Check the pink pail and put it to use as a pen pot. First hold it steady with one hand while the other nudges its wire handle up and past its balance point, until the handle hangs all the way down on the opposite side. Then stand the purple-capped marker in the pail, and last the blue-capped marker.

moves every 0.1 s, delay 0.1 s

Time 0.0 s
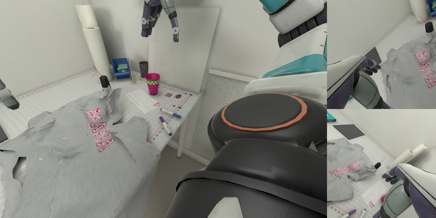C540 R498519358500600500415500553093t515490622i521603619m504605623r487605619l472601598e587515331 L425533299500600500585500447093t515510622i521397619m504395623r487394619l472399598e404500216 E442540

hold
E510496
E535488
E564478
E581472
E575474
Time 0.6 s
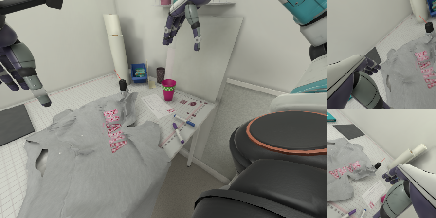C538 R514520357500600500423500563093t515490622i521603619m504605623r487605619l472601598e599516319 L435534307500600500578500437093t515510622i521397619m504395623r487394619l472399598e403501228 E449537

E550483
hold
hold
hold
hold
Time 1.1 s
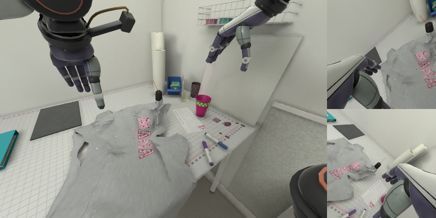C533 R548522349500600500442500582093t515490622i521603619m504605623r487605619l472601598e620518290 L458536322500600500558500419093t515510622i521397619m504395623r487394619l472399598e407503254 E465532

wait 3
Rt500496499i500505498m500502499
Rt499487496i500513493m500510495r500506497l500502499
Rt499479490i500522485m500515490r500512494l499509494
Rt499478486i500520484m500522484r500522485l498516486
Rt499485488i500515486m500514488r500520485l498517484
Rt501491491i500507492m500509492r500512489l497514484
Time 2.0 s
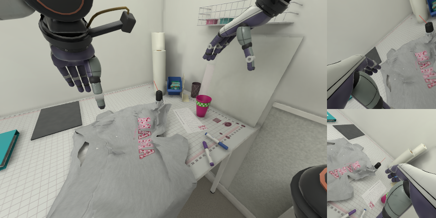C533 R548522349500600500442500582093t514472615i521623607m504620614r487617613l471610593e620518290 L458536322500600500558500419093t515510622i521397619m504395623r487394619l472399598e407503254 E465532

Rt501497495m500506494
Rr500504496l499504494
Rt500501499i500497502m500498502r500497503l501498503
R501502503500502501500t500504503i500494506m500492507r500495505l502494508
R503505507500504502500t500508505i500491508m500489509r500493505l503492510
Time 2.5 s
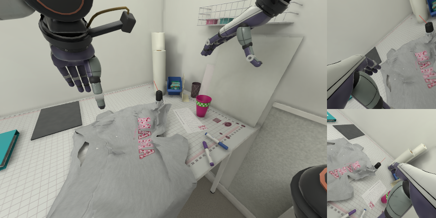C533 R548522349500600500442500582093t515463605i521630600m504631604r487631601l468623577e620518290 L458536322500600500558500419093t515510622i521397619m504395623r487394619l472399598e407503254 E465532

R506510512501508503500t501506505m500495504r500493505l502496505
R507514518501511504500t501505503i500495504m500496503r500495504l501497503 L500499499
R508517523501513505500t500504505i500496503m500498502
R509519526501516506500
R510521527502517507500t500504504
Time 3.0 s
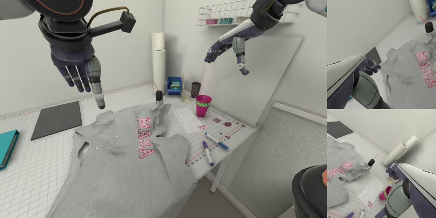C533 R551529357494600501457496590093t515471611i521620608m504621612r487621610l471616587e621517286 L458536322500600500558500419093t515510622i521397619m504395623r487394619l472399598e407503254 E465532

R510521527502516507500t500508503i500495502m500497501
R510520527502516506500t500499500i500501500m501500500
R510521527501517506500t500500501i500500501m500499500
R510521526502517507500t500503502i500499501m500499501
R510521526502516507500t500498499i500501500m500501500
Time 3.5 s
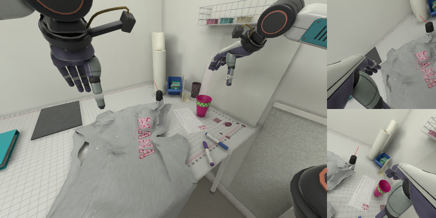C533 R556540373482598507489491599093t515476616i521618610m504619614r487621610l471615587e621517285 L458536322500600500558500419093t515510622i521397619m504395623r487394619l472399598e407503253 E465532

R510521527501516506500t500498498i500501499 L500500500
R510521528501517506500 L500500501
R510521527502517506500
R510521526502516506500
R509521526502516506500
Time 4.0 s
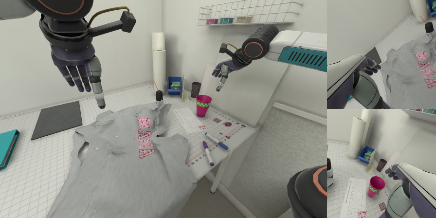C533 R561552389474595517522489597093t515476615i521618610m504620614r487621610l471615587e619519291 L458536322500600500558500418093t515510622i521397619m504395623r487394619l472399598e407503254 E465532

R509521527502516506500 L500500499
R509521527502516506500
R509521526501517507500
R509521526501517507500
R509521527502516506500
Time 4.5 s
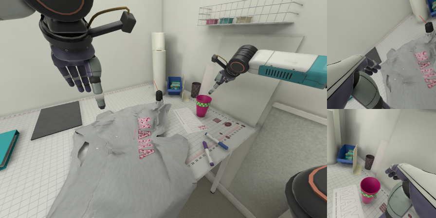C533 R566564404469591528552492585093t515476615i521618610m504620614r487621610l471615587e615526301 L459536322500600500558500419093t515510622i521397619m504395623r487394619l472399598e407503254 E465532

R509521527502516506500
R509520526501516506500
R508518523501515505500
R506516519501513504500
R504511513501509503500
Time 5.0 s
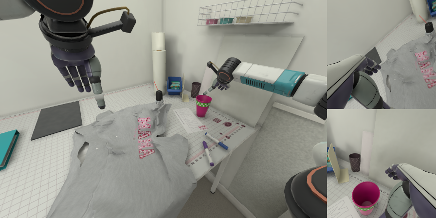C533 R571576419468586539575498566093t515476615i521618610m504620614r487621610l471615587e608537311 L459536322500600500558500419093t515510622i521397619m504395623r487394619l472399598e407503254 E465532

R503506508501505502500
R502502504
R500500501500501500500
hold
hold
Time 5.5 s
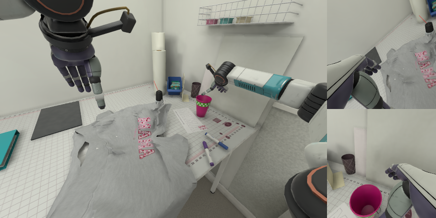C533 R573579424469585543581500558093t515476615i521618610m504620614r487621610l471615587e604540315 L459536322500600500558500419093t515510622i521397619m504395623r487394619l472399598e407503254 E465532

hold
hold
R501499499
R501498499
hold
hold
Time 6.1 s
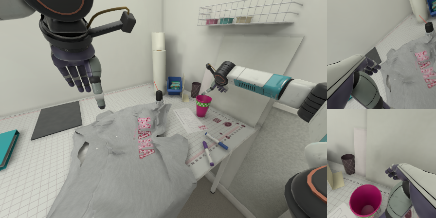C533 R573579424469585543582500558093t515476615i521618610m504620614r487621610l471615587e604540315 L459536322500600500558500419093t515510622i521397619m504395623r487394619l472399598e407503254 E465532

hold
R499503501t500501500i500499500m500499500r500497502l500499501
R499506503t500506503i500497502m500498501l501498502
R498511506t500501500i500499501r500498501l500501499
R497515509t500503501l500499501
R496519511t500507503i500498501m500498501l500499501
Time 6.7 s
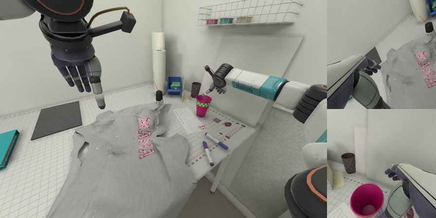C533 R572583426469585543581500558093t515479616i521617611m504618614r488618612l471615588e603542316 L459536322500600500558500419093t515510622i521397619m504395623r487394619l472399598e407503254 E465532

R496521511t500499500i500499501m500500501
R495521511501500500500t500497499
R495520509
R496519507
R497518506
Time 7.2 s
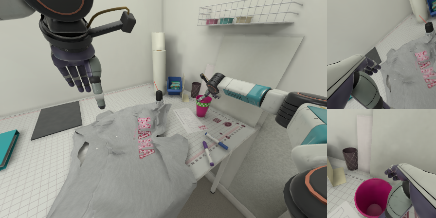C533 R569594432469585543581500558093t515478616i521616612m504618615r487618611l471613589e597548320 L459536322500600500558500419093t515510622i521397619m504395623r487394619l472399598e407503254 E465532

R496516505
R497513504
R498509502e496501503
R499505501
hold
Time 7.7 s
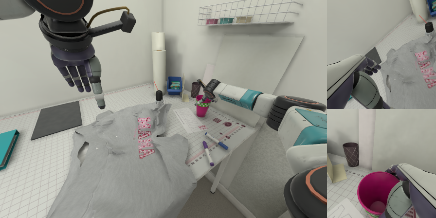C533 R568602434469585543581500558093t515477616i521616612m504618615r487618611l471613589e593552322 L459536322500600500558500419093t515510622i521397619m504395623r487394619l472399598e407503254 E465532

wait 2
Rt500503501i500495503m500495503r500497502l500498502
Rt500507503i500492505m500492505r500494504l500495505
Rt500510505i500489507m500489507r500491506l500492507
Rt500510505i500489506m500489505r500489506l500490507
Rt501501502i500500499m500488503r500489504l501491506
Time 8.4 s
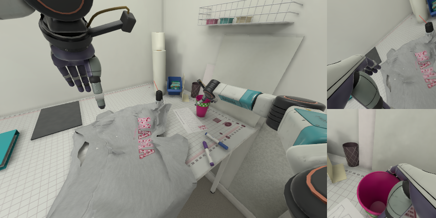C533 R568602434469585543581500558093t514482618i521610616m504611620r488613615l471609594e592552323 L459536322500600500558500419093t515510622i521397619m504395623r487394619l472399598e407503254 E465532

Rt501494497i500500499m500488501r500489502l501491505
Rt501494496m500489500r500490501l501493504
R500501500t500497498i500497501m500501500r500496500l500497502
Rt500517505i500491504m500502500
Rt500520506i500490504m500502500
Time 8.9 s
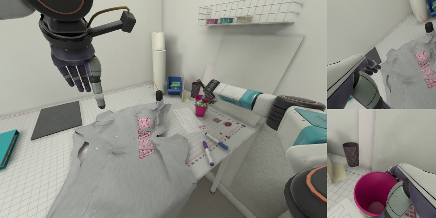C533 R568602434469585543581500558093t515478617i521609616m504595623r488597619l472596601e592552323 L459536322500600500558500419093t515510622i521397619m504395623r487394619l472399598e407503254 E465532

Rt500500499i500499500m500496500r500497500l500498501
Rt500490496r500494500l500496502
Rt500488495m500495500
Rm500495500r500495500l500496502
Rt500501500i500501500m499500500r500503500l500502499
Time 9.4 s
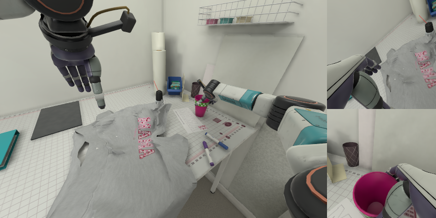C533 R568602434469585543581500558093t515482618i521605618m504594623r488593619l472593603e592552323 L459536322500600500558500419093t515510622i521397619m504395623r487394619l472399598e407503254 E465532

Rt500511503i500497501m500499500
Rt500519505i499493502m500497500
Rt501522505i499490503m500494500l500501500
Ri500491503
Rt500518503i500486504m500487499r500496500l500497501
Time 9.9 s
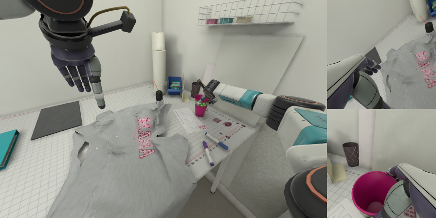C533 R568602434469585543581500558086t515495621i521601619m504591623r488596619l472595602e592552323 L459536322500600500558500419093t515510622i521397619m504395623r487394619l472399598e407503254 E465532

Rm500487499r500493500l500494502
Rm500489499r500493500l500494502
Rt499521502i500489502m500493499
hold
hold
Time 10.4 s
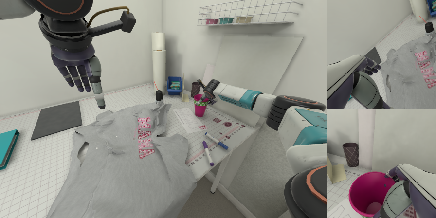C533 R568602434469585544581500558085t515493622i522599621m504586623r488589619l472589604e592552323 L459536322500600500558500419093t515510622i521397619m504395623r487394619l472399598e407503254 E465532

hold
R500495500 L499501500502499499500
R500490500 L498503501504498498500
R500481500 L497505503507496497500
R500473499t501520502i499494502m501492500 L496507503510494496500
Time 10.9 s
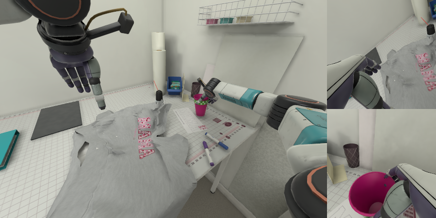C533 R567599434469585543581500558082t514494622i522596621m504587623r488588619l472589604e593552322 L458537323502600505560502420093t515510622i521397619m504395623r487394619l472399598e406504253 E465532

R497468496500498500500 L496509504513492495500
R490468493500495500500 L495511505514492494500
R479473490500492500500 L493513506515492494500
R471477486500488500500 L493513506515491494500
R464482481500485500500 L494512506515491494500
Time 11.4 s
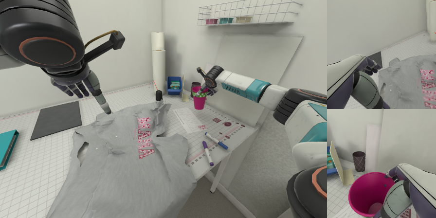C533 R561584431465585540576500565084t514494622i521598621m504587623r488588619l472589604e596547321 L455542327509595531572515432093t515510622i521397619m504395623r487394619l472398598e400511251 E465532

R460485478500483500500 L495512506515491494500
R457487477500481500500t502520502i499490502m500494499 L495512506515491494500e496515500
R459486477500481500500 L495513507515491494500e497515501
R459485477500482501500 L496513507515492494500
R457486477500481501500 L496513506515492494500
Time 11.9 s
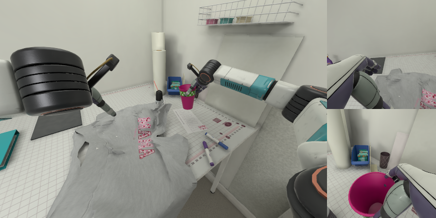C533 R538576418455585527550499587083t514493622i521596621m504587623r488588619l472589604e599544319 L452549332512580559584523452093t515510622i521397619m504395623r487394619l472398598e397520250 E465532

R456486477499481500500i500493502 L495513506515491494500
R456486477499482500500 L495513507515491493500
R457486478500482501500e492498507 L495514507515491494500
R456486477500481501500e490499508 L496514507515491494500
R456485477500482501500 L496513507515491494500
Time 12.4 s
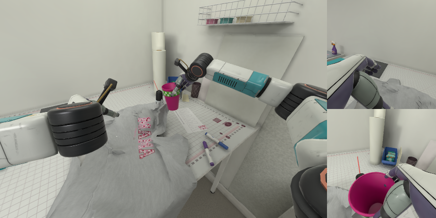C533 R513568405448585509516500599084t515493622i521598621m504587623r488588619l472589604e596544322 L450556337508558581594523473093t515510622i521397619m504395623r487394619l472398598e397533253 E465532

R456486477499483500500 L495513507515491494500e508536505
R455486477499484500500 L496513508515492494500e509548502
R454486477499484501500 L496514508515492494500e512551500
R455486476499484501500 L496514508515491494500e515549499
R455485476499485501500 L496513508516491494500e519547498
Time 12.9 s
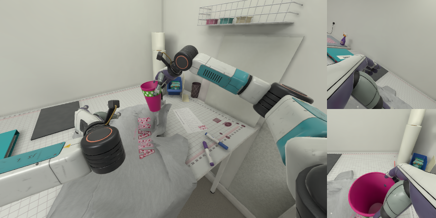C533 R488561391448585490484501599084t515493622i521598621m504587623r488588619l472589604e585546328 L447563342500532595599516495093t515510622i521397619m504395623r487394619l472398598e402555255 E465532

R455486477499485501500 L496513508516491494500e521545497
R454486477499484501500 L496514507515491494500e523542496
R455486476499484501500 L497512507513492495500e523536496
R455486476499485501500 L498510506512494496500e521528497
R457487476499486500500t501519502i499492502m501494500 L498507504509495496500e516520497
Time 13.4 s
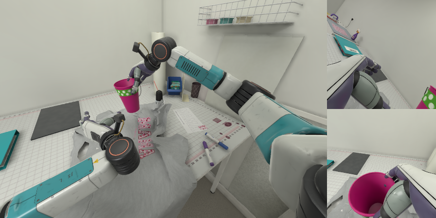C533 R462554377452584473455503589084t515493622i521598621m504587623r488588619l472589604e568547336 L444569346486506599599504514093t515510622i521397619m504395623r487394619l472398598e414578253 E465532

R460487476500487500500 L498504502505497497500e511513498
R469490477500490501500
R478493477500493501500 L500500500501500500500
R487495477500496501500 L501499500
R493498477
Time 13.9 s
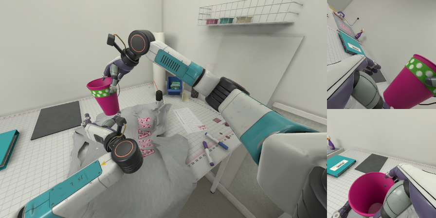C533 R445548364458583464438503579084t515493622i521598621m504587623r488588619l472589604e551546339 L443570347482500598598500518093t515510622i521397619m504395623r487394619l472398598e419584252 E465532

R496500478
R497500479
R497499480
R498499483
R499499487
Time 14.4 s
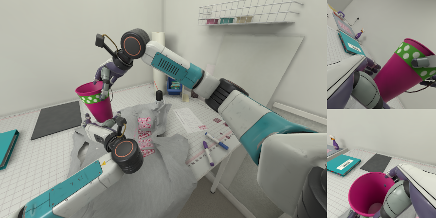C533 R442548352458583464438503579084t515493622i521598621m504587623r488588619l472589604e551547339 L444570347482500598598500518093t515510622i521397619m504395623r487394619l472398598e419584252 E465532

R499499492 L500500500
L500500501
hold
R501499500
hold
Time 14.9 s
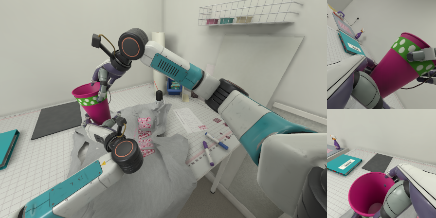C533 R442548350458583464438503579084t515493622i521598621m504587623r488588619l472589604e551547339 L444570348483500598598500517093t515510622i521397619m504395623r487394619l472398598e419584252 E465532

hold
R500499499 L500500499500499500500
R501499499499500501500 Lt500497500i500503501m500503500r500504500l500502501
R503499501497500503500t500518502i500493502m500494500 Lt500493500i500506502m500507500r500507500l500505503
R504500503496500505500 Lt500490500i500509503m500510500r500510500l500507504
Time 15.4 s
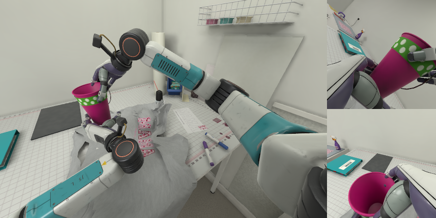C533 R442548350457582463438503579084t515493622i521598621m504587623r488588619l472589604e551547339 L444570347482500598598500518093t515508622i521398619m504396623r488397620l472400599e419584252 E465532

R505500503496500506500 L500499500t500489500i500510503m500511500r500510500l500506503
R504500501497500505500 Lt500489500i500506501m500511500r500511500l501507503
Lt500489500i500497499m500511500r500511500l501508503
Lt500490500i500495499m500511500r500511500l501509503
Rt502517502 Lt500492500m500511500r500511500l500509503
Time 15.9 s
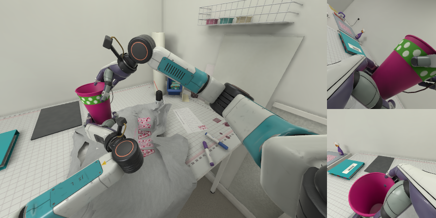C533 R444548351451577459438503578084t514493622i521598621m503587624r488588619l472589604e555550338 L443570347482500598598500518070t515494622i521406622m504411623r488411620l472409604e419584252 E465532

R500499500 Lt500494500m500499500r500504500l500508502
Lt500499500i500504501m500501499r500496500l500498499
Lt500492499i500509502m500504499
Lt501487498i500512502m500509499
Lt501486498
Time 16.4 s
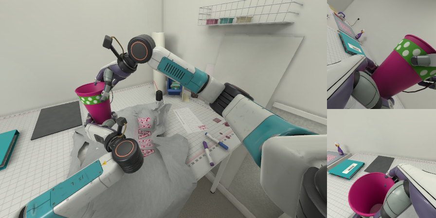C533 R444548351451577458438503578084t514493622i521598621m503586624r488588619l472589604e555550338 L443570347482500598598500518064t515488622i521406622m504414623r488415620l472414605e419584252 E465532

Lt501483497i500510501m500511499r500501500l500501501
Lt501481497i500510502m500513499r500505500l500505502
hold
hold
hold
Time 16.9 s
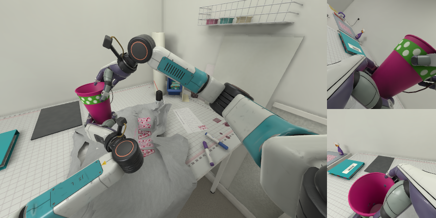C533 R444548351451577458438503578084t515493622i521598621m503586624r488588619l472589604e555550338 L443570347482500598598500518061t516488622i521408622m504416623r488418620l472417606e419584252 E465532

hold
hold
Lt500479496m501510498
R499500499 L501499499
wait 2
R500500499
hold
Rt500513502i499496501m501496500l501499501
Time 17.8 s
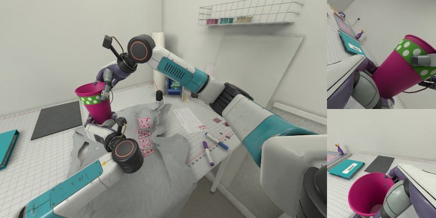C533 R444548351451577458438503578084t515493622i521597621m503586624r488588619l472589604e555550338 L443570347482500598598499518061t516489622i521409622m504416623r488419620l472418606e419584252 E465532

R500500498t500504501i500499500m500499500l500500501
Rt500499500i500501500m500501500 L501499500
Rr500501500l499502499 L499499500
Ri500501500m500501500r500502500l499504499
Rt500499500m500501500
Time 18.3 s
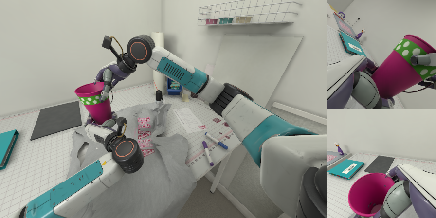C533 R443548351451576458438503578088t514491622i521599621m503587624r488588619l472589604e555550338 L443570347482500598598499518061t516489622i521409622m504416623r488419620l472418606e419585252 E465532

Rt500497498i500502499m500503500r500504500l500503499 Lt499480497i500508501
Rt500493496i500506498m500508500r500508500l500506497
Rt500489493i500510495m500515499r500515500l501509495 L501499500
Rt500485492i500512493m501519497r500516497l501513492
Rt500487494i500513493m501516495r500516495l500514490
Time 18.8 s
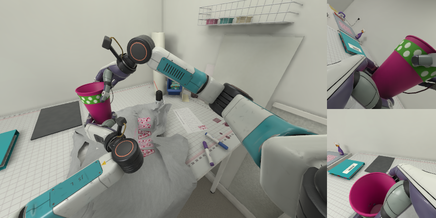C533 R443549350451576458438503578093t514484619i521605618m503595624r488598620l471597601e555550338 L443570347482500598598500518061t514489622i521410623m504416623r488419620l472418606e419584252 E465532

Rt501494498i500506496m501514494
Rt503499500m500509495r500508496l500506495
hold
Rr500503498l500501499 Lt502479497
Rt500501500
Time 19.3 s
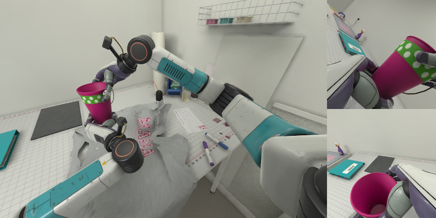C533 R443548351451576458438503578093t515474615i521615612m504616617r487615614l472611591e555550338 L444570347482500598598500518061t514489622i521410623m504416623r488419620l472418606e419584252 E465532

Rt500502500
R502496500t500503501
R503491501t500503501
R504485503t501503501
R506480504
R510478505501498501500t500501500 Lt503479497
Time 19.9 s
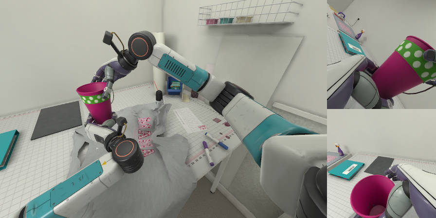C533 R445545351451576459438502578093t515478616i521615612m504616616r487617613l472611591e555549338 L444570347482500598598500518061t514489622i521410623m504416623r488419620l472418606e419584252 E465532

R513479505504497502500
R517485504507495503500
R521490502509493504500
R524495501511491506500
R525499501512490506500
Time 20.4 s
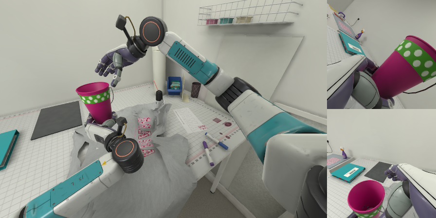C533 R453536354450578462432492573093t515479616i521615612m504616616r487617613l472611591e561546338 L444570347482500598598500518061t515489622i521410623m504416623r488419620l472418606e419584252 E465532

R526500501512489506500e531504490
R525501501513489507500
R525501501513489507500
R524503501512490506500
R520507500512490506500
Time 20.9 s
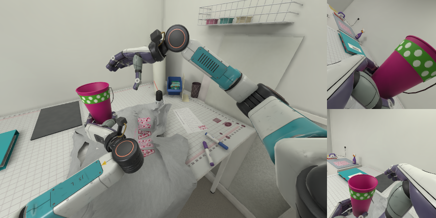C533 R467536355447580471422467553093t515479616i521615612m504616616r487617613l471611591e577549332 L444570347482500598598500518061t515489622i521410623m504416623r488419620l472418606e419584252 E465532

R515512500513489506500
R510519502513489506500
R506523502512490506500
R504525500512490506500
R503526500513489506500
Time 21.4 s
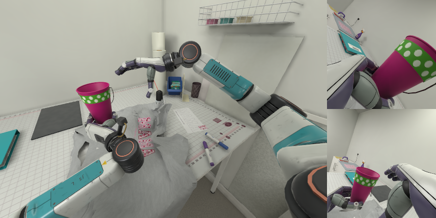C533 R474544356442579480419447526093t515479616i521615612m504616616r487617613l471611591e585556326 L444570348482500598598500518061t515489622i521410623m504416623r488419620l472418606e419584252 E465532

R503527500513489507500
R503526500513489506500
R502523500512490505500
R501520500510492504500
R501514500507495503500e497509497
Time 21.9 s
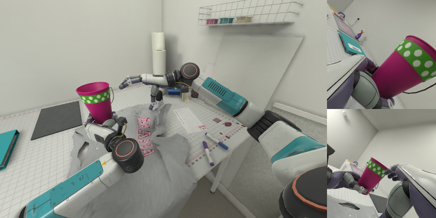C533 R475558357436576486424435496093t515479616i521615612m504616616r487617613l471611591e584568322 L444570347482500598598500518061t515489622i521410623m504416623r488419620l472418606e419585252 E465532

R501508500504497502500e499504498
R501504500502498501500
hold
hold
Li499506501m500510499
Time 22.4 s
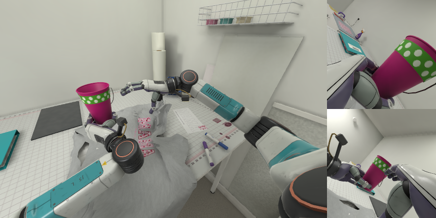C533 R476563357434574488427433486093t515479616i521615612m504616616r487617613l471611591e583571321 L444570347482500598598500518061t515489622i521410623m504416623r488419620l472418606e419585252 E465532

hold
hold
Rt505503502i500501499
Rt532521505i502508495m500506498r500502499
Rt557550497i503517488m500516494r498509495l498502498
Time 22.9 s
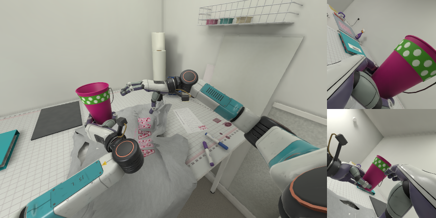C533 R476563357434574488427433486093t516479616i521615612m504616616r487617613l471611591e583571321 L444570347482500598598500518062t515489622i520409622m503416623r488419620l472418606e419585252 E465532

Rt559578479i505522483m500526488r497514491l494504497
Rt529592461m501524486r496517487l491506493
Rt492581457i503509491m501516488r497513489l491507492
R500500499t473552474i501504496r498508492l494506492 L500500500
R499500500t478522491i501501499m500502498 L499500500
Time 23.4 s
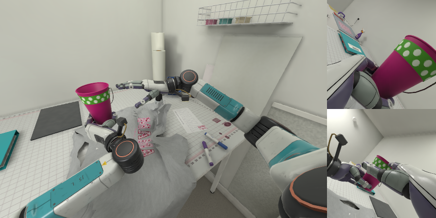C533 R476563357434574488427433486047t581580585i526638594m504645602r484635600l463618585e583571322 L444570347482500598598500518062t515489622i520409622m503416623r488419620l472418606e419585252 E465532

Rt489502505i501495506m500480515r500494506l499501499 Lt500479497i501506501
Rt491490513i502483516m500429523r502458522l501481516
R500500499t485483517i502478518m501393492r506409507l510441521
Rt477481513i502482513m501406464r508400469l518417497
R501499499t481486507i501489507r507431454l518428469
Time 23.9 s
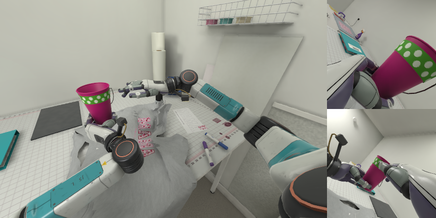C533 R475563357434574488427433486000t552593587i529626607m504582623r485597619l463601597e583571321 L443570347482500598598500518062t514489622i521409623m504416623r488419620l472418606e419585252 E465532

Rt487495501i500492504r503473465l515462463
Rt495497501i499493503m500496491r501495488 L500499500
Rt499497502m500498492r500499495
R498501500t500497501i500498501r500499493l501499497
R495502499
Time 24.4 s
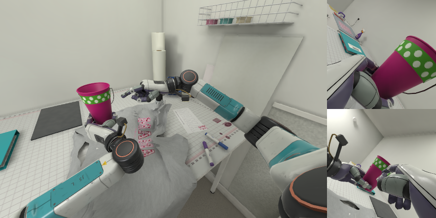C533 R476563357434574488427433486000t532580594i529611615m506530578r491527574l481529566e583571321 L444570347482500598598500518062t514489622i521409623m504416623r488419620l472418606e419585252 E465532

R491505498r500499497 Lt502479497i499506501
R486509497r500500498
R484510497r500500498
R484509498
R486507502
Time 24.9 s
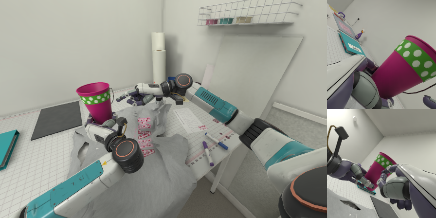C533 R470567356434574488427433486000t533578595i529610615m506529574r492526570l481528564e579574322 L444570347482500598598500518062t514489622i521409622m503416623r488419620l472418606e419585252 E465532

R488503505
R491500508
R493497510
R494496512
R493494513
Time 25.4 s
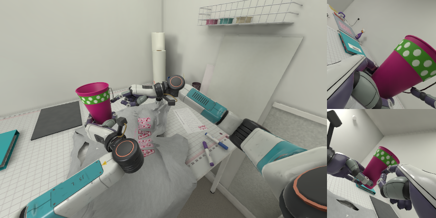C533 R464569360434574488427433486000t533578595i529610615m506529574r492526569l481528564e572575324 L444570347482500598598500518062t515489622i520409622m503416623r488419620l472418606e419585252 E465532

R492491513
R492489513
R493486513
R495483514
R496479511e491486509
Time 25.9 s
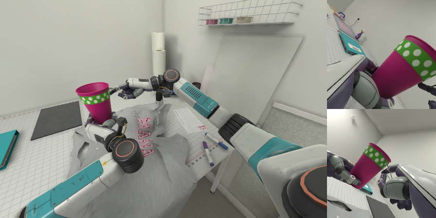C533 R459564367434574488427433486000t533578595i529610615m506529574r492526569l481528564e564573329 L444570347482500598598500518061t515489622i520409622m503416623r488419620l472418606e420585252 E465532

R498475506
R500474501 L500500500
R502474497 L500500500
R503474491
R503476485
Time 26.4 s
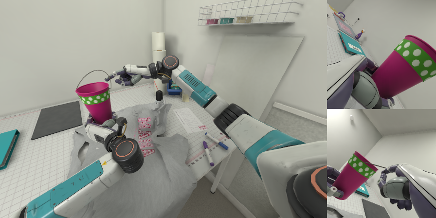C533 R458551370434574488427433487000t533578595i529610615m506529574r492526569l481528564e560566333 L444570347482500598598500518062t515489622i520409622m503416623r488419620l472418606e419585252 E465532

R503480482
R504483479
R504487475 L500499499
R504492473
R504494476
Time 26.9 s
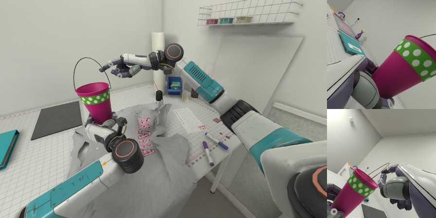C533 R460540360434574488427433487000t533578595i529610615m506529574r492526569l481528564e566563332 L444570347482500598598500518062t515489622i520409622m503416623r488419620l472418606e419585252 E465532

R503492482499500500500e512494498
R501490488498502499500e507490501
R497489493496504497500
R493490497493507496500 Lt500480497i501507501
R491494498491509494500
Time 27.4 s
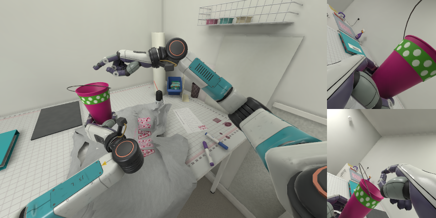C533 R461535351435575488425434491000t533578595i529610615m506529574r492526569l481528564e571559332 L444570347482500598598500518062t515489622i520409622m503416623r488419620l472418606e419585252 E465532

R491497498489511493500
R490497499489512493500
R490497499489512493500
R489498499489512493500
R489498498489512493500
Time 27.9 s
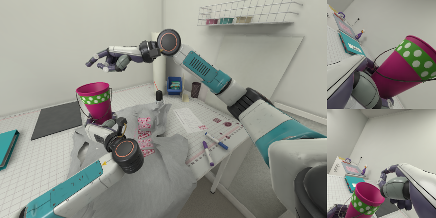C533 R456534350443581485418446520000t533578595i529610615m506529574r492526569l481528564e569552334 L444570347482500598598500518061t514489622i521409622m504416624r488419620l472418606e419585252 E465532

R490498498489512493500
R490498498489512493500
R489498499489512493500
R489498499489512493500
R490498498489511493500
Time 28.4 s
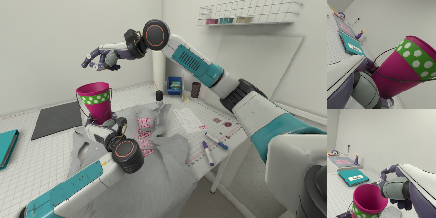C533 R450533350450584479420465549000t533578595i529610615m506529574r492526569l481528564e562546337 L444570347482500598598500518061t514489622i521409622m504416624r488419620l472418606e419585252 E465532

R490498498489511493500
R490498499489512493500
R490497499489512493500
R490498499490511493500
R492498499492509494500
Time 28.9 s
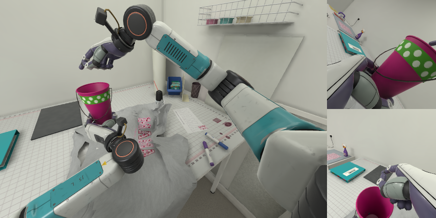C533 R444532349456585471431488571000t533578595i529610615m506529574r492526569l481528564e552541340 L444570347482500598598500518061t514489622i521409622m504416624r488419620l472418606e419585252 E465532

R495499499494506496500 Lt502480497i499507501
R497499499497503498500
hold
hold
R500500500500500500500 L499500500
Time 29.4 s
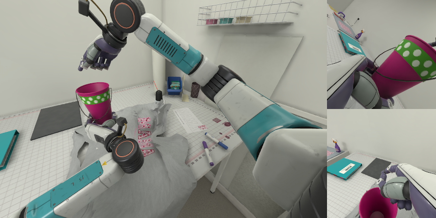C533 R442532349459585467438500578000t533578595i529610615m506529574r492526569l481528564e546538340 L444570347482500598598500518062t515489622i521409622m504416624r488419620l472418606e419585252 E465532

R499500500
Rt500498503i499501500m500500501
Rt501480520i498507496m500508516r499501505l500501502
Rt497439532i495514490m499535536r497518532l498505516 L500499500
Rt488404518i493514488m499573537r495559546l491534538 L501499500
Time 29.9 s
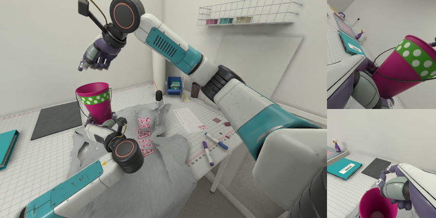C533 R441532349459585467438500578000t533574600i528612615m506530578r492527570l481528564e546538340 L443570347482500598598500518062t515489622i521409622m504416624r488419620l472418606e419585252 E465532

Rt484408496i494513488m499591514r494592529l488575528
Rt488438482i497508492m499567497r495583505l489586501
Rt492470482i499505495m500536488r501551488l494565478
Rt497490491m500514493r503518491l500527481
Rt499496495r502511492l501508491 L500499499
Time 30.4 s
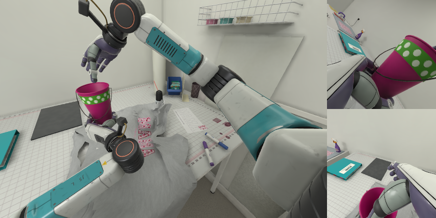C533 R442532349458585467438500578093t518467610i521630600m504625607r485622607l468614589e546538340 L444570347482500598598500518062t515489622i521409622m504416624r488419620l472418606e420585252 E465532

Rl500504494
R500501499t499502500i500497503m500497503r500498503l501497504
R501503499t498507503i500493507m500492507r500491508l502493508
R502507499t499509507i500490509m500489509r500488510l503490511
R502512499501500499500t499510508i500489509m500489509r500494505l502496504
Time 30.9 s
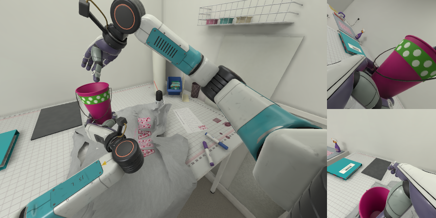C533 R442533349458585467438500578093t516465607i521628602m504629606r487627605l470619583e547538340 L444570347482500598598500518062t515489622i521409622m504416624r488419620l472418606e419585252 E465532

R502516499t500510507i500496503m500499500r500497503l501499501e508505499
R501517499501500499500t500506504i500497502m500498501r500497503l500499502
R501517499501500499500t500498499i500499501m500499501r500498501l500501500
R500518499t500500501i500495503m500496503r500497502l500498502
R499516498t500501500i500496503m500496503r500498501l500498502
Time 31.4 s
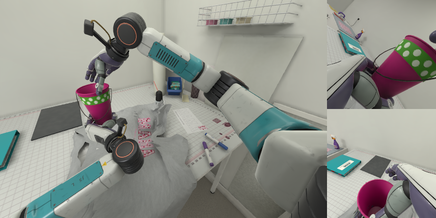C533 R442542348460586469438500578093t515476615i521618609m504620613r487619612l471614589e549542340 L444571347482500598598500518062t515489622i520409622m504416624r488419620l472418606e419585252 E465532

R499513498t500504501m500497502
R500510499t500503500
R500507499t500504502i500498501m500498501
R500503499t501500500i500500501m500500501
Ri500501500
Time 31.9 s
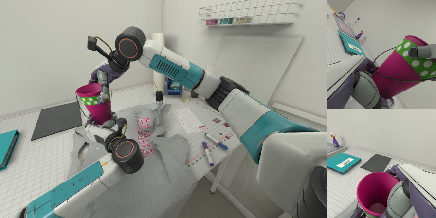C533 R442549348460586469438500578093t515479616i521614612m504616616r487617613l471612591e551546339 L443571347482500598598500518062t515489622i520409622m503416624r488419620l472418606e419585252 E465532

Rt500499499i500501499
hold
hold
Rt500503502i500495504m500495503r500496503l500497503
Rt500507504i500492506m500492505r500492505l500494505
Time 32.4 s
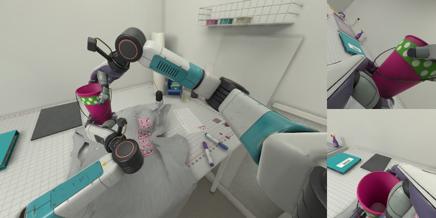C533 R442549348460586469438500578093t515479616i521615612m504616617r487617613l471612591e551546339 L443571347482500598598500518062t515489622i520409622m503416624r488419620l472418606e420585252 E465532

R500499499t500510506i500489507m500489506r500490506l500491507 L501499499
R500500500t500504503i500495502m500489504r500489504l501491506
Rt501497498i500499500m500488502r500489502l501491505
R501501500i500499499m500489500r500488501l501492504 Lt499480497i501507501
Rm500489500r500490500l500494503
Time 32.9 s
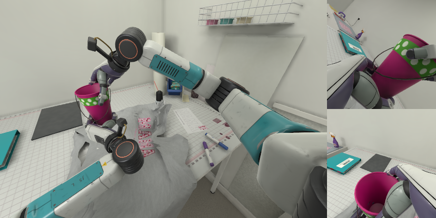C533 R442549348460586469438499578093t514482619i522610616m504602623r488603619l472600599e551546339 L444571347482500598598499518062t516489622i520409622m503416624r488419620l472418606e420585252 E465532

R500500499t500506501i500492503m500502500r500499500l500499501
Rt500508502i499491504m500504500
R499499498t500509502i499491504m500503500r500503500
Rt501505502i500493503
R500500499i500493502r500499500l500499500 L500499500
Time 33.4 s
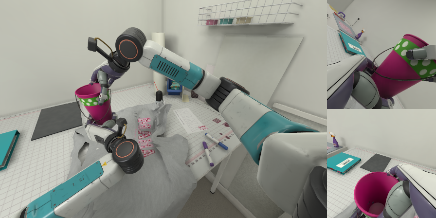C533 R442549348460586469438500578093t514486618i521605618m504599623r487598619l472597601e551546339 L444571347482500598598499518062t515489622i520409622m503416624r488419620l472418606e420585252 E465532

hold
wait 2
Lt500491499i501504501m501505500
Rt499502500i500497501 Lt500501500i500501500m500501500
Rt499504500 Li500499500m500499500r500499500l500499500
Rt499506502i500494502m500497500r500499500l500499501
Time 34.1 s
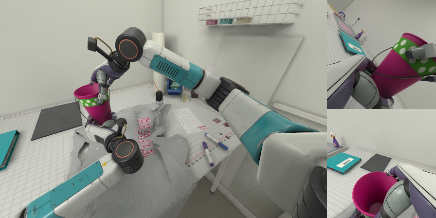C533 R442549348460586469438500578093t516488620i521602619m504598623r488597620l472595601e551546339 L443571347482500598598499518062t515489622i520408622m504416624r488419620l472418606e420585252 E465532

Lt500499500i500499500m500499500r500498500l500498500
Rt500504502 Lt500501500i500499500m500498500r500498500l500498499
Rt500506501i500494502m500497500r500498500l500498501 Lt500504500i500496499m500495500r500494500l500495499
Rt500512503i500489503m500493500r500496500l500497501 Lt500511499i501492498m500490499r500488500l500490497
Rt500512503m500493500r500494500l500495502 Lt500513499i502489496m500488499r500485500l500491497
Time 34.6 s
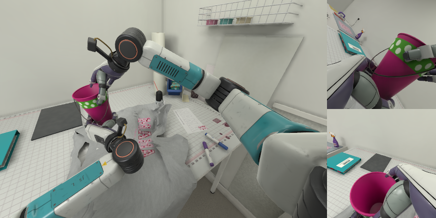C533 R442549348460586469438500578089t515493622i521598621m504595623r488596620l472594602e551546339 L444571347482500598598500518068t515492622i520405621m503413624r487416620l472415606e420585252 E465532

Rt500515503i499487503m500493500r500493500l500495502 Lt500512499i502490496m501489499r500486500l500489495
Rt501519503 Lt500506500i502493497
Rt501521503m500497500
Lm500499500
Rt502522502i500488502m500497500 Li500501500
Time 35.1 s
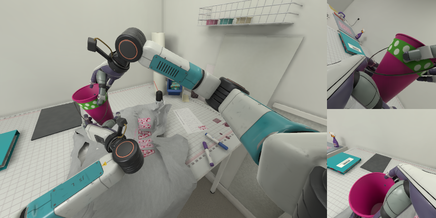C533 R442549348460586469438500578086t514492622i521596621m504588623r488588619l472588605e551546339 L444571347482500598598500518093t515506622i522392617m504399623r487399620l472402600e420585252 E465532

Li499503502
Li499504502
R500499502 L500500500
R500499506 L499500500i500503501
R501497511
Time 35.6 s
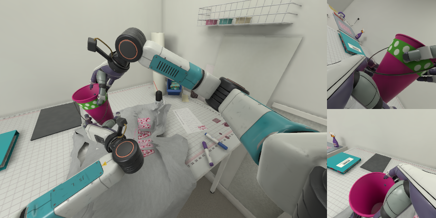C533 R442549348460586469438500578084t514493622i521595621m504589623r488588619l472588605e551546339 L443571347482500598598500518093t515506622i521395618m504399623r487398620l472402600e420585252 E465532

R502496517
R503496522
R505496524
R505495524
R504495524 Li500501500
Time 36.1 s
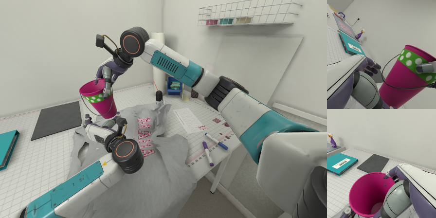C533 R443548357460586468438500578084t514493622i521595621m504589623r488588619l472588605e550545339 L443571347482500598598500518093t515506622i521397619m504399623r487398620l472402600e420585252 E465532

R503496519 Li500502501
R502498513 Li500502501
R501498507t502519502i499490502m499496500
hold
Li500501500
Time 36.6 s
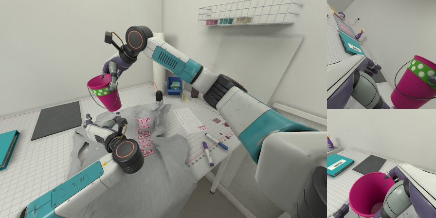C533 R445547368460586468438500578084t514493622i521596621m504589623r488588619l472588605e549544339 L444571347482500598598500518092t515506622i521399620m504399623r487398620l472402600e420585252 E465532

hold
hold
R506501502501502500500
R513504506500504500500
R522507511500507501500
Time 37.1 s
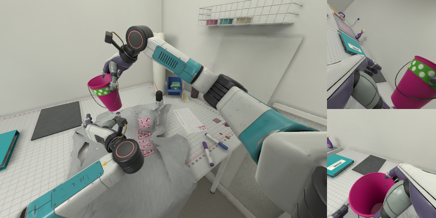C533 R446547368460586470439499579085t515493622i521596621m503588623r488588619l472588605e550544339 L444571347482500598598500518091t515506622i521400620m504399623r487398620l472402600e420585252 E465532

R531509515500510501500e530502496
R539512519499513500500e537501493
R544514522499515500500 L500499499
R546514522500515500500 L499498495
R545514522500515500500 L498498490e497506492
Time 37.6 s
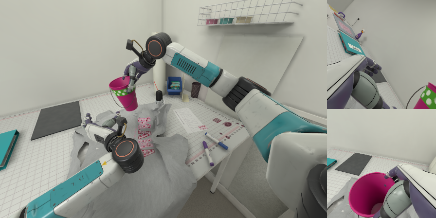C533 R463552378453586478457500590085t515493622i521596621m503588623r488588619l472588605e567545336 L444570347482500598598500518091t515506622i521400620m504399623r487398620l472402600e420585252 E465532

R545514523500515501500 L496497483e497513486
R545514523500515501500t500519502m501497500 L494497477e496517480
R545515522499515500500 L492495471e497520474
R545514522499516500500 L491494467e499523469
R545514521500516501500 L491494465e501524467
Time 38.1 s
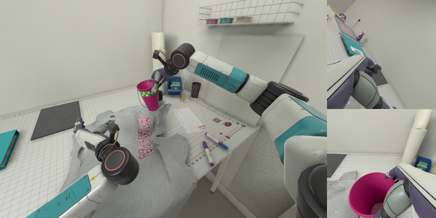C533 R489561392448585492485500599085t514493622i521596621m504588623r488588619l472588605e585545329 L441569337482500598598500518091t515506622i521400620m504399623r487398620l472402600e418592243 E465532

R545514521501516501500 L491494466e503523468
R545514521501516502500 L492495470e504519471
R545514520501516503500 L493496475e504515475
R545514519502517504500 L495496482e504511481
R545514518502518505500 L497497488e504508488
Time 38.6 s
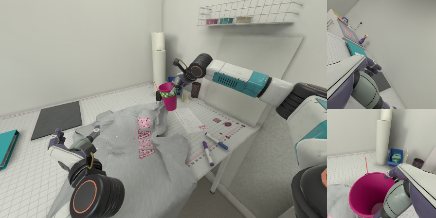C533 R514569404445583510516499599085t514493622i521596621m504588623r488588619l472588605e598543320 L436566320482500598598500518091t515506622i521400620m504399623r487398620l472402600e419603226 E465532

R545514518502518505500 Le502504494
R545514519502517504500 L500500499
R544513518502517505500
R545513517502518505500
R544514518502518504500 L500500500
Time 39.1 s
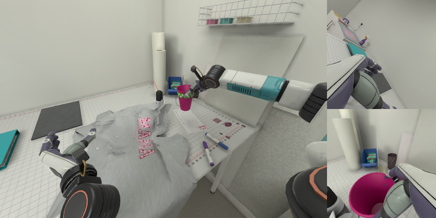C533 R536576415444578529545498589085t514493622i521596621m504588623r488587619l472588605e605540314 L435565316482500598598500518091t515506622i521400620m504399623r487398620l472402600e421605223 E465532

R544514519503518504500
R544514518503518505500 L500499500
R541514516502516505500
R534517514502514504500
R526520511502511502500
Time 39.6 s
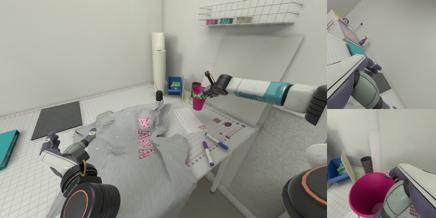C533 R563585427451570552574501567085t514493622i521596621m504588623r488587619l472588605e606540313 L435565317482500598598500518091t515506622i521400620m504399623r487398620l472402600e420605223 E465532

R515522507501507501500
R507523503500503501500
R503522500t502519502i500490502
R501518500500501500500
R499513500
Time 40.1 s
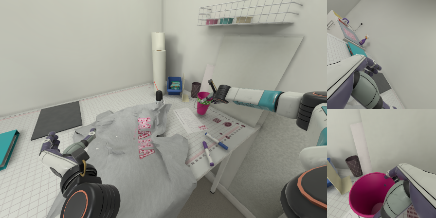C533 R572596431455568558581503559085t514493622i521596621m504588623r488587619l472588605e604545315 L435565316482500598598500518091t515506622i521400620m504399623r487398620l472402600e421605223 E465532

R499508499
R501504499
R500503499
L500500500
hold
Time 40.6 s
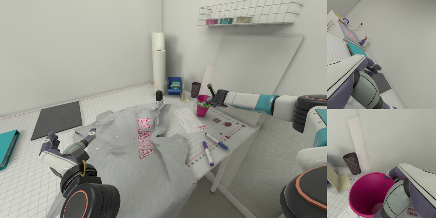C533 R572602431456568559581503558085t514493622i521596621m504588623r488587619l472588605e602547315 L435565316482500598598500518091t515506622i521400620m504399623r487398620l472402600e420605223 E465532

R500499500
hold
Rt502514502i499492501m500498500
Rt501505501i500498501m500499500
Rt500499500i500501500m500501500
Rr500501500l500501500
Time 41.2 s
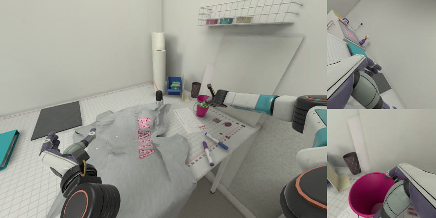C533 R571602431456568559581503558085t515492622i521597621m504588623r488587619l472588605e602547315 L435565317482500598598500518091t515506622i521400620m504399623r487398620l472402600e421605223 E465532

Rt500499500m500501500r500502500
Rt500499500i500501500m500501500l500502499
Rt500497498i500502499m500503500r500504500l500503499
Rt499493496i500507498m500509500r500508500l500507497
Rt498491495i500510496m500515500r500515500l500510495
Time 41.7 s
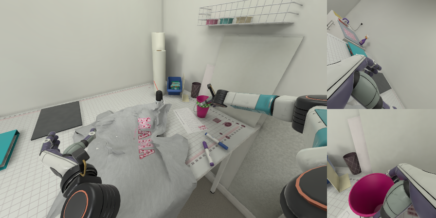C533 R571602431456568559581503558090t515490622i521599620m504590623r488590620l472590604e602547315 L435565317482500598598500518091t515506622i521400620m504399623r487398620l472402600e421605223 E465532

Rt503488495i500513493m500520495r500520496l500515491
Rt501489495i500509494m500515494r500520493l501513492
Rt500494498i500507495m500512494l500509494
Rt499497499i500503497r500506496l500507495
Rt499500500i500501499
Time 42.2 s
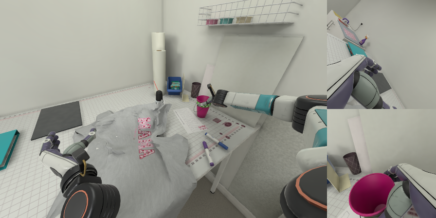C533 R571602431456568559581503558093t515476615i521613614m504613618r487615614l472608594e602547315 L435565317482500598598500518091t515506622i521400620m504399623r487398620l472402600e421605223 E465532

Rt501502500
Rt501503500
Rt500503501
Rt500502501
hold
R500496499
R500490499
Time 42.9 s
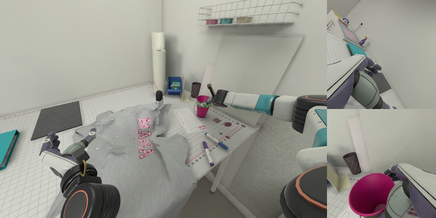C533 R571602431456568559581503558093t515479616i521615613m504616617r487616613l472612591e602547315 L435565317482500598598500518091t515506622i521400620m504399623r487398620l472402600e421605223 E465532

R500482500
R500476500
R500473499500498500500
R500473497501496499500
R500477495501493499500
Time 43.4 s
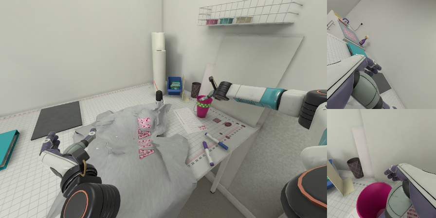C533 R571591431455568558580502560093t515479616i521614613m504616617r487616613l472612591e604544314 L435565317482500598598500518091t515506622i521400620m504399623r487398620l472402600e421605223 E465532

R498484493501489498500
R498492491501486497500
R498497489501483497500
R498498489501482497500
R498499489501482497500
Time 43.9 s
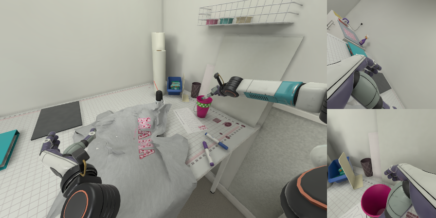C533 R570585426445569547563497578093t515479616i521614613m504616617r487616613l472612591e609536309 L435565317482500598598500518091t515506622i521400620m504399623r487398620l472402600e421605223 E465532

R497499489501483497500
R497499490501483497500
R498499490501484497500
R498499491502485497500
R498498491502485497500
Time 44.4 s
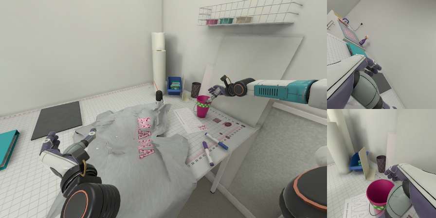C533 R568585419437572529535493593093t515479616i521614613m504616617r487616613l472612591e612532306 L435565317482500598598500518091t515506622i521400620m504399623r487398620l472402600e421605223 E465532

R496498490501484497500
R496498489501482496500
R495498489502481496500
R495498489502482497500
R495498489501482497500
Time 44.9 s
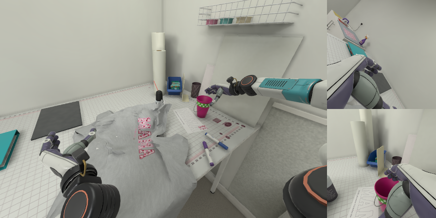C533 R567584414436575513506489599093t515479616i521614613m504616617r487616613l472612591e612533306 L435565317482500598598500518091t515506622i521400620m504399623r487398620l472402600e421605223 E465532

R496498489501481497500
R496498489502482497500
R496499489502482496500
R496501489501482496500
R495504489501482497500
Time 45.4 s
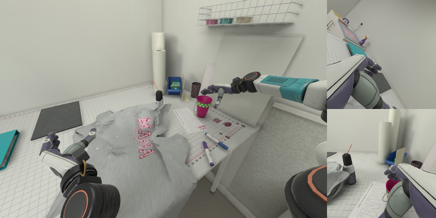C533 R564584407441580491467487594093t515479616i521614613m504616617r487616613l472612591e610536309 L435565317482500598598500518091t515506622i521400620m504399623r487398620l472402600e420605223 E465532

R495508488501482497500
R495511487501483496500
R495513486501483496500
R494514486501482497500
R494515486501482497500
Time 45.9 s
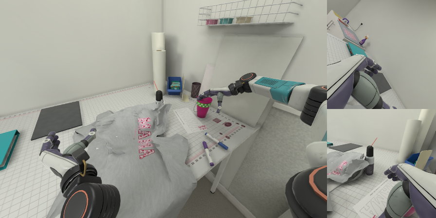C533 R562590399452584474437488577093t515479616i521614613m504616617r487616613l472612591e605541314 L435565317482500598598500518091t515506622i521400620m504399623r487398620l472402600e421605223 E465532

R494515486501482496500e488506511
R494515486502482496500e488505511
R494514486502482497500e488506510
R495516485501482496500
R494515486501482496500
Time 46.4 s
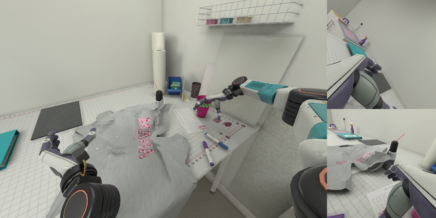C533 R559599391469587463414491550093t515479616i521614613m504616617r487616613l472612591e598545320 L435565317482500598598500518091t515506622i521400620m504399623r487398620l472402600e421605223 E465532

R494515486501483496500
R494515485501483496500
R494515485501482497500
R495514485501483497500
R494513487501485497500
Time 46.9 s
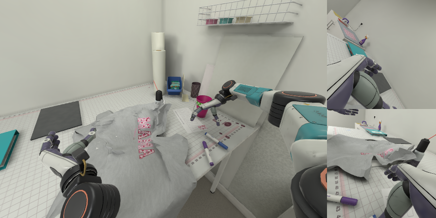C533 R557607383489590458402496518093t515479616i521614613m504616617r487616613l472612591e592549324 L435565317482500598598500518091t515506622i521400620m504399623r487398620l472402600e420605224 E465532

R494510490501487497500
R496507494501491498500
R498503496500495499500
R500501498
hold
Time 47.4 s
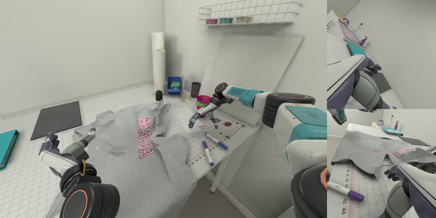C533 R555612378500591458400500500093t515479616i521614613m504616617r487616613l472612591e589550325 L435565317481500598598500519091t515506622i521400620m504399623r487398620l472402600e421605223 E465532

R501500499
hold
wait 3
Rt500501501i499499501m500497501
Rt500504503i497496503m500484503r500489504l500497502
Rt500507504i495492504m501444494r500453504l500478511
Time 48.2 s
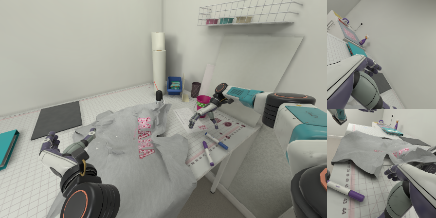C533 R555612378500590457400500500093t515479616i521614613m504616617r487616613l472612591e589551325 L435565317482500598598500518091t515506622i521400620m504399623r487398620l472402600e421605223 E465532

Rt502509505i495490505m502429476r502428485l505443507
Rt500508503m502440467r503431465l509429484
Rr505458462l509445474
Rl507473472
Rl503494489
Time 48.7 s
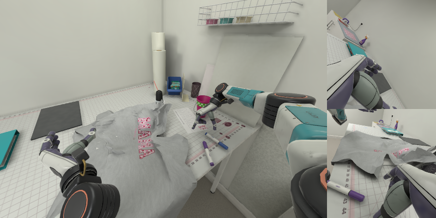C533 R555612378500590457400500500067t515489622i516604618m506539591r490536588l479540587e589551325 L435565317482500598598500518091t515506622i521400620m504399623r487398620l472402600e421605223 E465532

Rt500502500i500499500r500499497l502498492
R500500497t500506500i500496501
R500502493t500509500i500493502
R501504488t500510500i500491503r500500499
R501507484t500511500
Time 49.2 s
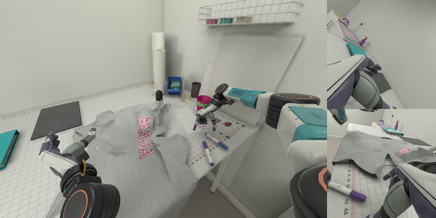C533 R555613376500590457400500500056t515497622i516598620m506536587r491531579l481533571e591550324 L435565317482500598598500518091t515506622i521400620m504399623r487398620l472402600e421605223 E465532

R501510480500499500500t500511500i500494501
R500511479t500511500i500494501
R500512483t500509500i499492501
R501513487t500507500i499493501
R501514492500499500500t500505500i500491501
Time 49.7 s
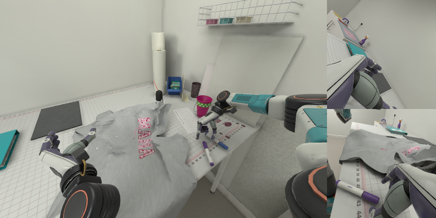C533 R556619367501591458400500499035t515512622i515587622m506536587r492532578l482533571e599548319 L435565317482500598598500518091t515506622i521400620m504399623r487398620l472402600e421605223 E465532

R500515496t500504500i500490501
R499512499t500504500
R500509500t500504500i500496500
R500506499t500498500i500502500
R500503499t500499500i500502500
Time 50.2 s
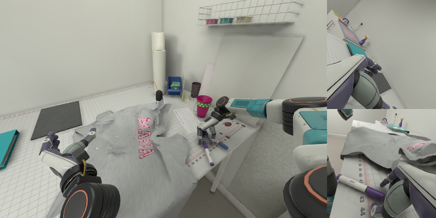C533 R556625365501591458400500498024t515518622i515577623m506536587r492532578l482533571e598550319 L435565317482500598598500518091t515506622i521400620m504399623r487398620l472402600e421605223 E465532

R500501500t500501500i500503500
Rt500503500
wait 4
Rt500502500i500502500
Rt500508498i500495500m500499497r500499497l501499498
Rt501516496i501487499m501498496r500499496l501499496
Rt501515496i501486499m501498496r500499496l502499496
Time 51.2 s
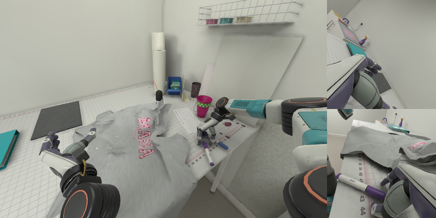C533 R556626365501591458400500498022t516521622i515580623m506536587r492531578l482533570e598551319 L435565317482500598598500518091t515506622i521400620m504399623r487398620l472402600e421605223 E465532

Rt501516497i501485498m500498496r500499496l502500496
R500500500t499492503i499499500m500502503r500501503l500501504
Rt499491503i499503500
Rt499498500i500497499m500501502r500500501l500500503
R500500499t501512497i502488498m500498496r500499496l501499497
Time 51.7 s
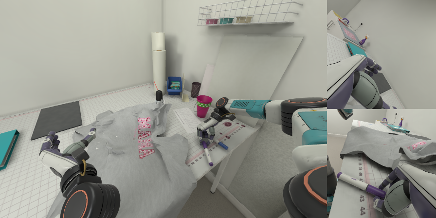C533 R556626365501591458400500498008t516529621i516568623m507536585r492531577l482532569e598551319 L435565317482500598598500518091t515506622i521400620m504399623r487398620l472402600e421605223 E465532

Rt501515495i502485497m500498496l502499496
Rt501511497m500498496r500499496l502499496
Rt501510497i501489497m500498496r500499496l502500496
Rm500499496r500499496l501499496
Rm500499496r500499496l501499496
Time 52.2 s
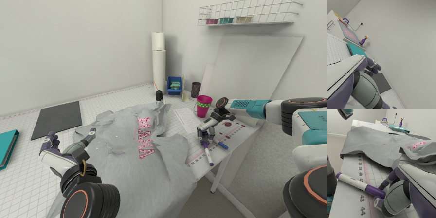C533 R556627365501591458400500498000t516534620i516562622m507533581r492530573l483531564e598551319 L435565317482500598598500518091t515506622i521400620m504399623r487398620l472402600e421605223 E465532

Rt501511496m500499496r500499496l500499496
Ri502489497m500499496r500499496
Rm500499496r500499496
Rm500499496r500499496l500501499
hold
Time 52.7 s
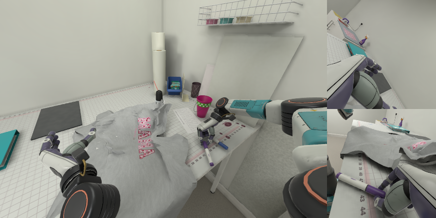C533 R556627365501591458400500498000t516534620i517562622m507532574r492528567l483530559e598551319 L435565317482500598598500518091t515506622i521400620m504399623r487398620l472402600e421605223 E465532

Rm500500497r500500497l501501499
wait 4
Rm500501499r499501498
hold
hold
R500496500
R500491500
R500484500
R501478502501501500500
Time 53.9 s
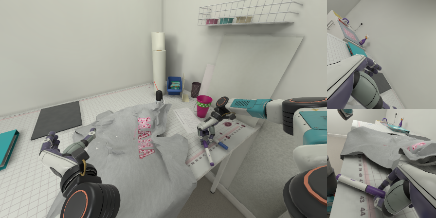C533 R556625365501591458400500498000t516534620i517562622m507533570r492529565l483531557e598550318 L435565317482500598598500518091t515506622i521400620m504399623r487398620l472402600e421605223 E465532

R502470505503502499500
R502463509505502499500
R504458514508503498500
R505455518509504497500
R504454519510505497500
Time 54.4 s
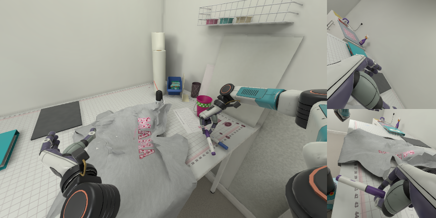C533 R557607370501594465400502502000t515534620i517562622m507533570r492529565l483531557e603543315 L435565317482500598598500518091t515506622i521400620m504399623r487398620l472402600e421605223 E465532

R504454520511505497500
R505453520511505496500
R505453521511505496500
R505454521511505497500
R504455521511505497500
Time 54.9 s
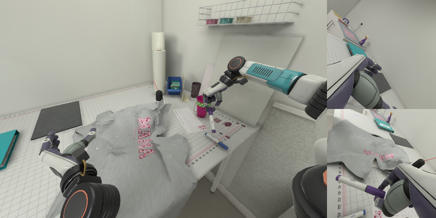C533 R560581382505599485401507513000t515534620i517562622m507533570r492529565l483531557e606537313 L435565317482500598598500518091t515506622i521400620m504399623r487398620l472402600e421605223 E465532

R504459521512505496500
R505465522513505496500t502510497
R505475524513506496500e497496504
R505484526514506495500e497496504
R505492528515506495500e499499502
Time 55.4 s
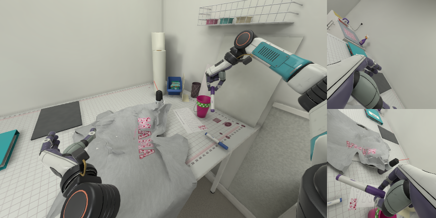C533 R562561396512599508404509525000t516534620i517562622m507533570r492529565l483531557e603535316 L435565317482500598598500518091t515506622i521400620m504399623r487398620l472402600e421605223 E465532

R506498529516507495500
R506501529516507495500
R506501528516507495500
R506501529516507495500
R506502529516506495500
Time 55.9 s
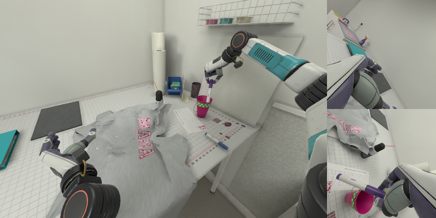C533 R566559413523591533409509540000t516534620i517562622m507533570r492529565l483531557e602535317 L435565317482500598598500518091t515506622i521400620m504399623r487398620l472402600e421605223 E465532

R505502529516506495500
R505502529516507495500
R505502526515506496500
R504502522512505496500
R503501515509504497500
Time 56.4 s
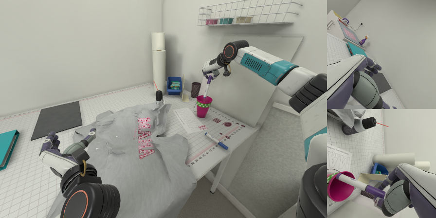C533 R570559430536576554415503553000t516534620i517562622m507533570r492529565l483531557e601537318 L435565317482500598598500518091t515506622i521400620m504399623r487398620l472402600e421605223 E465532

R501501509506502498500
R501500504503501499500
hold
hold
hold
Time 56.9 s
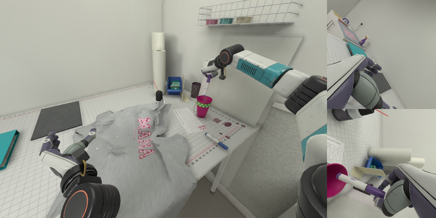C533 R570560435541569559418500557000t516534620i517562622m507533570r492529565l483531557e599538319 L435565317482500598598500518091t515506622i521400620m504399623r487398620l472402600e421605223 E465532

R500502500
R501506501
R501511501
R500515502
R500520502
R500525501
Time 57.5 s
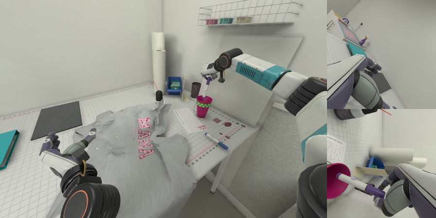C533 R571564436541569560418500557000t516534620i517562622m507533570r492529565l483531557e599539320 L435565317482500598598500518091t515506622i521400620m504399623r487398620l472402600e421605223 E465532

R501528501
R501530501
R500531500e500503500
R500532499
R500528499
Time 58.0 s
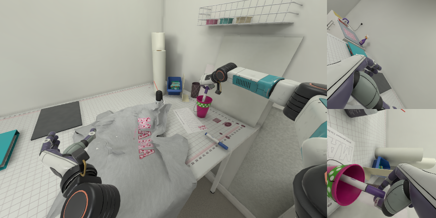C533 R571580436541569559418500557000t516534620i517562622m507533570r492529565l483531557e599542319 L435565317482500598598500518091t515506622i521400620m504399623r487398620l472402600e421605223 E465532

R500527499
R500522500
R500518500
R500514500
R500511499
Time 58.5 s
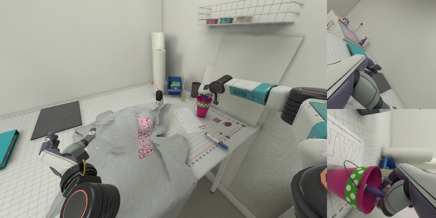C533 R571594436541569560418500557000t516534620i517562622m507533570r492529565l483531557e598545320 L435565317482500598598500518091t515506622i521400620m504399623r487398620l472402600e421605223 E465532

R500507499
R500504499
hold
R500500500
hold
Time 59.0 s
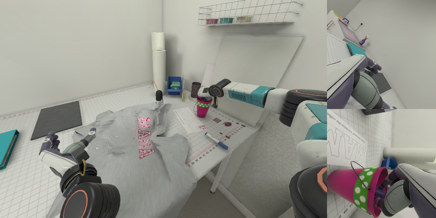C533 R571598436541569560418500557000t516534620i517562622m507533570r492529565l483531557e597546320 L435565317482500598598500518091t515506622i521400620m504399623r487398620l472402600e421605223 E465532

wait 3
Rt501506498i500494499r500500499l500500501
Rt500501500i500501500r500500501l500500501
Rt500499500r499500500l501500500
Rr500500499l501500500
Rt500499500i501500500r500500499
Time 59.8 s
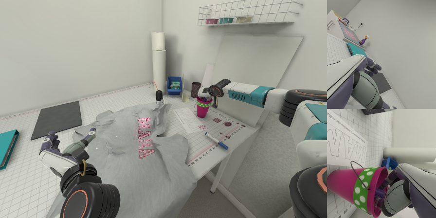C533 R571598436541569560418500557000t516534621i516564622m507533570r492529565l483531557e597546320 L435565317482500598598500518091t515506622i521400620m504399623r487398620l472402600e421605223 E465532

Rt500499500i500501500
hold
hold
Rt500498500i500501500m500500503r500500502l500500502
Rt500494501i499503501m500502505r500500505l499500505
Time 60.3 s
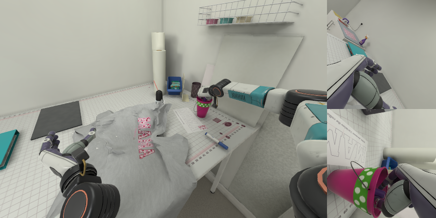C533 R571598436541569560418500557002t516532621i517565622m507533570r492529565l483531557e597546320 L435565317482500598598500518091t515506622i521400620m504399623r487398620l472402600e421605223 E465532

R500497499i499504501m500502508r499502509l499501510
R500494499m499502511l499501507
R500487500t499497501m499501509r499502506l500501503
R500480500i499501500m500502507l500501502
R500476498500502500500m500501505r500501503l500501505
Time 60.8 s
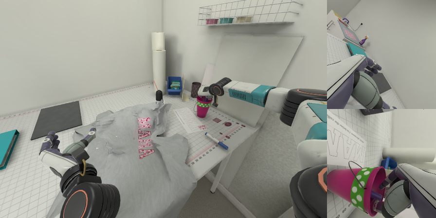C533 R571595436541569559418500557011t516526622i516569623m506535582r491530574l482531565e598545320 L435565317482500598598500518091t515506622i521400620m504399623r487398620l472402600e421605223 E465532

R499476496500505501500m500501503
R498481494500508501500l500501504
R497487491500511501500r500500501
R496492489500514500500
R496496488500516500500
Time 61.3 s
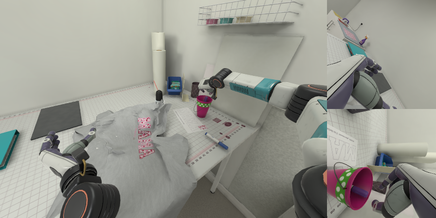C533 R570585434546570555423499564013t515525622i515570623m506536586r491531578l482532570e600542319 L435565317482500598598500518091t515506622i521400620m504399623r487398620l472402600e421605223 E465532

R495497487500517501500
R496497486500518502500
R496497487500518501500
R496498487500517501500
R496498487500517501500
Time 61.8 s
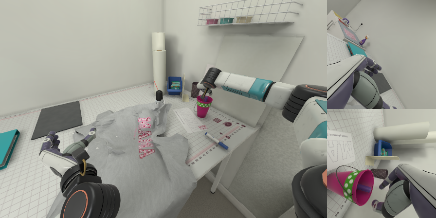C533 R569583426561571536450498587013t515525622i515570623m506536586r491531578l482533570e598543320 L435565317482500598598500518091t515506622i521400620m504399623r487398620l472402600e421605224 E465532

R497497487500518501500
R496497487500517501500
R495498487499517501500e488502508
R495498487499517501500e485500511
R496497487500518500500e485502510
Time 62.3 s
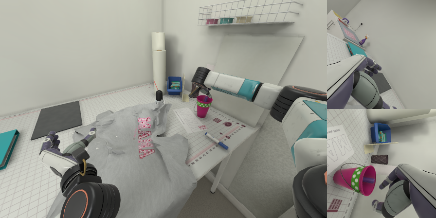C533 R567582418567573515481497598013t515525622i515570623m506536586r491531578l482533570e593545324 L435565317482500598598500518091t515506622i521400620m504399623r487398620l472402600e421605223 E465532

R496501487500518500500
R496504487499517501500
R497508486499517501500
R497512484500517501500
R496516484500517501500
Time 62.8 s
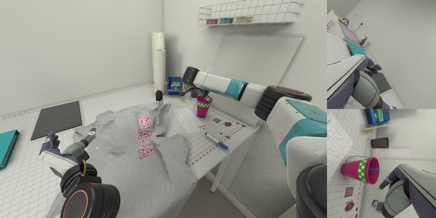C533 R565584410567574492515497599013t515525622i515570623m506536586r491531578l482533570e585548328 L435565317482500598598500518091t515506622i521400620m504399623r487398620l472402600e421605223 E465532

R497518484500518501500
R496518484500518501500
R497518484499517501500
R497518484499517501500
R496518484500517501500e489502504
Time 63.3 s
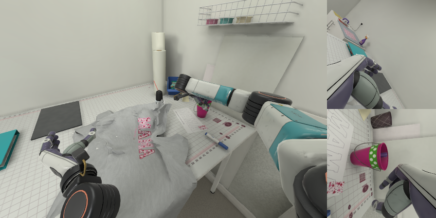C533 R563594400559575470547498588013t515525622i515570623m506536586r491531578l482533570e578553331 L435565317482500598598500518091t515506622i521400620m504399623r487398620l472402600e421605223 E465532

R496518484500517501500e491489506
R498517483500517501500e491483508
R499516484499516501500e492485506
R499514487500515501500e491492505
R498511490500512501500e493495503
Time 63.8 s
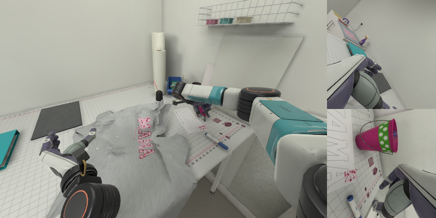C533 R561604390545576453573499568013t515525622i515570623m506536586r491531578l482533570e573549334 L435565317482500598598500518091t515506622i521400620m504399623r487398620l472402600e421605223 E465532

R498507493500507501500e496497502
R500503496500504501500e499498501
R500501498
R500500499
hold
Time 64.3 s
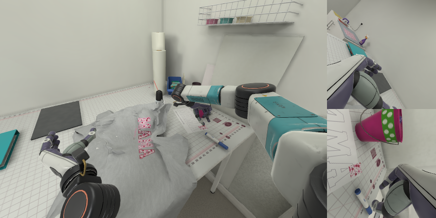C533 R560608387537577448582500558013t515525622i515570623m506536586r491531578l482533570e571547335 L435565317482500598598500518091t515506622i521400620m504399623r487398620l472402600e421605223 E465532

hold
hold
hold
R501500500
hold
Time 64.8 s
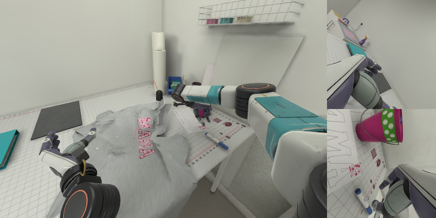C533 R560608387537577448582500558013t515525622i515570623m506536586r491531578l482533570e571547335 L435565317482500598598500518091t515506622i521400620m504399623r487398620l472402600e421605223 E465532

R501499499
hold
hold
R500502500
R502505498t500497500i500504500
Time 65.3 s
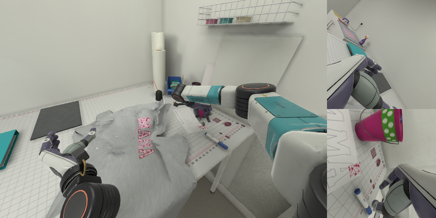C533 R560608387537577448581500558013t515525622i515570623m506536586r491531578l482533570e571547335 L435565317482500598598500518091t515506622i521400620m504399623r487398620l472402600e421605223 E465532

R504511495t500495500i500505500
R507515493
R509518491
R508520491
R506519494
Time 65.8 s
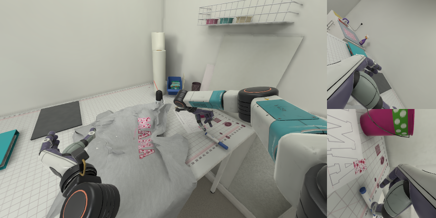C533 R563616383537577448581500558020t515520622i515574623m506536586r491531578l482533570e573550333 L435565317482500598598500518091t515506622i521400620m504399623r487398620l472402600e421605223 E465532

R504517496
R503515497
R502514498
R501511498
R500508499
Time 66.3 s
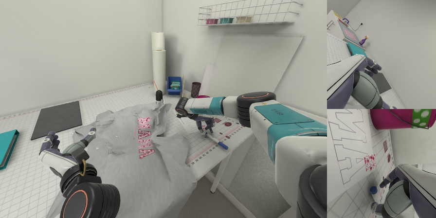C533 R565625382537577448582500558020t515520622i515574623m506536586r491531578l482533570e574554332 L435565317482500598598500518091t515506622i521400620m504399623r487398620l472402600e421605223 E465532

R499504500
R499502500
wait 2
R501500499t501504500i500497500
R501499499t501507500i500493500
hold
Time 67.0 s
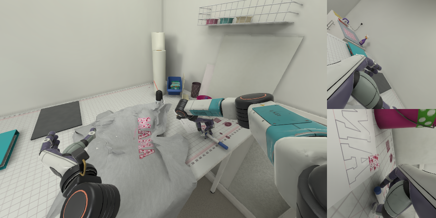C533 R565627382537577448581500558020t514521622i515574623m506536586r491531578l482533570e573555333 L435565317482500598598500518091t515506622i521400620m504399623r487398620l472402600e421605223 E465532

Rt501506500i500493500
Rt501505500i501494500
Rt501505500i501494499
Rt501505499i501495499
Rt500505500
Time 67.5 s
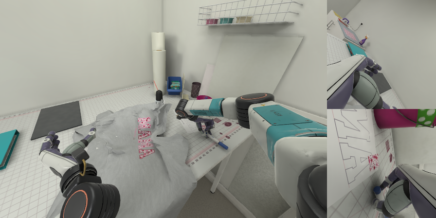C533 R565626382537577448581500558006t514529622i516564622m506536586r491531578l482533570e573555332 L435565317482500598598500518091t515506622i521400620m504399623r487398620l472402600e421605223 E465532

Rt500505500i499502501
Rt501501500i499505501
Rt501505498i500498500m500499498r500499497l501499499
Rt502513495i502488498m500498496r500499496l501499496
Rt502517494i502484496m500498496r500499496l502499496
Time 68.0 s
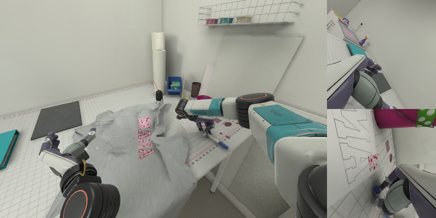C533 R565626382537577448581500558002t515534622i515565623m506536586r491531578l482533570e573555332 L435565317482500598598500518091t515506622i521400620m504399623r487398620l472402600e421605223 E465532

Rt501511497i501492498m500498496r500499496l502499496
Rt501507498i500496499m500498496r500499496l501499496
R500495499t501506498i501495499m500499496r500499496l501499496
R500491500t501505498i501493499m501499496r500499496l501499496
R501485501m501499496r500499496l501500497
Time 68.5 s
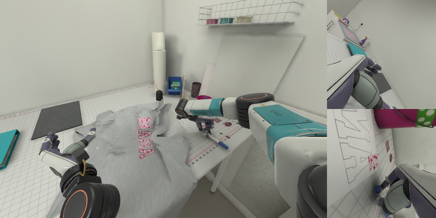C533 R565626382537577448581500558000t515536621i516564622m506533580r492530573l483531563e573554333 L435565317482500598598500518091t515506622i521400620m504399623r487398620l472402600e421605224 E465532

R501477502501500501500m500499496r500499496
R502469506504500503500
R503464510507500505500t501507498i501495499m500500497r500500497l500501499
R503459514510500507500e518478495
R503456518513500509500
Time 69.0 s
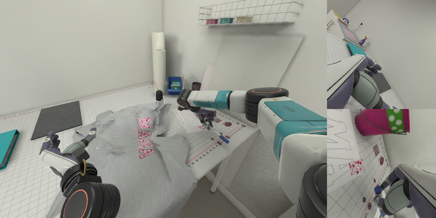C533 R566612385534581453581500558000t515535621i516562622m507532575r492529569l484531559e579548331 L436565317482500598598500518091t515506622i521400620m504399623r487398620l472402600e421605224 E465532

R504455519514500510500r500500497
R505456520514500510500
R505456521515500510500
R504456521515500510500
R505458520515500510500
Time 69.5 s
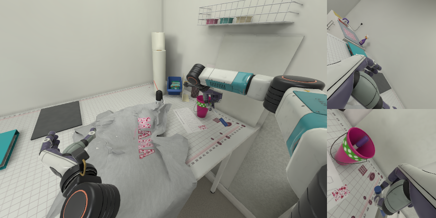C533 R567588397517596477581500558000t515535622i516563622m507532573r492529567l483531558e589539327 L435565317482500598598500518091t515506622i521400620m504399623r487398620l472402600e421605223 E465532

R505462520515500511500
R504468519515500511500
R504475518515500510500t501508498m500500499r500501498
R504481517515500510500t501507498i500495499
R505486516515500510500
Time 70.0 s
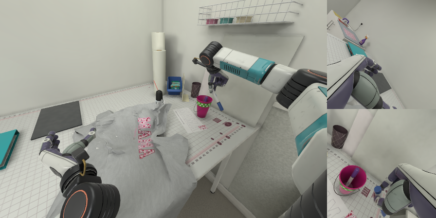C533 R569569409496600505581500558000t515535622i516563622m507532573r492529566l483531558e595535323 L435565317482500598598500518091t515506622i521400620m504399623r487398620l472402600e421605223 E465532

R505489516515500511500t501508497i500494499
R504489517515500511500t502510497i501493499m500500499r500500497
R504489516515500510500t502508497i501494499
R504489516515500510500t502509497i501493499m500500498l501500500
R504488516515500511500t501511496i501491498
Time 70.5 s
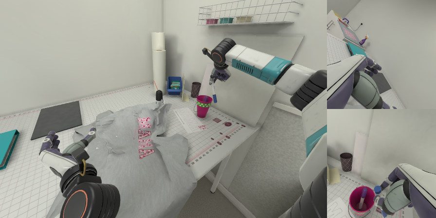C533 R570562419477592532581500558000t515535622i516563622m507532572r492529566l483531558e601535318 L435565317482500598598500518091t515506622i521400620m504399623r487398620l472402600e421605223 E465532

R504489516515500511500t501513495i501489497l500500499
R504491515513501509500t502514495i502487497m500500499
R503492512511500508500t502515494i502485496
R502494508508500506500t501510496i501490498m500500499
R502496505506500503500t501505498i501495499
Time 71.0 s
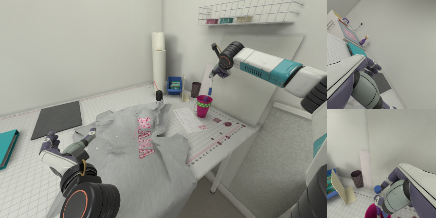C533 R571556429461575554581501558000t515536621i516563622m507532570r492529564l483531557e605535314 L435565317482500598598500518091t515506622i521400620m504399623r487398620l472402600e421605223 E465532

Rm500500501l501500501
R500499500t501506498m500500502l501500502
R499500500500500500500t501507498r499500500 L499500500500500500500
R498500501 L499500500
R499499500
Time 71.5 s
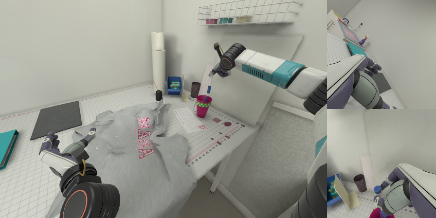C533 R572555430459571558581500558000t515535622i516563622m507532572r492529564l483531557e605535314 L435565317482500598598500518091t515506622i521400620m504399623r487398620l472402600e421605223 E465532

hold
R500502499
R501506499
R500511499499500500500
R498516500499500499500
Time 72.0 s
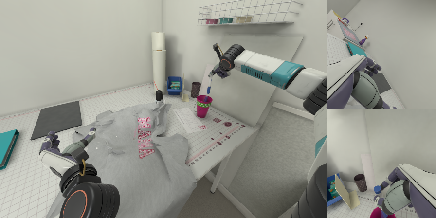C533 R572556431459571558581500558000t515535622i516563622m507533572r492529565l483531558e605535314 L435565317482500598598500518091t515506622i521400620m504399623r487398620l472402600e421605223 E465532

R497521500499500499500
R498524500498500499500
R499527500 L500499499
R499530499
R499532499
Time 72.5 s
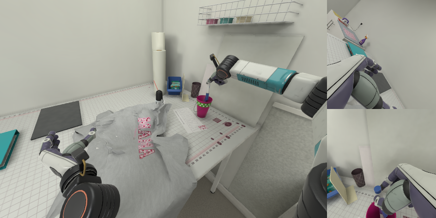C533 R571569431460573556581500558000t515535622i516563622m507533572r492529565l483531558e604537315 L435565317482500598598500518091t515506622i521400620m504399623r487398620l472402600e421605223 E465532

R500533500
R501531500
R500528499e498502503
R500523499e497501503
R500518500
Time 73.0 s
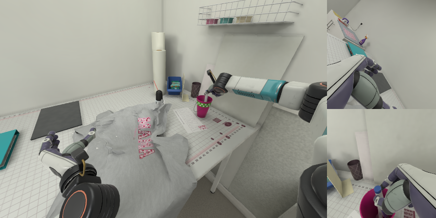C533 R570587431460573556581500558000t515535622i516563622m507533572r492529565l483531558e603539316 L435565316482500598598500518091t515506622i521400620m504399623r487398620l472402600e421605223 E465532

R500516499
R500512499
R500507499
R500504500
hold
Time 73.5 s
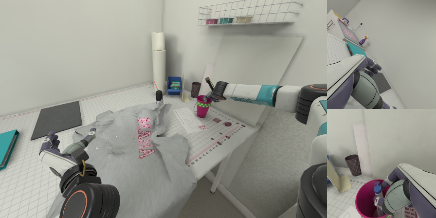C533 R570595430460573556581500558000t515535622i516563622m507533572r492529565l483531558e602541317 L435565316482500598598500518091t515506622i521400620m504399623r487398620l472402600e421605223 E465532

hold
hold
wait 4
R499499499t500503499i500497500l500500501
Rt499500500i500501500r500500501l500500501
R500499500t500499500r501500500l501500500
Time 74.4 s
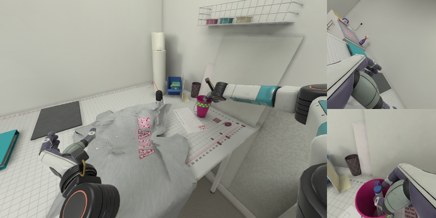C533 R570595431460573556581500558000t515535622i516563622m507533572r492529565l483531558e602541317 L435565317482500598598500518091t515506622i521400620m504399623r487398620l472402600e421605223 E465532

Ri500501500r500500499l501500500
Rt501499500i500501500r500500499
Rt501499500
Rt500495500i499505501m500500501r500500501l500500501
Rt500492500i500506500m500500506r499501504l499501504
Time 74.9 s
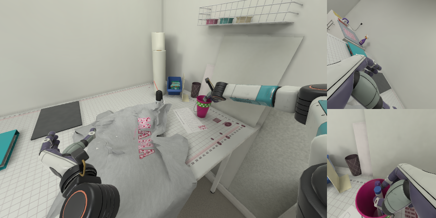C533 R570595431460573556581500558000t515534622i516565623m507533572r492529565l483531558e602541317 L435565316482500598598500518091t515506622i521400620m504399623r487398620l472402600e421605223 E465532

Rm500500507r499501506l500500508
Ri500502500m499503510l500500505
Rt500498500m499503508l500501508
Rr500501503
Rm500501503r500501503
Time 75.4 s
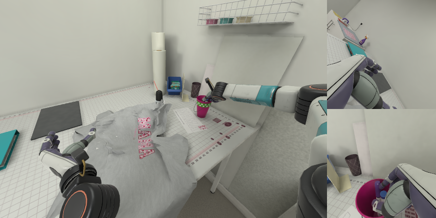C533 R570595431460573556581500558012t515526622i516570623m506535582r492530572l482531564e602541317 L435565317482500598598500518091t515506622i521400620m504399623r487398620l472402600e421605223 E465532

Rm500501503r500501503l500501504
Rr500500502
Rr500500502
R500497499
R500494499
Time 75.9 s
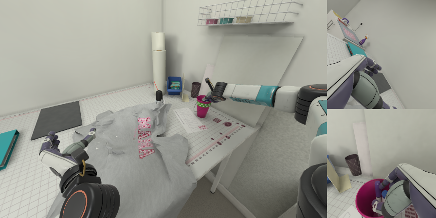C533 R570595431460573556581500558013t515525622i515570623m506536587r492531577l481532570e602541317 L435565317482500598598500518091t515506622i521400620m504399623r487398620l472402600e421605223 E465532

R500488500
R500481500
R500476498
R498472495
R494469489
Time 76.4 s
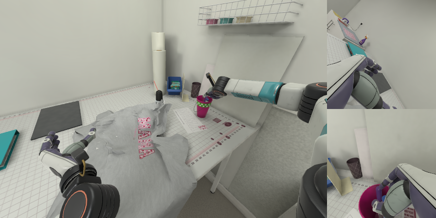C533 R570587430460573556581500558013t515525622i515570623m506536587r492531578l481532570e603539316 L435565316482500598598500518091t515506622i521400620m504399623r487398620l472402600e421605223 E465532

R490468482
R487468476
R483468470
R482471469
R484475472
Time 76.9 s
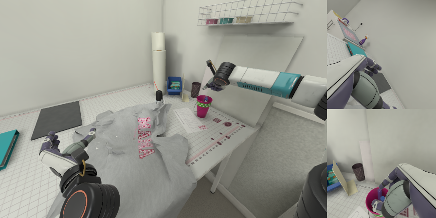C533 R564570419460573556581500558013t515525622i515570623m506536587r492531578l481532570e609535310 L435565317482500598598500518091t515506622i521400620m504399623r487398620l472402600e421605223 E465532

R488480478
R491486485499500500500
R495492492
hold
hold
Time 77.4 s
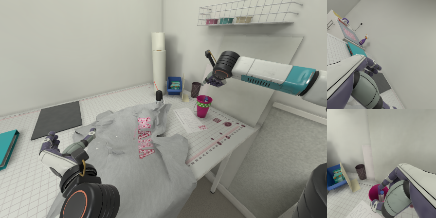C533 R558560409461573556582500558013t515525622i515570623m506536587r492531578l481532570e611534307 L435565317482500598598500518091t515506622i521400620m504399623r487398620l472402600e421605223 E465532

hold
hold
hold
hold
hold
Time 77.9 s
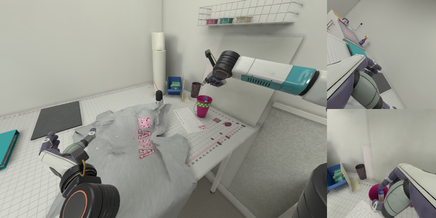C533 R558560409460573556582500558013t515525622i515570623m506536587r492531578l481532570e611534307 L435565316482500598598500518091t515506622i521400620m504399623r487398620l472402600e421605223 E465532

hold
hold
hold
hold
hold
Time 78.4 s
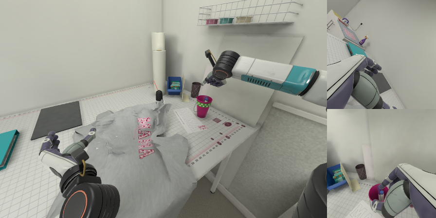C533 R558560409460573556582500558013t515525622i515570623m506536587r492531578l481532570e611534307 L435565316482500598598500518091t515506622i521400620m504399623r487398620l472402600e421605223 E465532

hold
hold
hold
hold
hold
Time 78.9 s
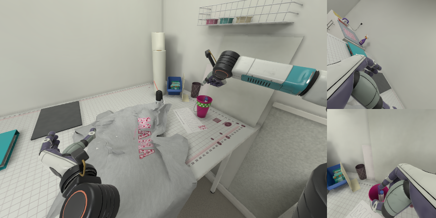C533 R558560409460573556582500558013t515525622i515570623m506536587r492531578l481532570e611534307 L435565316482500598598500518091t515506622i521400620m504399623r487398620l472402600e421605223 E465532

done
